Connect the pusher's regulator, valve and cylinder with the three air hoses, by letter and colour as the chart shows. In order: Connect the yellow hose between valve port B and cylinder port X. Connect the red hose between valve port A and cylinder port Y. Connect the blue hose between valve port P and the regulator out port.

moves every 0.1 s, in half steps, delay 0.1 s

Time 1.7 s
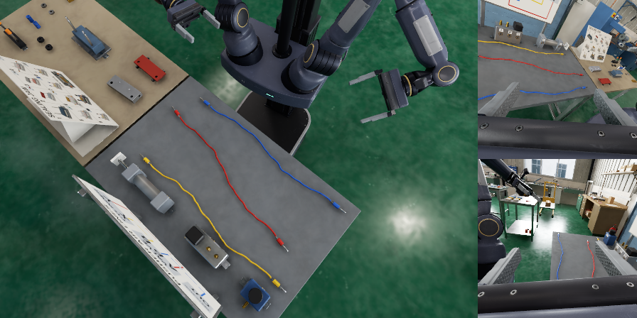C569 R468687431572513431435477428110e476643519 L584692367408534482469461587110e599640437

hold
B500504499
B501513495
L502500500 B503526489
B505539484
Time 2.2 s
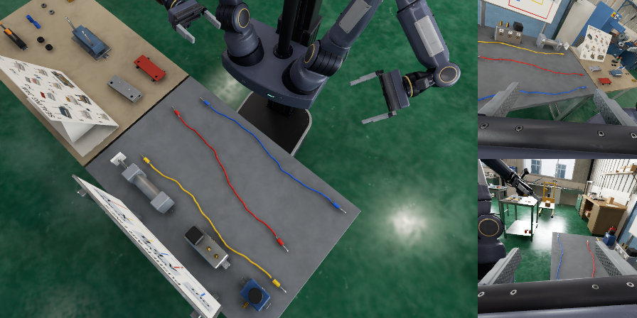C569 R469687430571513431434477428110e477643518 L585692365408534483470462587110e601640435

B507550480
B508559476
B509565473
B509566473
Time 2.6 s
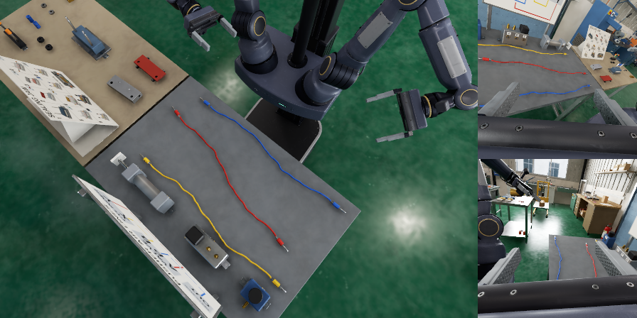C569 R484687420567513427430477432110e495643509 L595692348407534489475461589110e614640419

B509566473
B508562475
B507555478
B506546481
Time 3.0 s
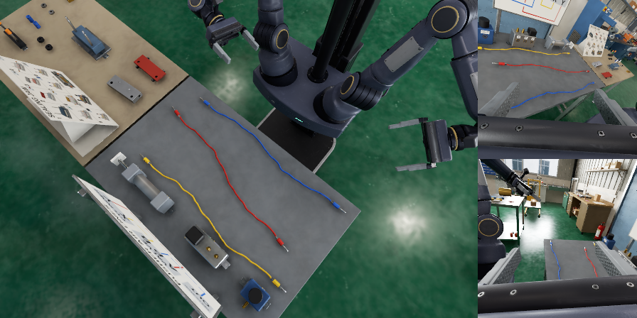C569 R501687406561513422425477438110e518643494 L607693327406534496482461590110e630640396

B504535486
B502522491
hold
hold
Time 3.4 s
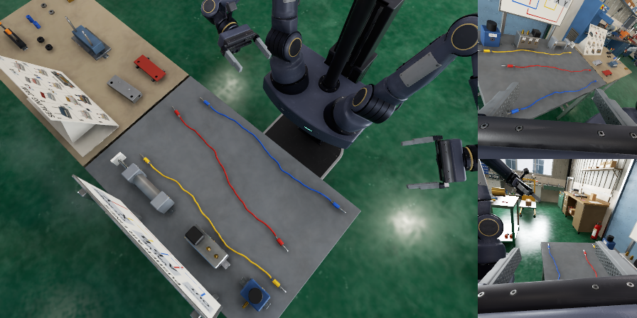C569 R509687400558513420423477440110e531643485 L612693316406534499485461591110e639640383

hold
hold
hold
hold
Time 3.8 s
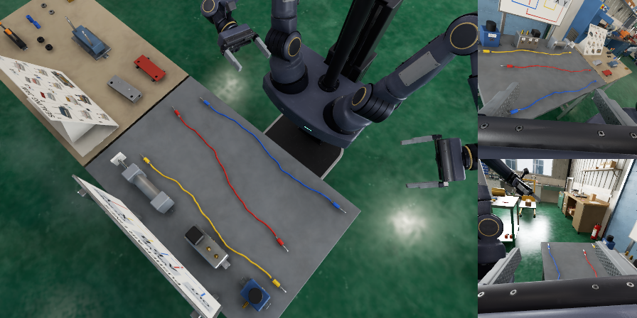C569 R508687400558513420423477440110e532643485 L611692317406534499485461591110e639640383

hold
R498500500500502500500 L498502498500500500496
R489506496506508499500 L490512490497498494500
R480514490509518496493 L479522478492494491489
R468522482515526495500 L468532463489490486500
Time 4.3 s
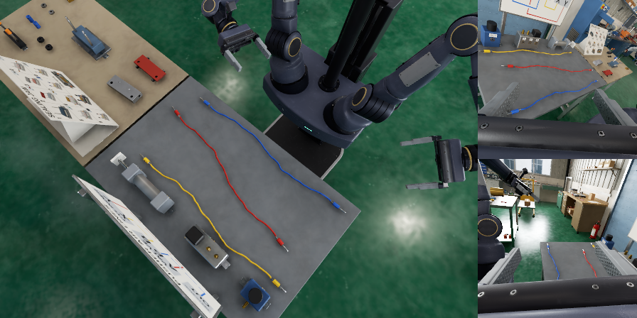C569 R508687400557514419422478442110e532643485 L610693316406535498484462591110e639640382

R463528479517530495488 L463538454491486485486
R456530474519534494500 L460540449493482483500
R456530474519536494493 L462538448495480485494
R454530472519536494500 L461534446495480487500
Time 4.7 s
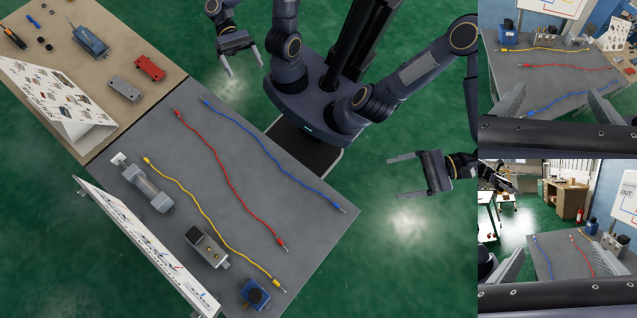C569 R500692395540522411411488457098e534643486 L603701307411544488473470591092e639640382

R452530471519534494494 L461532444496478489493
R449532469517534495500 L459530445498478488500
R447534467517536495492 L459530445500476488494
R445534466520536496500 L461528446500476490500
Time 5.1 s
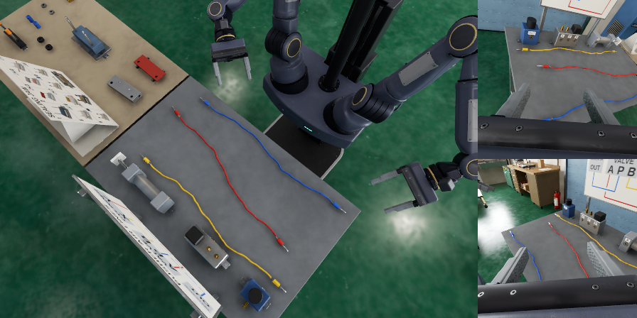C569 R491699389518533407402496479087e534642485 L595708295418551474457475587079e638639379

R440534465520536496493 L462526448500474492494
R434538462518536497500 L459526447501474494500
R431540460517536495491 L459526447499474494494
R427542459517536495500 L459526447499474494500
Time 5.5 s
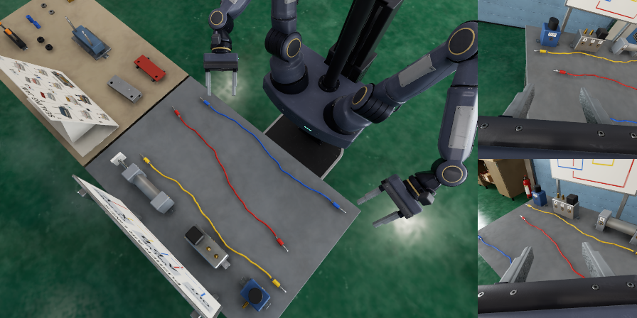C569 R478706381496545411400500504072e529641481 L587714284427556461441478578067e637639373

R423542460516536497491 L460526449501474494494
R417546459514538497500 L460526449501474494500
R417548461513538495491 L458524449501474494493
R416548463511538496500 L458526451499472496500
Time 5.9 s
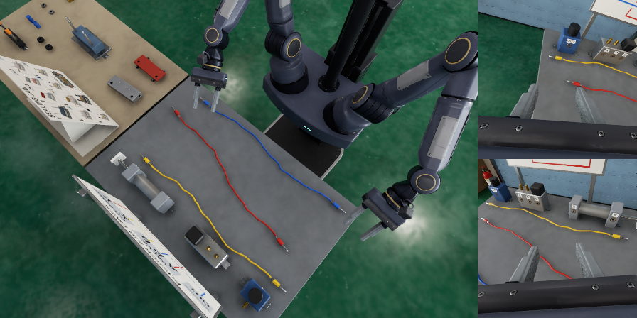C569 R462715373476555420404501530054e517640471 L578719273438560449427480566055e633640365

R412550464509540496494 L454526450499472496494
R416550465507538497500 L454528452499472494500
R416550467506540497500 L452528450499472494500
R414550468504540497500e446524413 L450532451499470496500
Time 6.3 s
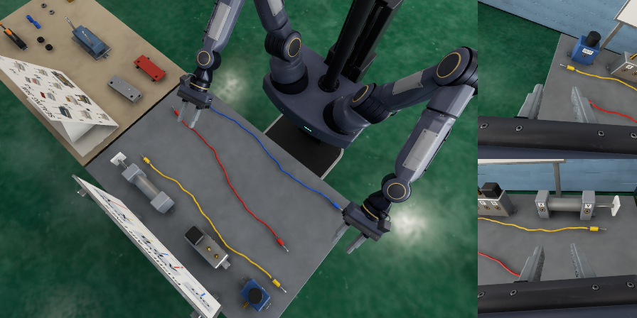C569 R445726365458561433416502554039e503642457 L569725262451562439415483551042e626641354

R417548471504540499500e452530411 L448532451499470496500
R421546470502540502500e457534413 L448534453497470494500
R426546476502540502500e458540419 L447532455497472494497
R430544475500540502500e464544417 L447534457497472494500
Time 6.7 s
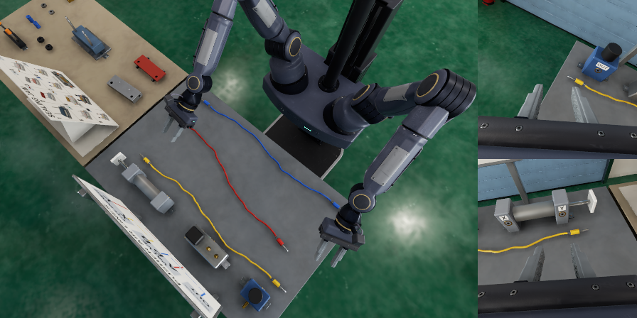C569 R428736358442563449435501576039e493648439 L558733252467563430406487532042e613646342

R434544476500540502500 L445536460497472494500
R439542477501540504500 L446538464497472494500
R441540479501540506500 L443538466495470495500
R450536481501538506500 L445540470495472493500
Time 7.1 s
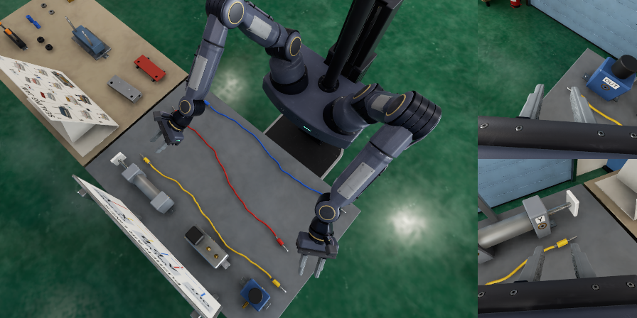C569 R414746353429563468459500591039e486658422 L547741243485563424401491512039e597653332

R456534484501540506500 L446540474495472493500
R462530485501540506500 L449540479495472493500
R469528486501538506500 L454538482495472493500
R473524489501538506500 L457538488497472493500
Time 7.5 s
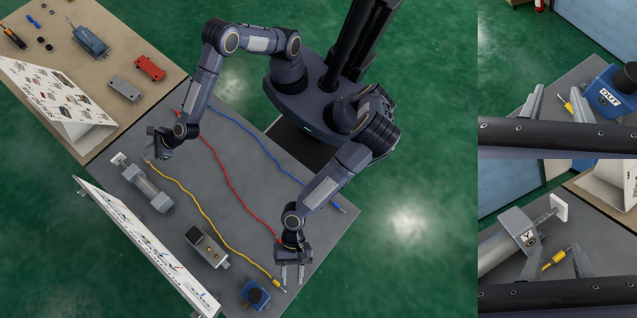C569 R404753349421560490486498599039e483670408 L536749237504561420400496492039e579665326

R480522494501540504500 L464534491497472494500
R487518496499540504500 L473532497497472496500
R494516499496536503500 L484526499495474497500
R498512502496532503500 L490520502498476498500
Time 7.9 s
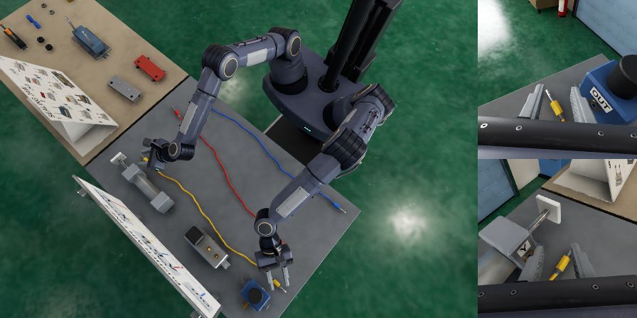C569 R399758347420558513514498599039e482684397 L528757235522558422404500472039e566680323

R501508504496524503500 L496512503498482500500
R503504504498514502500 L500506502500488500500
L502500502
R500496502500502500500
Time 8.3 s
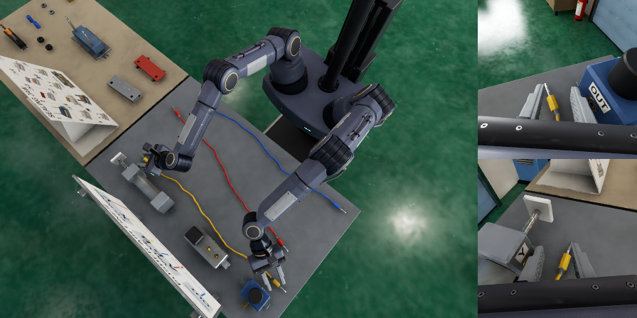C569 R399761347422558526531500595039e482692392 L526760235533557425409500459039e560689323

R500496502
hold
hold
hold
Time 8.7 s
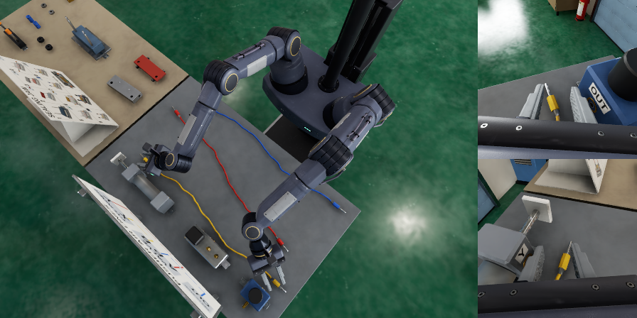C569 R399761347423558526532500595039e482692392 L526760235534557425409500459039e560689323

L503496504
R501496504
hold
hold
R502498502
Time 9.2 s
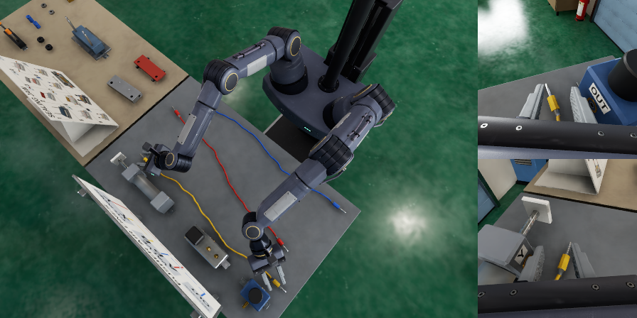C569 R399760347423558526532500595039e482692392 L526760235534557425409500459039e560689323

hold
R505500503500504500500 L503508504
R508504511500512500500 L505526505498496500500
R509516513500514500497 L507538505498494500497
R506528509 L505536503
R503532506500504500500 L502524502
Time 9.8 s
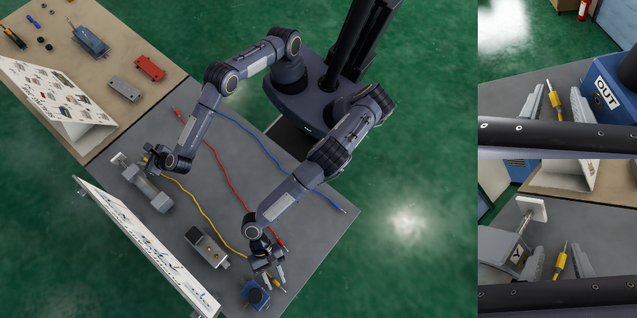C569 R400762348424558531538500593039e482694391 L527765235535557426410500457039e559692322

R503528504498502500497 L502514502
R502522502 L503508504
R502516500 L501506504
R502510502500500500465 L501504504500500500464
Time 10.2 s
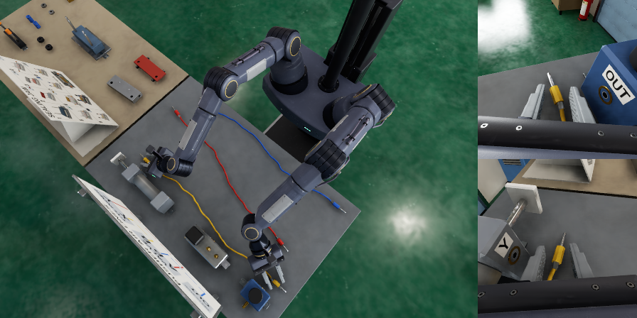C569 R400768349425558532540501592035e481698390 L527769235536557426410500457036e558694322

hold
L502496500
hold
hold
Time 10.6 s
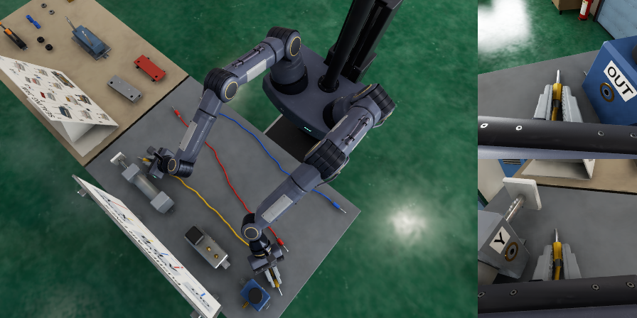C569 R400769349425558532540500592014e481699389 L527770236536557426410500457013e558695322

L502498502
hold
R500490500500494500500 L501488504500504500500
R502478498500484502500 L495468507500512500500
R507462497500476502500 L487452519500522502500
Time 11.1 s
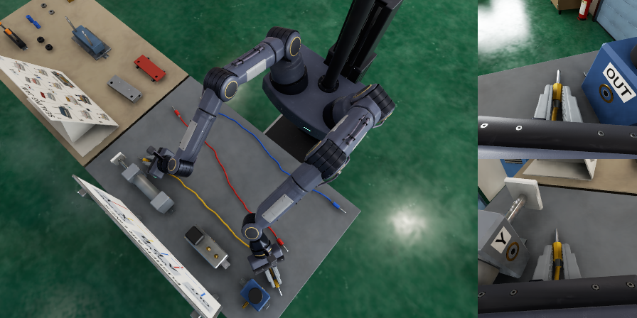C569 R400768348424558530537500593013e481699390 L527768236534557425409500458013e558694322

R517454493500468500500 L477448537500530502500
R528452486500464500500 L464454556500536502500
R540460484500462500500 L452464568500536500500e506438540
R551468478500462498500 L443474576500536500500
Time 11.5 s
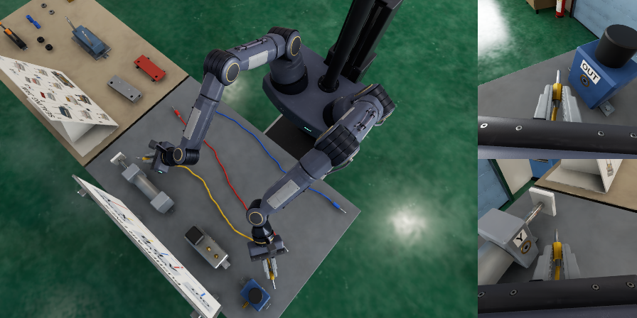C569 R404760346419557512515500599013e483684395 L521759244517557420402499479013e562680326

R560474474500462498500e528442519 L438480581502536500500
R569478466500462500500 L435484584502536500500
R575482465500462500500 L431486585500536500500
R572488464500462500500 L431490585500536500500
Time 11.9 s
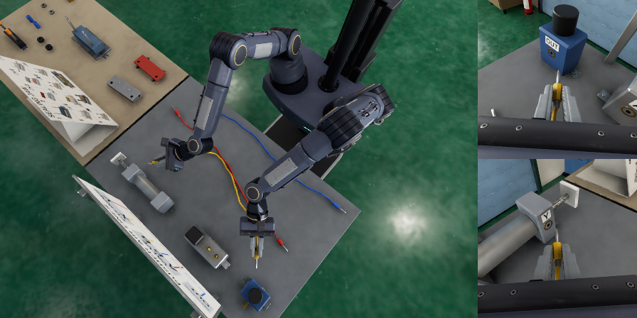C569 R417755340419557490488500599013e489671400 L508755260496558418400500504013e563670335

R570492462500462500500 L429492585500536498500
R568494462500462500500 L428494583500538500500
R562496464498462500500 L430496579498538500500
R552498463498462500500 L432498572498536500500
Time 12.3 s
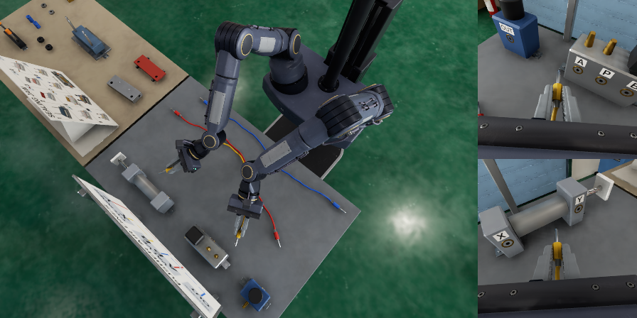C569 R431754332424557469462500592013e493665403 L493754277475557422405500530013e561666341

R544502465500462500500 L433502566500536500500
R534508467500462500500 L437508553500536502500
R522514467500462500500 L446514535500536502500
R508516470500466500500 L457518519502532500500
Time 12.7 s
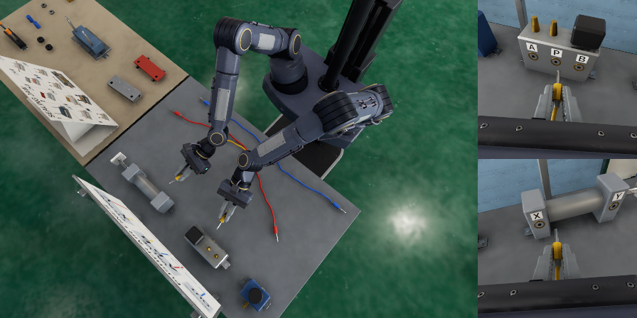C569 R439755325435557449438500579013e492663405 L479755289456557430415500553013e559666343

R499516476500472498500 L468518504502526500500
R497512484500480498500 L481514498500518500500e495516487
R499506494 Le497508494
hold
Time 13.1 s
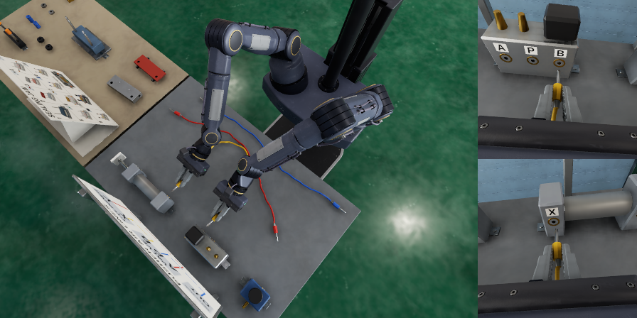C569 R439758320446558439425501567013e486667408 L473759290446557439425500566013e558669340

hold
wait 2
R502498502500500502500
R502498500
hold
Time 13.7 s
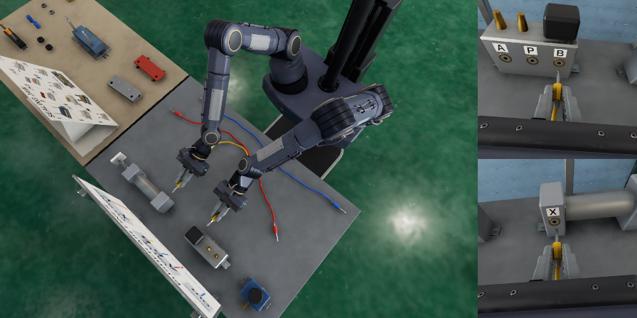C569 R439758320446557439425500567013e485667408 L473759290446557439425500566013e558669340

hold
hold
R494500491 L493498493500502500500
R488500482 L485500485
R486500480 L484500481
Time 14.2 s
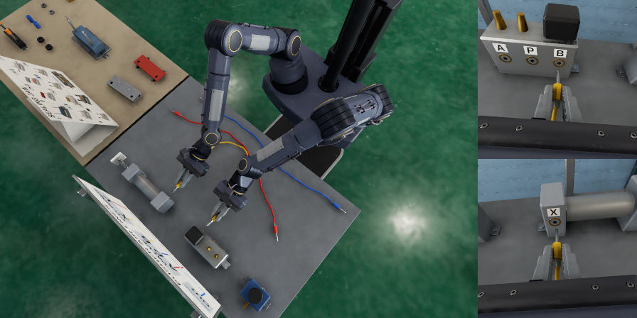C569 R438758320445557439425500567013e485668407 L473758289445557439426500567013e558669340

R489498484 L486498482500500502500
R487498484 L487496484
R486498482 L484498483
R484498481 L482496481
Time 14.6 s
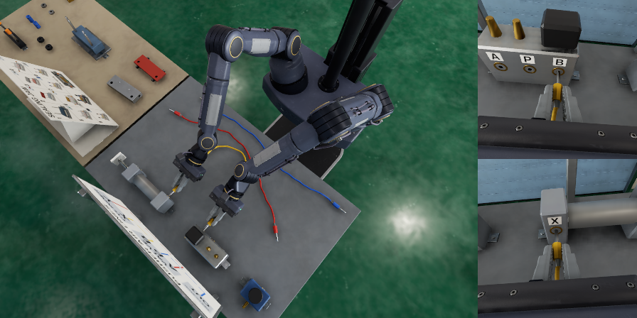C569 R435759316445557439425500567013e486670404 L469759285445557439426500567013e556672339

R482496479 L482496481
R477496474498500500500 L477496476
R477494474 L477494474e482520503
R472494469 L472494471
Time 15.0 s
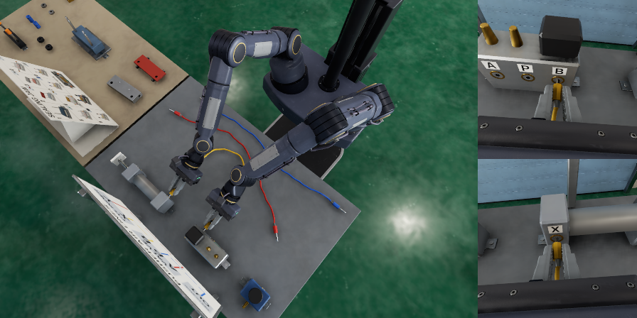C569 R433759313446558439425500567013e488671401 L467759283446558440426500567013e554674339

R467494466 L467494466
R471494467 L472492471
R477494474 L477492476
hold
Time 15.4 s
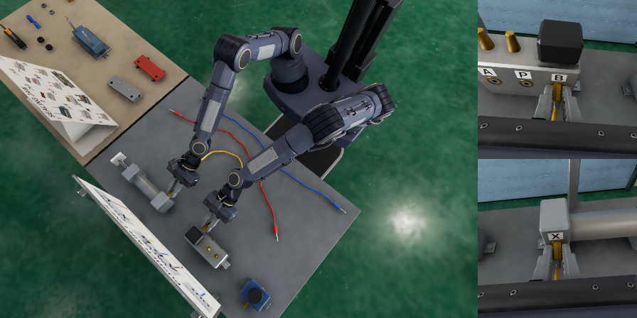C569 R431759311447560440425501566013e491673397 L465759281446559440425500567013e553677340

R477494474
hold
hold
R484496483 L484494483
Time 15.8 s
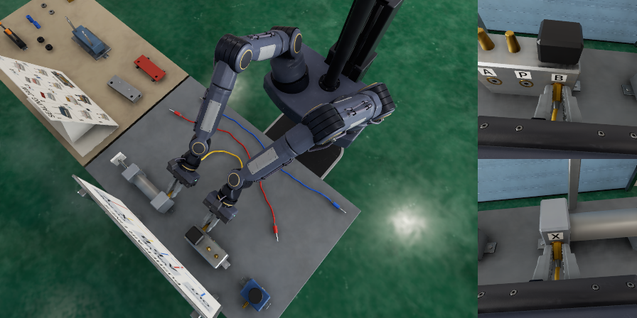C569 R431759311447560440425501566013e491673396 L465759281446559440425500567013e552677339

R492496491 L490494492
R498498498 L497496496
R502498502496502503524 L500496502495502505524
hold
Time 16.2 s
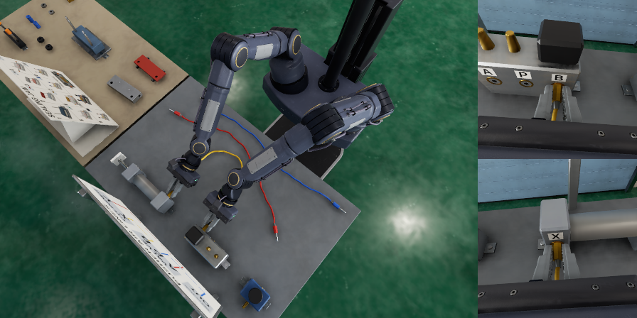C569 R431759311446559439425500566013e488672399 L465759280446559440426500567013e553675340

hold
L498496498498500500500
R500498500
hold
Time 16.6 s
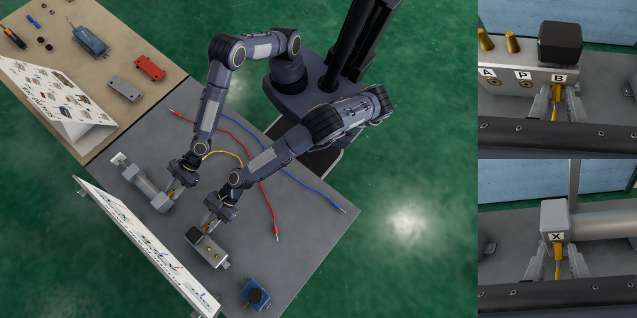C569 R431759310446558439426500567037e488672399 L465759280445557439426500567030e553675340

hold
hold
hold
R506486509494508503500e504494501 L509488504500496500500
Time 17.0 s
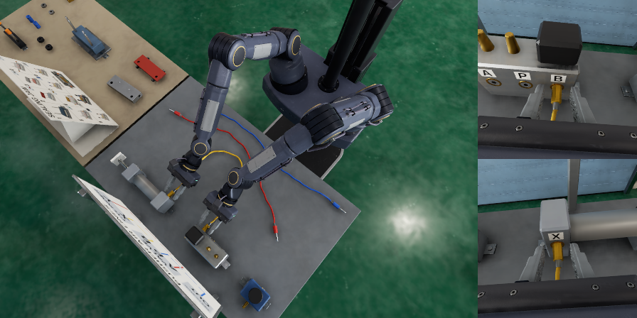C569 R431759311446558439426501567037e488672400 L464759280445557439426500567037e553675340

R508474519491518504500 L516478509500492500500
R512464530491528506500 L525470515500486500500
R510464541491534506500 L534470516500482500500
R508466553493536503500 L541474512500480500500
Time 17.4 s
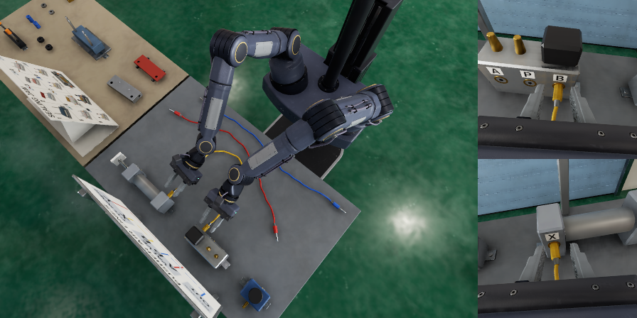C569 R432755314438554443434502575037e490669401 L467755282448557436422500563037e554672342

R504472564496538501500 L544478508500478500500
R500480571498540500500 L550484507500478500500
R496488576500538500500 L552488504500480500500
R493494581500538498500 L557494501500480500500
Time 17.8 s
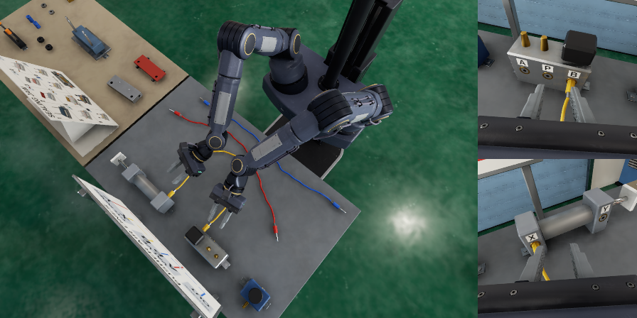C569 R433749326424551460456505590037e495663402 L476751284458557429414500551037e557666346

R490496587502540498500 L563496498500480500500
R490500587502538498500 L563500498500480500500
R489504590501538496503 L565502498500480500503
R488508594501540496500 L565506498500480500500e508488509
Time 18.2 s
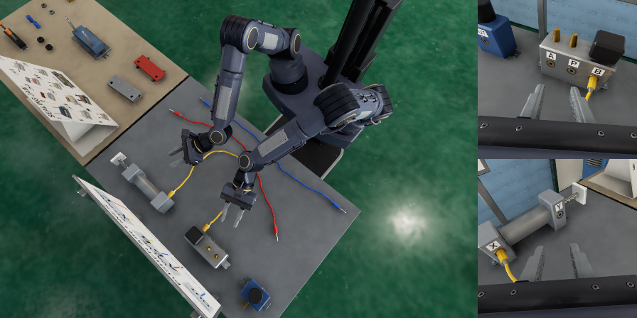C569 R431748343417552481481505598037e497660405 L488750284468557424408500538037e560662347

R485508592501540496500 L562506496500482500500
R487512592501538496500 L562506496500482500500
R489512592501538496500 L564508496500482500500
R491512591502538498500 L562508496500482500500
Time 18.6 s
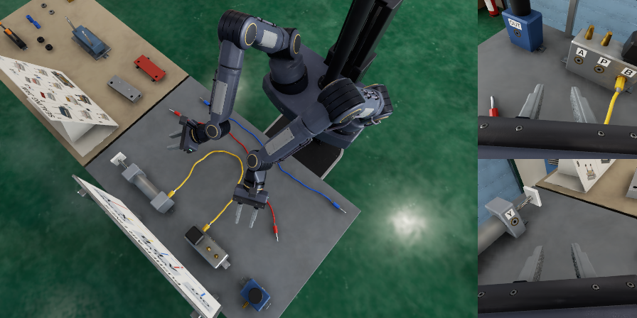C569 R427751364417555507512505599040e495659408 L502752283480557420403499524040e563659349

R491512591502540498500 L564510494500480500500
R493514589502540498500 L562512494500480500500
R494514585502540498500 L562512494500480500500
R497514580502538498500 L555512498500480500500
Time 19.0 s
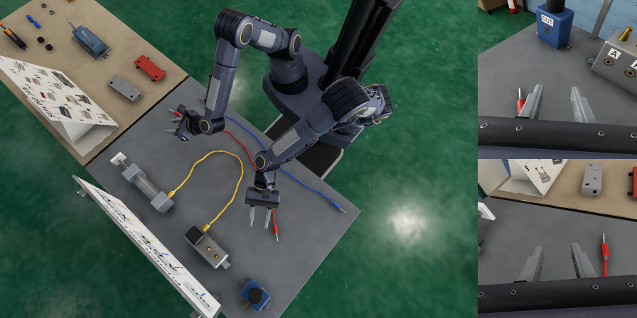C569 R425753380422556528536503593040e493660409 L513754282489557419401499513040e564658348

R500514575502538498500 L552512496500478500500
R503514567502538498500 L544514498500478500500
R505514558502540498500 L538514497500480498500
R509514545502538498500 L528514499500480498500
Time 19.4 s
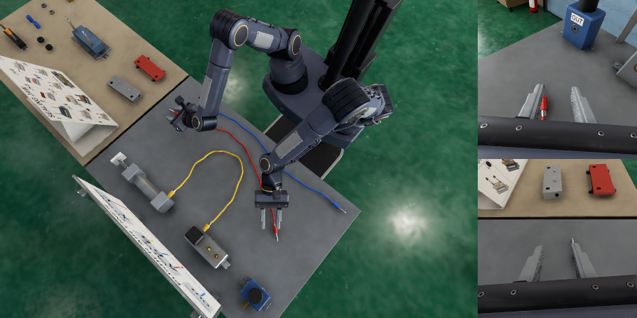C569 R425757396433557548559502580040e489662410 L523757281501557418400499498040e564659347

R510514533502536498500 L522514500500480500500
R510512520500532500500 L515512501500484500500
R506508511500526500500 L509510502500488500500
R505504505500514500500 L507506503500492500500
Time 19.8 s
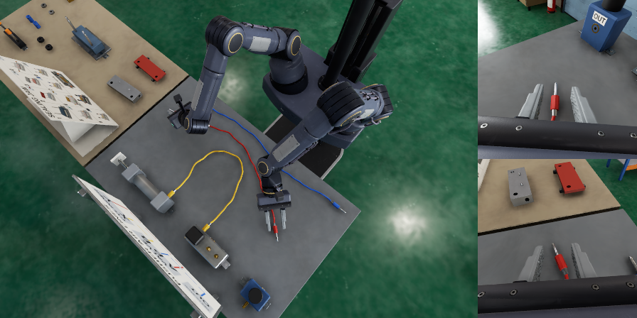C569 R426760403449558563578500563040e486667408 L528760281512557419401500485040e561661347

hold
L502498500
hold
hold
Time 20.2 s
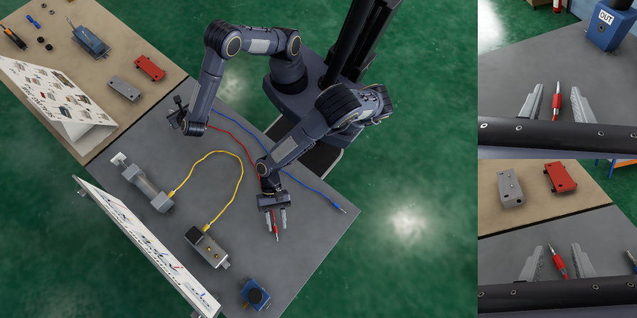C569 R427761403453558567582500558040e485668407 L528761281515557419402500481040e560662346

R500498500500490500500 L500500502
R502498500500480500500 L500504502500502500497
R502498502500474502500 L502506502
R502498500500472502500 L502508500
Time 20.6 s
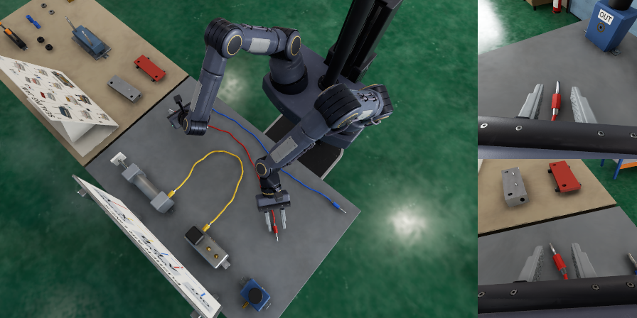C569 R427761403448558563578500563040e486667408 L528761281515557419402500482040e560663346

R502500500500472500500 L502508500
R504500499500474500497 L500510500500502500496
R504502499500476500500 L502512500
R502506500500476500493 L502516500500502500496
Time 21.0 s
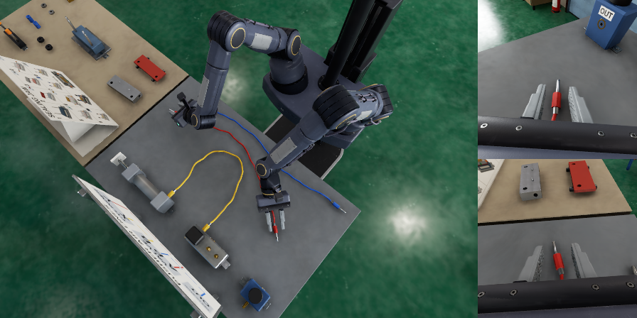C569 R427761403437557552564500577040e488663410 L528763281514557419402500483033e559664346

R502516500500480500500 L502518500500502502500
R502526500500486500496 L500520502
R504528499500492500500 L502518502
R502524502 L500512502
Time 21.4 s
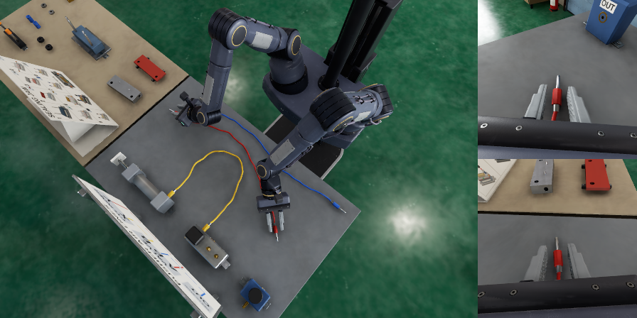C569 R427764403430557543552500585029e488662411 L528767281513557419401499484029e557666345

R502520502 L500508502
R502516502500500500471 L500506502500502500471
hold
hold
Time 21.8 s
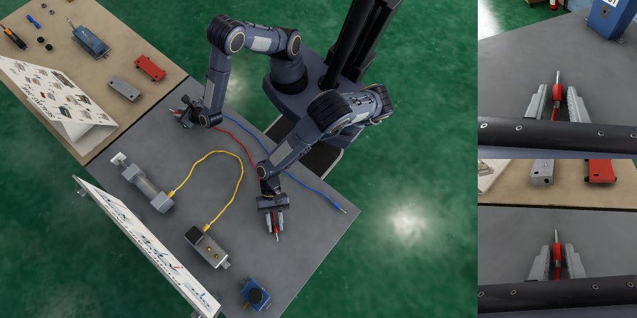C569 R427769403430557542551500586015e487665408 L528769281513557419401499484029e556668345

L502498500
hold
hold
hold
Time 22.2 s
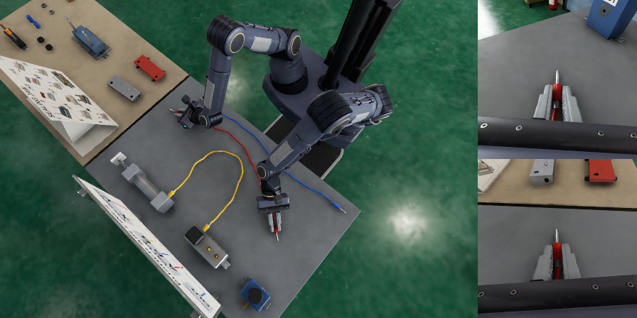C569 R427769403430557542551500586013e487665408 L528769281512557419401500485013e556668345

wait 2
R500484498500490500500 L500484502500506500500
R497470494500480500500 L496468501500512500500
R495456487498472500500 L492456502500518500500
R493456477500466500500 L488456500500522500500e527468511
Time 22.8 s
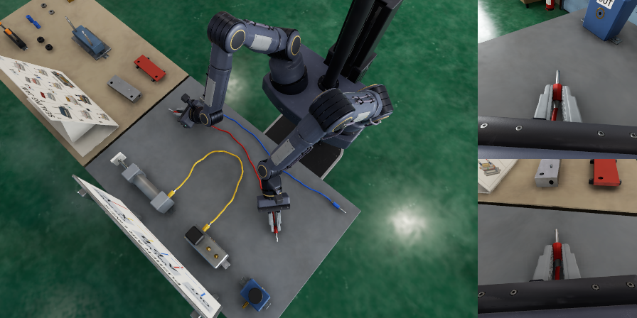C569 R427766402427557537545500589013e488663410 L527767280509558419401500489013e558665345

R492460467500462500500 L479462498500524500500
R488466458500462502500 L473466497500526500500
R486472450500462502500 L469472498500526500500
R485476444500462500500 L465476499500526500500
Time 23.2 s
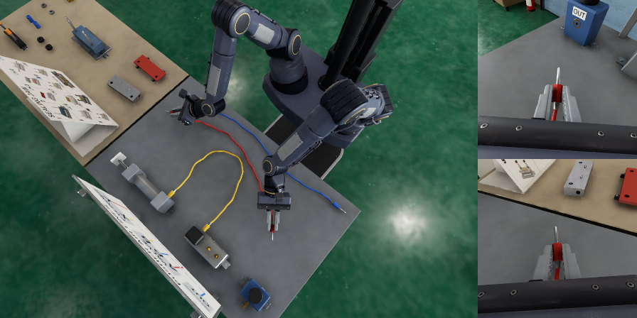C569 R425758396420557518522500598014e491656417 L523759280496558418400500505013e564659347

R482478438500462500500e504492509 L461480497498524500500
R481482432498462500500e501498504 L457482498498524500500
R480486427498462500500 L455486497500526500500
R478488427500462500500 L455488497500526502500
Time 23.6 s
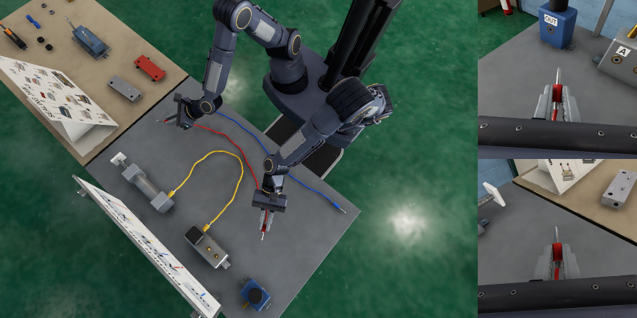C569 R421754383418557496495500600013e492654419 L515755280482557420403500522013e566657347

R480490427500462500500 L455492497500526502500
R480494428500460500500 L455494497500524500500
R480498430500460500500 L454498495500526500500
R481500434498462500500 L456500492500526500500
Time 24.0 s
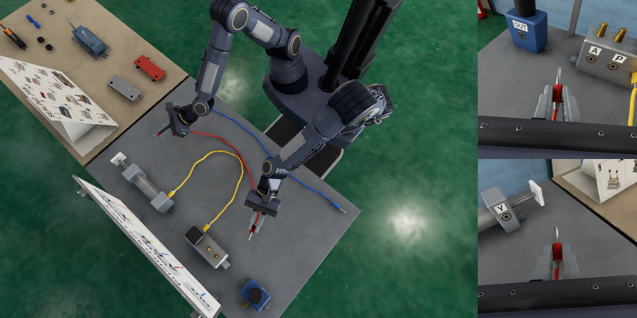C569 R416753368422557474469500595013e489656420 L505753278468557425408500539013e567658345

R484502436498462500500 L461506489500526500500
R483506442500462500500 L463508489500524500500
R482512450500462500500 L467514488500524502500
R483516456498462500500 L471516485500522502500
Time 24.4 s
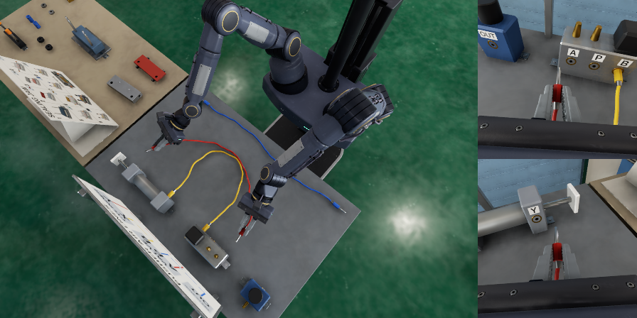C569 R412754354432557455444500583013e482661423 L496754276455558432417500555013e568660340

R486516468498468500500 L477516486500518502500
R488514478498476500500 L481514487500514500500
R495508487500486500500 L493508493500508500500
R499502496
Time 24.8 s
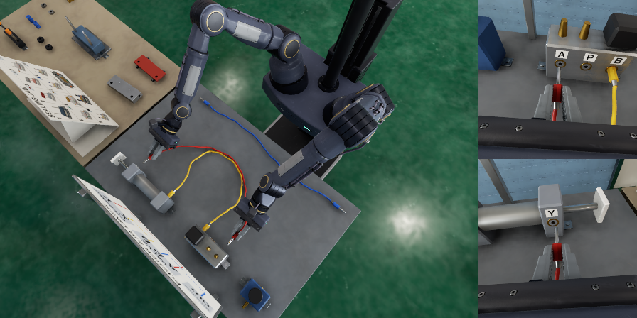C569 R409758347444557440427500569013e472669430 L491758273446558439425499566013e569665333

hold
hold
R500500498504500497500 L502502498505500493500
R499500496509500492500 L501504496510500488500
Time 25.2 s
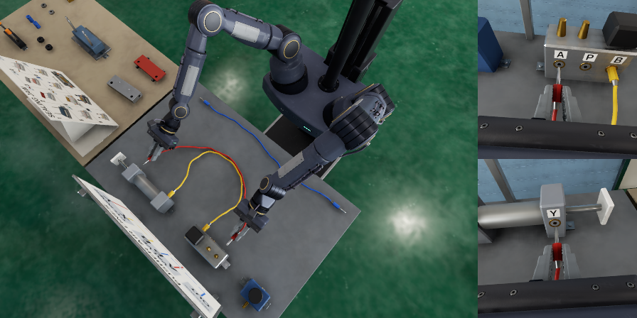C569 R409758346445557439426500567013e471670431 L491758273445558439425499567013e570666332

R499500494510500490500 L499508496514500487500
R499498496510500490500 L499504496514500487500
R497500496510500490500 L499504496514500487500
R497498496510500490500 L493492497512500489500
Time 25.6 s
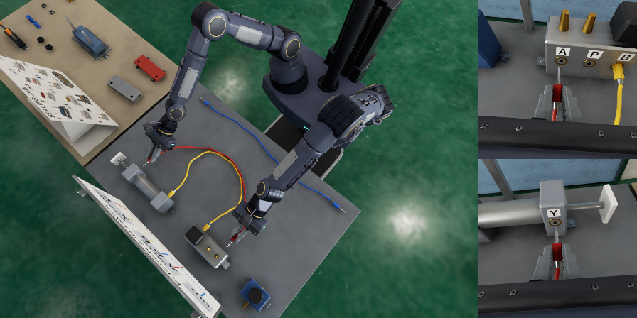C569 R408759345449564443426500567013e475668424 L491760272451567445425500567013e560665343

R497498496507500495500 L493492495507500493500e436536567
R497496493 L495492493
R494498491 L496498491
R494498489 L495498487
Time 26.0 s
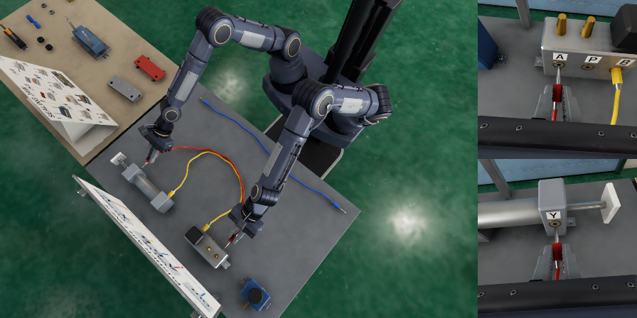C569 R407759344452569446426500567013e478667418 L488759271454573449426500567013e547671357

R492498489 L493500487
R492498491 L494500489
R495496495
hold
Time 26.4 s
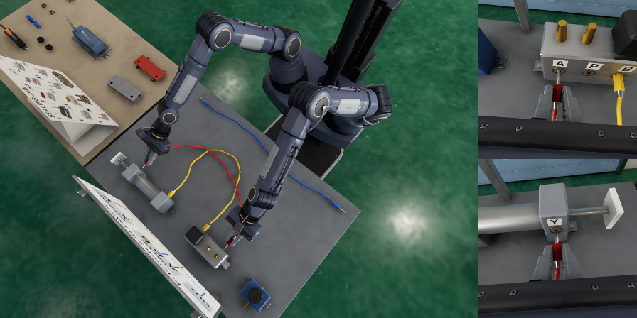C569 R405759342452569446425500567013e478669416 L486759268455573449426500567013e545674357

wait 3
L504496499
hold
hold
R495496495 L498496492
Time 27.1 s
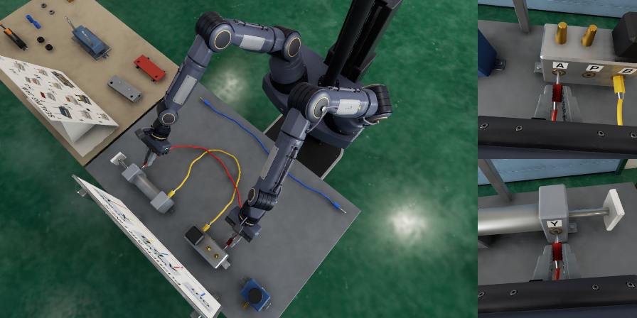C569 R405759342452570446425500567013e478669416 L486759268454573449426500567013e545674356

R489496488 L491496487
R485496485 L488496482
R482496481 L486496478
R477496476 L481496473
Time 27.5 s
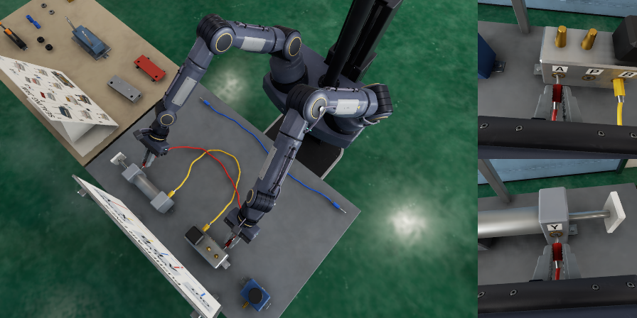C569 R404758340453570447425501566013e478670414 L485759267455574450426500567013e544676356

R475496474 L478494472
R472496469 L475494466
R467496466 L470496463
R469496467 L476496468
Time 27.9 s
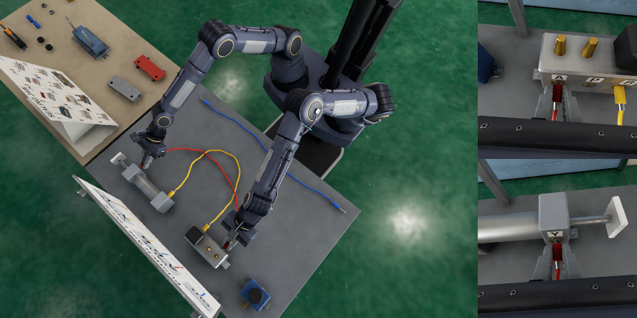C569 R401758338454572448425501566014e478674409 L483759264456575451426500567013e541681355

R475496474 L480496471
hold
hold
L481496473
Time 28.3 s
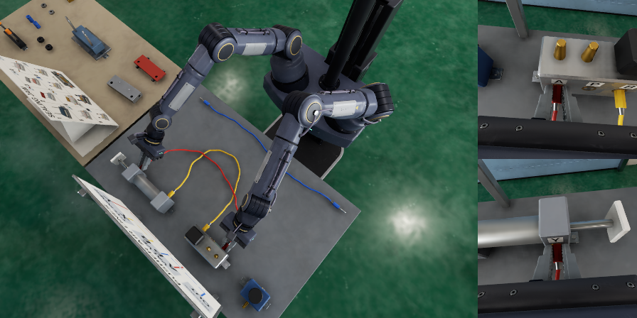C569 R401758337454572448425501566013e478675408 L483759264456576452426500567013e541682354

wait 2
R485496485 L488496480
R490498492 L493498487
R498498498 L501498494
R502500502497500505524 L504500499495500505524
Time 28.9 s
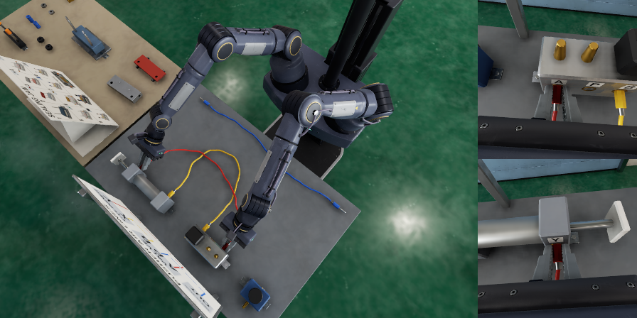C569 R401758337454571447425501566013e478674409 L482759264456575451426500567013e541681355

hold
R500500500 L503500495
hold
hold
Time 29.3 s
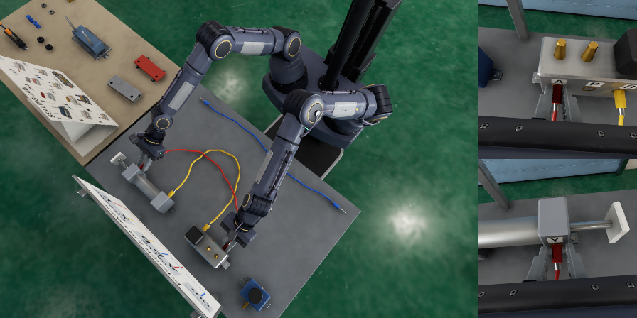C569 R401759337453570447425500566032e478673410 L482759264454574450426500567018e542679355

L505500493498498500500
hold
hold
R502498500
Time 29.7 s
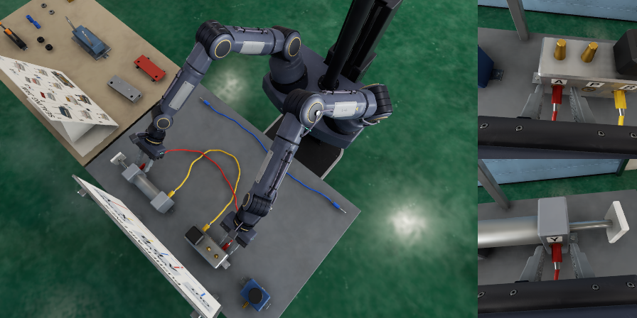C569 R401759337452570446425500567037e478673411 L482759264454573449426500567037e542679355

hold
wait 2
R510482510495508505500 L520482506493492505500
R521466524490518510500 L540466515487484509500
R538456548486526513500 L568460528486476511500
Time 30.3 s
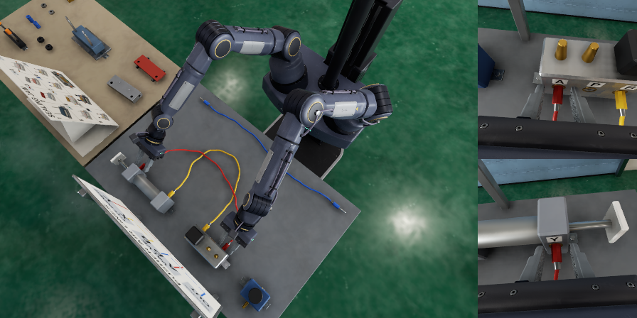C569 R401758338451569446426500568037e478672411 L484758264455572447424500565037e543677356

R547464566486532513500 L592470531488468511500
R558476578490536512500 L608482532489462508500
R565486585494540509503 L615492535493462505500
R566496591497540507500 L619502534494460503500
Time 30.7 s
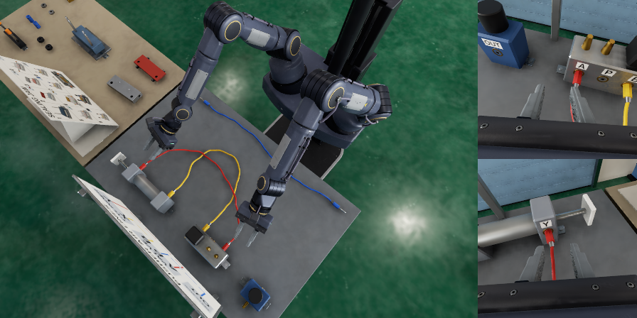C569 R411751352432558455445501584037e490657416 L503751271465563430411500545037e557659359

R567500593499540504500 L617506536494460501500e518476531
R567504593500542502500 L618508540494458501500e508484539
R566506589502542500500 L618508540494458501500e503486536
R565506585502542500500 L618508540494458501500e500490533
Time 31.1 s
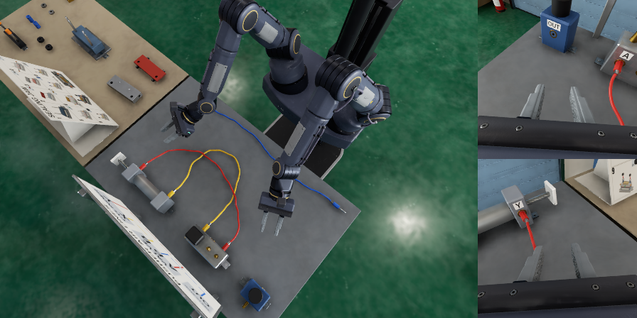C569 R423751369422556472467501594040e498652416 L523752278482560422403499523037e561655363

R563508582502542500500 L614508541496458499500e497494529
R560508580502544500500 L610510542498458498500e497496525
R560510576500542498500 L608510540498458498500e498498519
R554510571500542498500 L601510538498458500500
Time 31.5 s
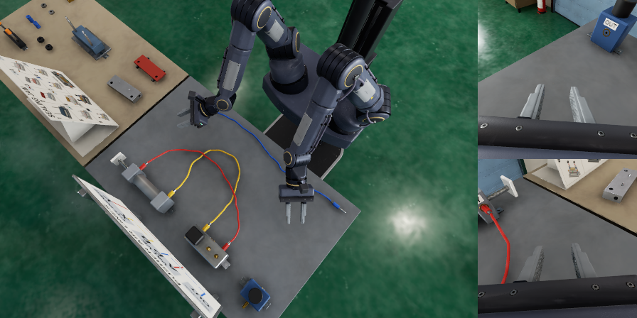C569 R436752386417556497496501600040e506649415 L546754287505557418400500494037e561652369

R554510569500542498500 L599510540498458500500
R551510562502540498500 L591508537500458500500
R550512560500542498500 L586510536500458500500
R546512556500542500500 L580510533500458500500
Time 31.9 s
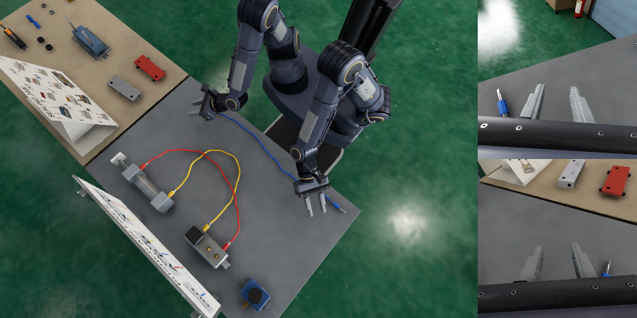C569 R446754400420557520524501597040e510648413 L566756294528556422406500466037e562652371

R543512553500542500500 L573510531502458500500
R539514545500540500500 L562512527502460500500
R534516538500538500500 L551514521502462502500
R526518532502534500500 L538516517500466500500
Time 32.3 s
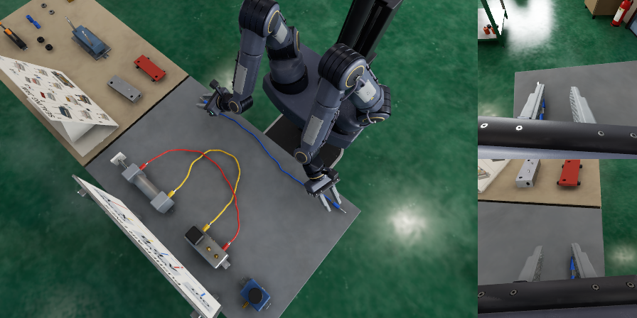C569 R455757410429557541551501586040e510650410 L580758301549557434420500440037e562652368

R516516519500526498500 L522512510500472500500
R510510508500516498500 L511508506500484500500
hold
R502500502
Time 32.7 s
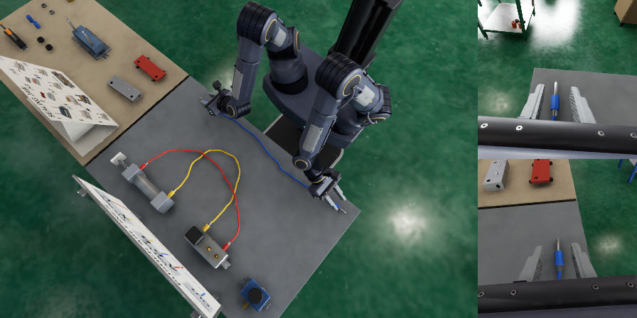C569 R459760415439558554567500575040e509653406 L586761303561557445433500426037e560655363

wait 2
R500498502
L500498500
R500498502 L498498500
R500498502
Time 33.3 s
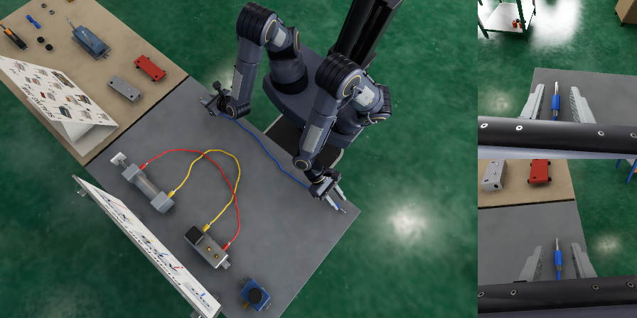C569 R459760415439558555567500574040e508653406 L586761303561557445433500426037e560655363

hold
L502500502
hold
R500508502500500502493 L502508502500498500496
R499524504 L503524504
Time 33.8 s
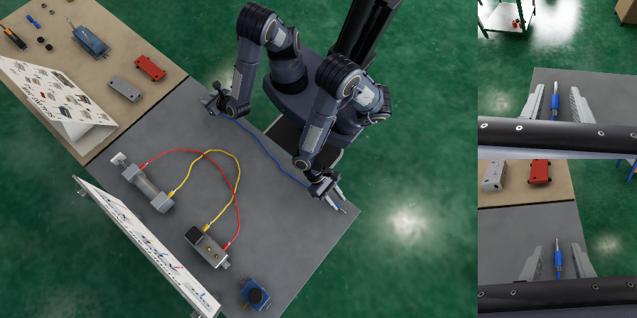C569 R459760415439558555567500574040e508653406 L586761303561557445433500426037e560655363

R497534505500498500489 L503534504500498500492
R496534503 L503534504500498500500
R500526502 L501526504500498500496
R502520502 L501520504
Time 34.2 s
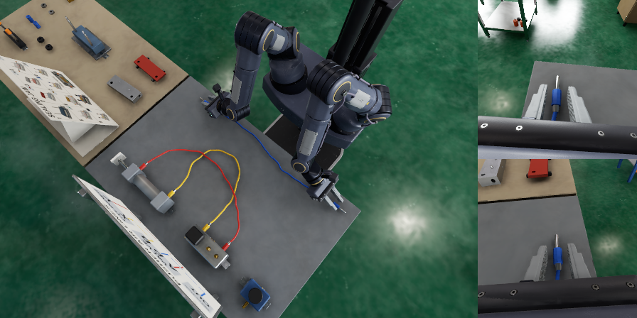C569 R458766416439557554566500575029e507657401 L586767303562557446434500425029e555660362

R502512502500500502471 L500512502500500500472
hold
hold
R500498500
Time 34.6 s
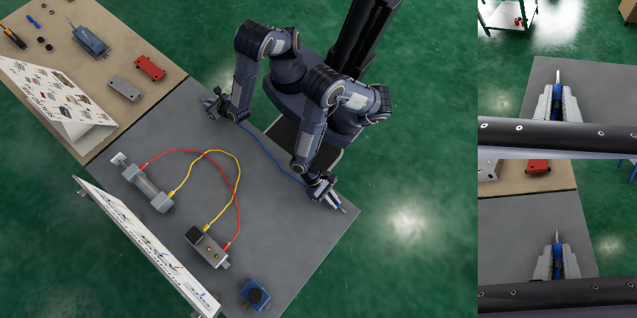C569 R458769416438557554566500575013e507660398 L586770304562557446434500424013e553662361

hold
hold
hold
R504476489500494498500 L497478494500510502500
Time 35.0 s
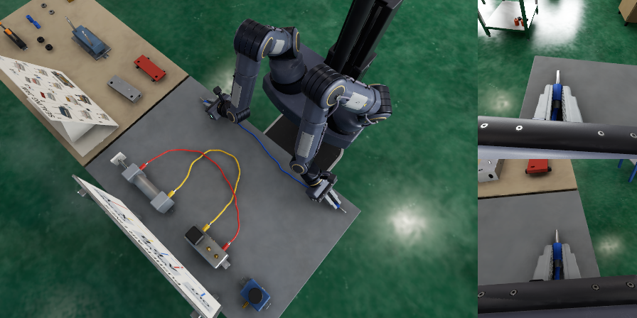C569 R458769415438557554566500575013e507660398 L586770304562557446434500424013e553662361

R508454470497486496500 L489458488500520502500
R515448440497476496500 L475446474500528500500
R518458415498468498500 L460452461500534500500
R521466396500462498500 L447462445500536500500
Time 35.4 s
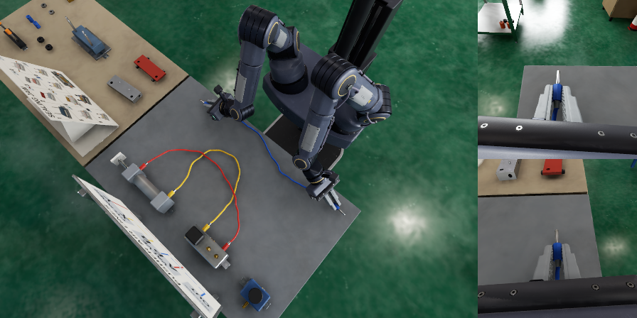C569 R460761407433559546557500582013e510654404 L582762300553558438424500435013e558656364

R524472392500462500500 L442472440500538500500e513488504
R525478389500462500500 L436476433500538500500e506496497
R526480391500462500500 L434480431500538502500
R526482391500462500500 L431484430502538502500
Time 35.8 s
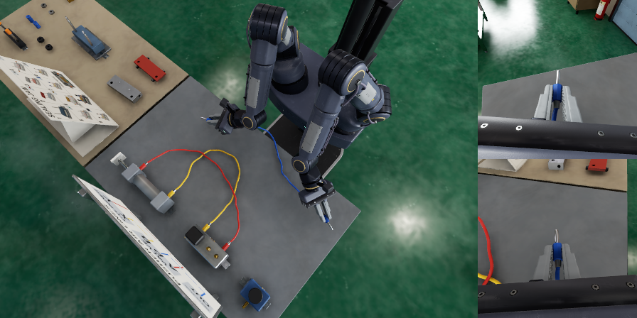C569 R464756385424559527533500594013e516652404 L570756287535558427410501457013e562653365

R527482387498462502500 L429488430502538502500
R525486387500464502500 L431492430503538504500
R525486389500464502500e524512477 L432494434503538504500
R525486387500464502500 L432494434503538504500
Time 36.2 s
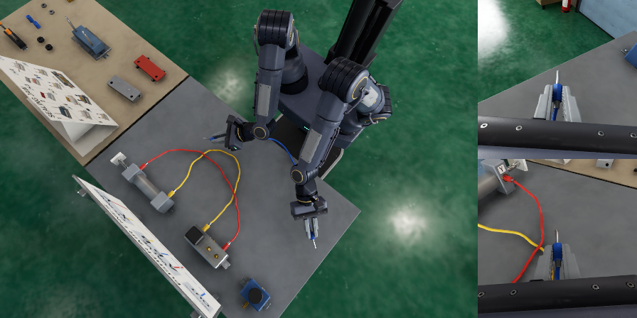C569 R470753361419559507507499600013e521653401 L555754272514560421402500482013e563654360

R527486387498462502500 L435496439505538505500
R527490387500462502500 L436498443507538505500
R527490387500462502500 L437500447507538505500
R525492387498464502500 L442502454505538505500
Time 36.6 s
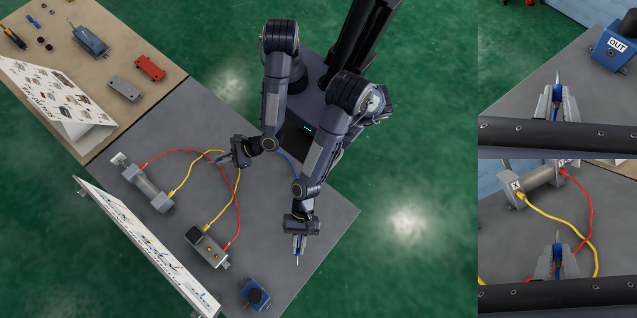C569 R475751338419557486481498598013e525655396 L542754259492563423400498509013e565656352

R523494388498462502500 L449504459505538505500
R523498388498462502500 L454506464503538504500
R521500388498462500500 L457506470500536502500
R520504390498462498500 L463506475496536503500
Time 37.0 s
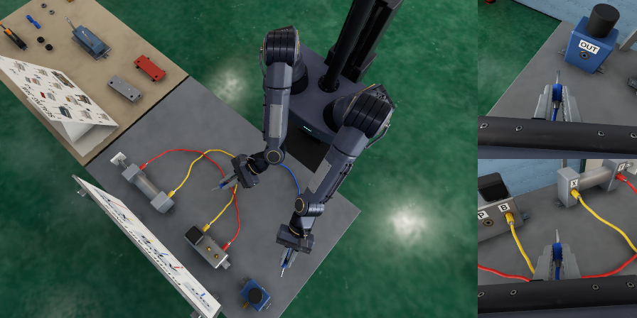C569 R480750314425556465457498590013e525660391 L532756250471565430406495535013e575658337

R514508393498460498500 L468506480494536503500
R509516397500462498500 L475506485490534502500
R501526402499464496500 L477508488488532502500
R491532422500472498500 L482506491488528502500
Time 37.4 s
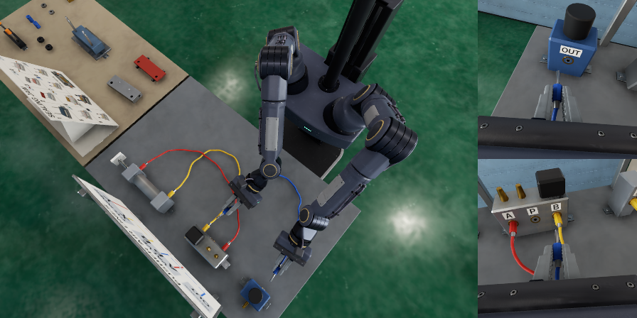C569 R483753289439557445432499573013e520671383 L525758245452561437419498559013e593666320

R483532446498480498500 L489504494488522502500
R487520474 L494500499
Re500512492
R498498502500500500500
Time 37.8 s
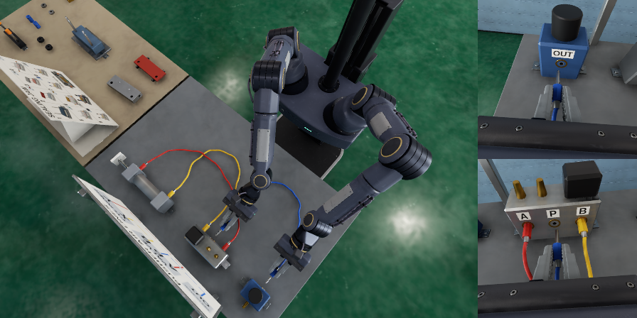C569 R481758281445557439426500567013e517677380 L523759244445557439425500567013e600670315

hold
hold
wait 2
L499496504
hold
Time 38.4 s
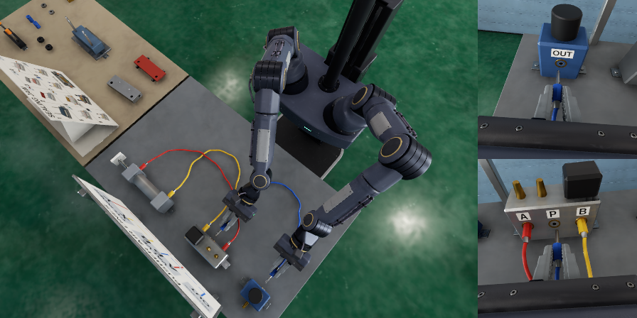C569 R481758281445557439426500567013e518677379 L523759244446557439425500566013e600670315

L499496504
hold
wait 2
R497500494 L491498498
R493502487500498498500 L482500491500502500500
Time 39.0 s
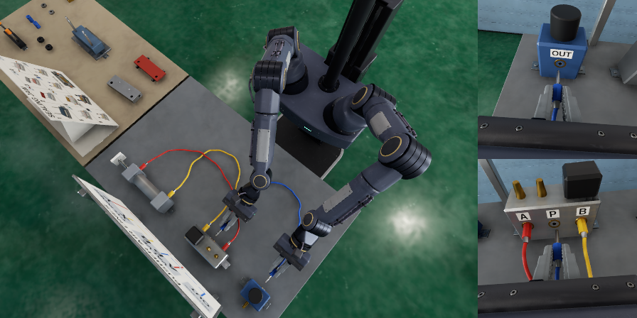C569 R481758281445557439426500567013e518677379 L523759244446557439425500566013e599670315

R489502484 L479500488
R485500487 L485498487
R485496487 L485496487
R485496485 L485498485
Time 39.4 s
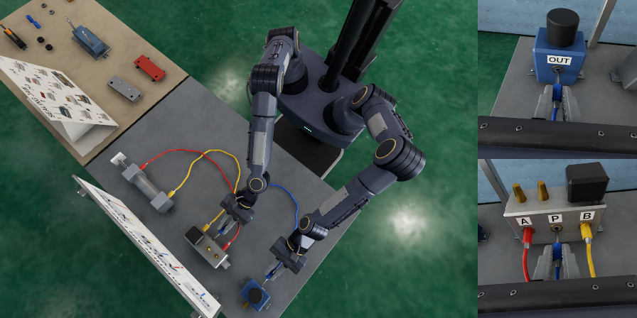C569 R479759278446558439425500566013e516680378 L520759242445557439426500567013e597672314

R482498481 L480496481
R480498481 L480496481
R477496474 L475494476
R472496471 L472494473
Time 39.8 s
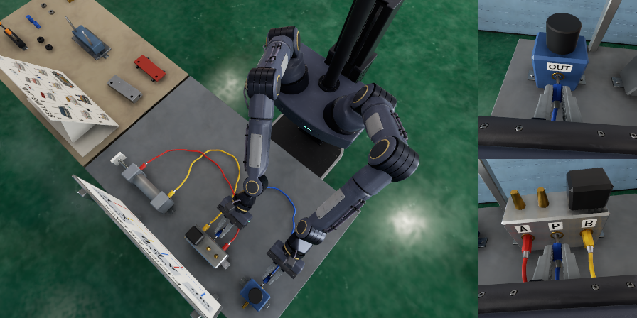C569 R477758275446558440426500567013e513683377 L517759239445558440426500567013e593674314

R472494471 L472494473
R467494466 L467494468
R467494464 L465494466
R471496467 L467494468
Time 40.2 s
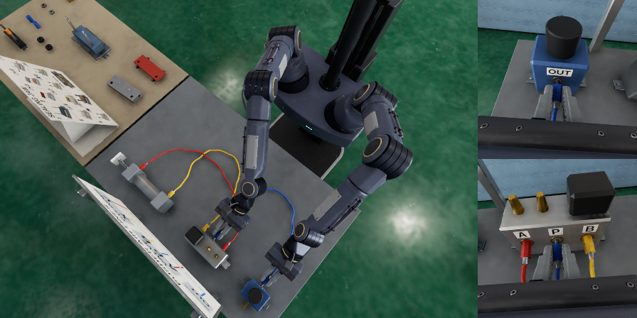C569 R475758274446560441426500567014e511687376 L516759237446560441426500567013e589675314

R477496474 L472494473
hold
hold
hold
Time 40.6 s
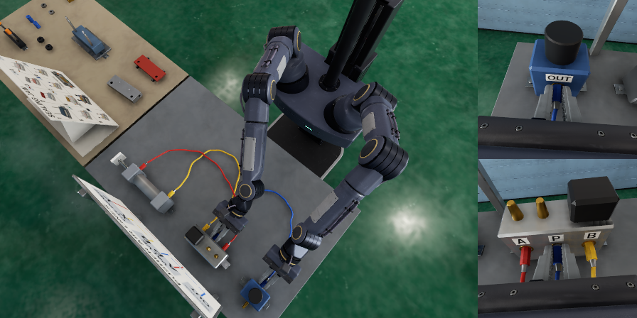C569 R473758272446560440426500567013e510689376 L515759236446560440426500567013e588676314

R485496485 L483494485
R490498492 L486496490
R495498497 L491496496
R500500502496500503516 L494498499
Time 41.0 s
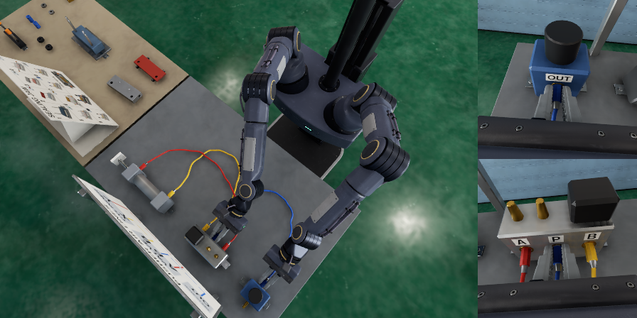C569 R473758272446559440425500567013e510688376 L515759236446559440426500567013e589675314

R500500502496500503500 L494496499
L494496499
hold
hold
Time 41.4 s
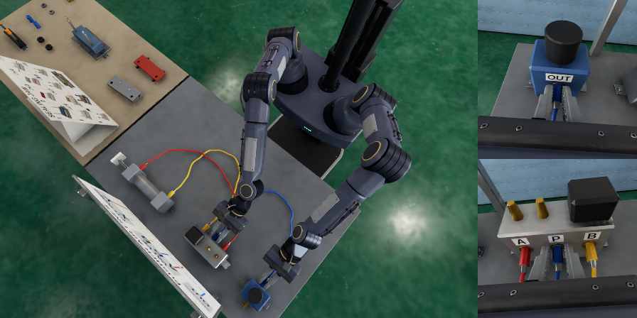C569 R473759272446558439425500567028e511687376 L515759236446558440425500567013e590675314

hold
R501498506
R509500515
R517502523
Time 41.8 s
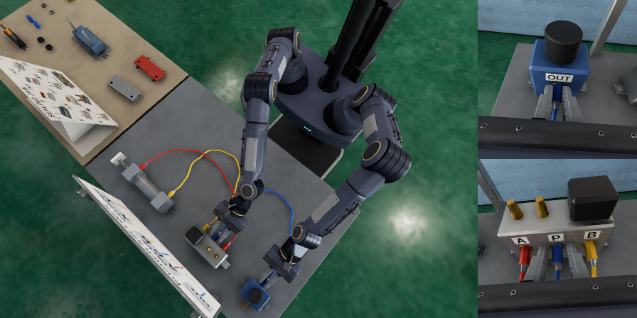C569 R474759272446557439425500567029e512687376 L515759236446558439425500567013e590675314

R524504528
R522504528
R514504520
hold
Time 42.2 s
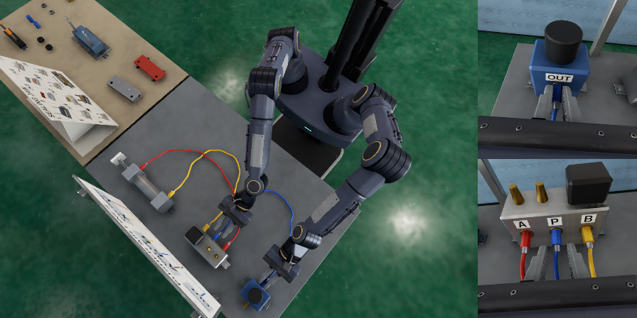C569 R478760277446557439425500566029e515682377 L515759236446558439425500567013e590675314

hold
R499498504500500500471
hold
hold
R500498502
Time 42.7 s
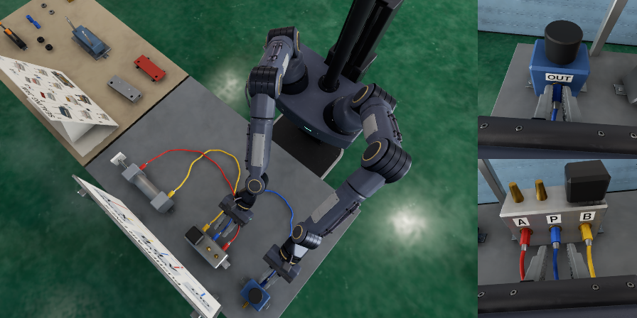C569 R478760278446557439425500566029e515681378 L515759236446558439425500567013e590675314

hold
hold
hold
hold
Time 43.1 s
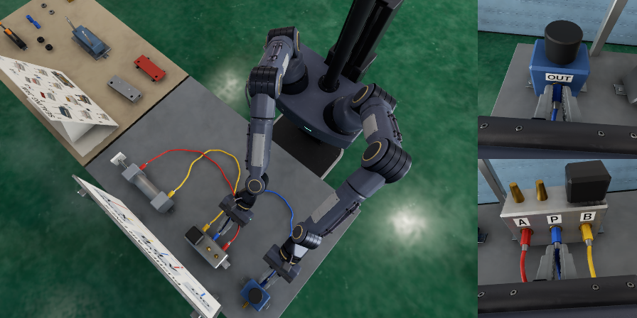C569 R478760277445557439425500567007e515681378 L515759236446558439425500567013e590675314

R498498500
R493498495
R486496489
R480496481
R473494477
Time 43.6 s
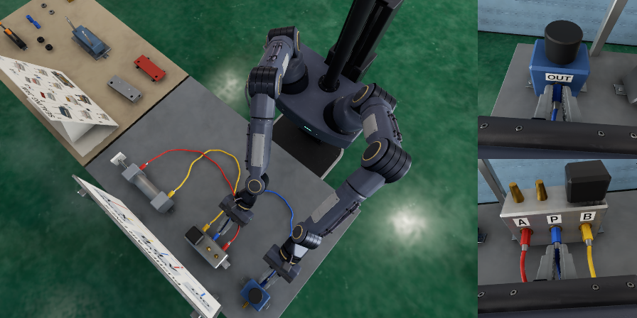C569 R478760277446558439426500567007e515682378 L515759236446558439425500567013e590675314

R470494473
R470494473
R470494473
hold
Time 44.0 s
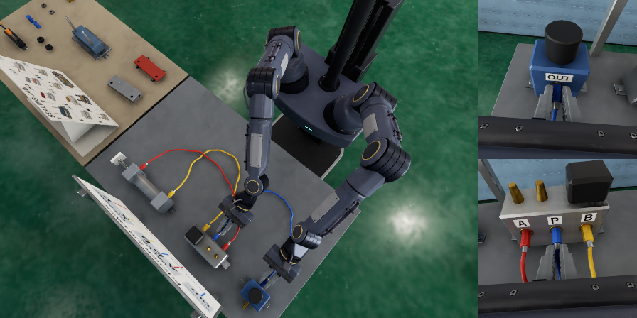C569 R478760277446560441426500567007e513683377 L515759236446558439425500567013e590676314

hold
R481496485e507508495 L494496499
R489498494 L493496497
R496498501 L498496502
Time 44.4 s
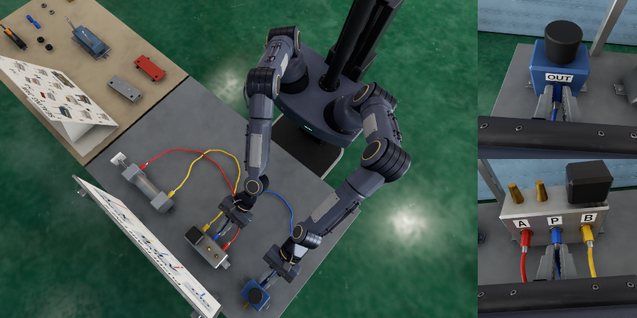C569 R478760277446559440426500567007e514683377 L515759236446558439425500567013e590676314

R501498506496498503530 L501496506498500500524
hold
R501498504
R498498502
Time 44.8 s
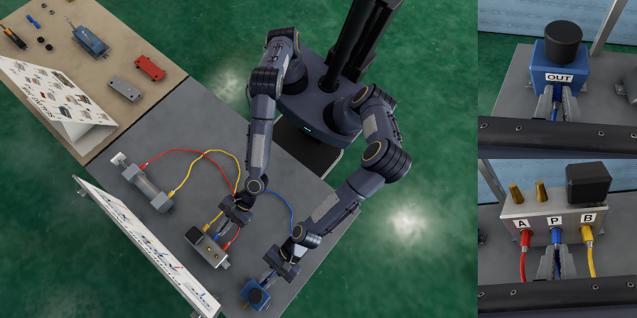C569 R478760277446557439425500566007e516681377 L515759236446558439425500567017e590675314

R498498502500500500500 L502498502
hold
hold
hold
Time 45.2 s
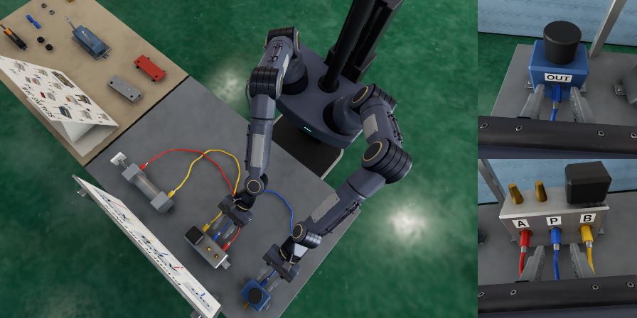C569 R478760277446557439425500567037e516682377 L515759236446557439426500567037e591675314

hold
R509478513 L509478513
R519458525 L519458525
R532438537 L530436537
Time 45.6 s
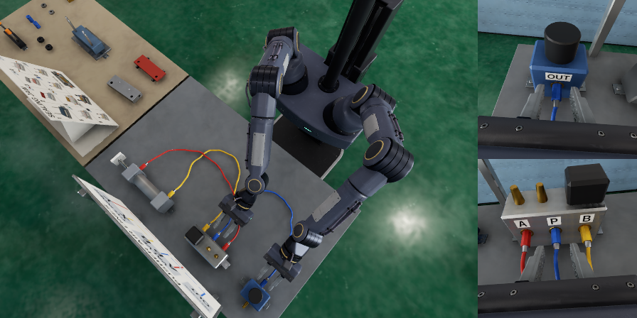C569 R479757278446557439425500566037e516680378 L516757237445557439426500567037e591674314

R539432543500500500540 L537430544500500500540
R542426549 L542426549
R545430552 L544430551
R545430552 L545430552
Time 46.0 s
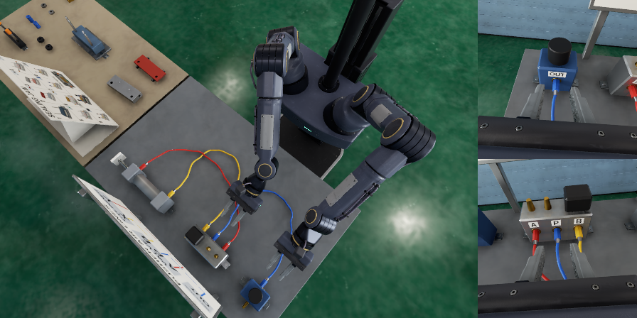C569 R486744287446557439425500566037e519667386 L524743246445557439425500567037e599661323

R545434552 L545434552
R537446544e517456544 L537446544
R529460533 L529460533
R514478520 L516478519
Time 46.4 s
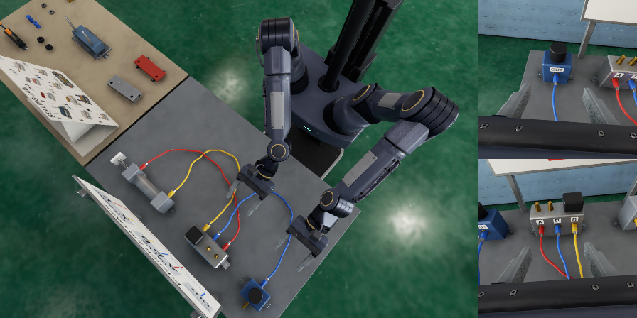C569 R495732296446557438425500566077e522655397 L532731255445557439426500567077e607650335

hold
hold
hold
hold
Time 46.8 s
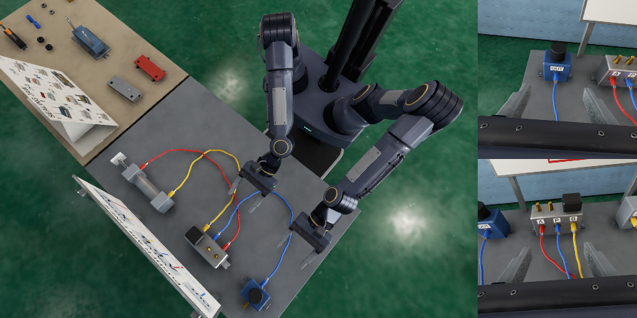C569 R496730298446557439425500566077e523653399 L533729257445557439426500567077e609648338

hold
hold
hold
hold
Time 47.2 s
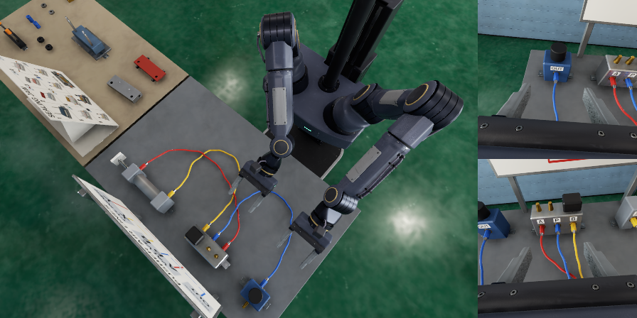C569 R496730298446557439425500566077e523653399 L533729257445557439426500567077e609648338

hold
hold
hold
hold
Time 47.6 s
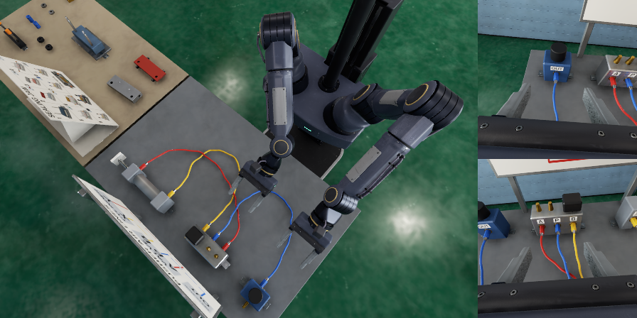C569 R496730298446557439425500566077e523653399 L533729257445557439426500567077e609648338

done
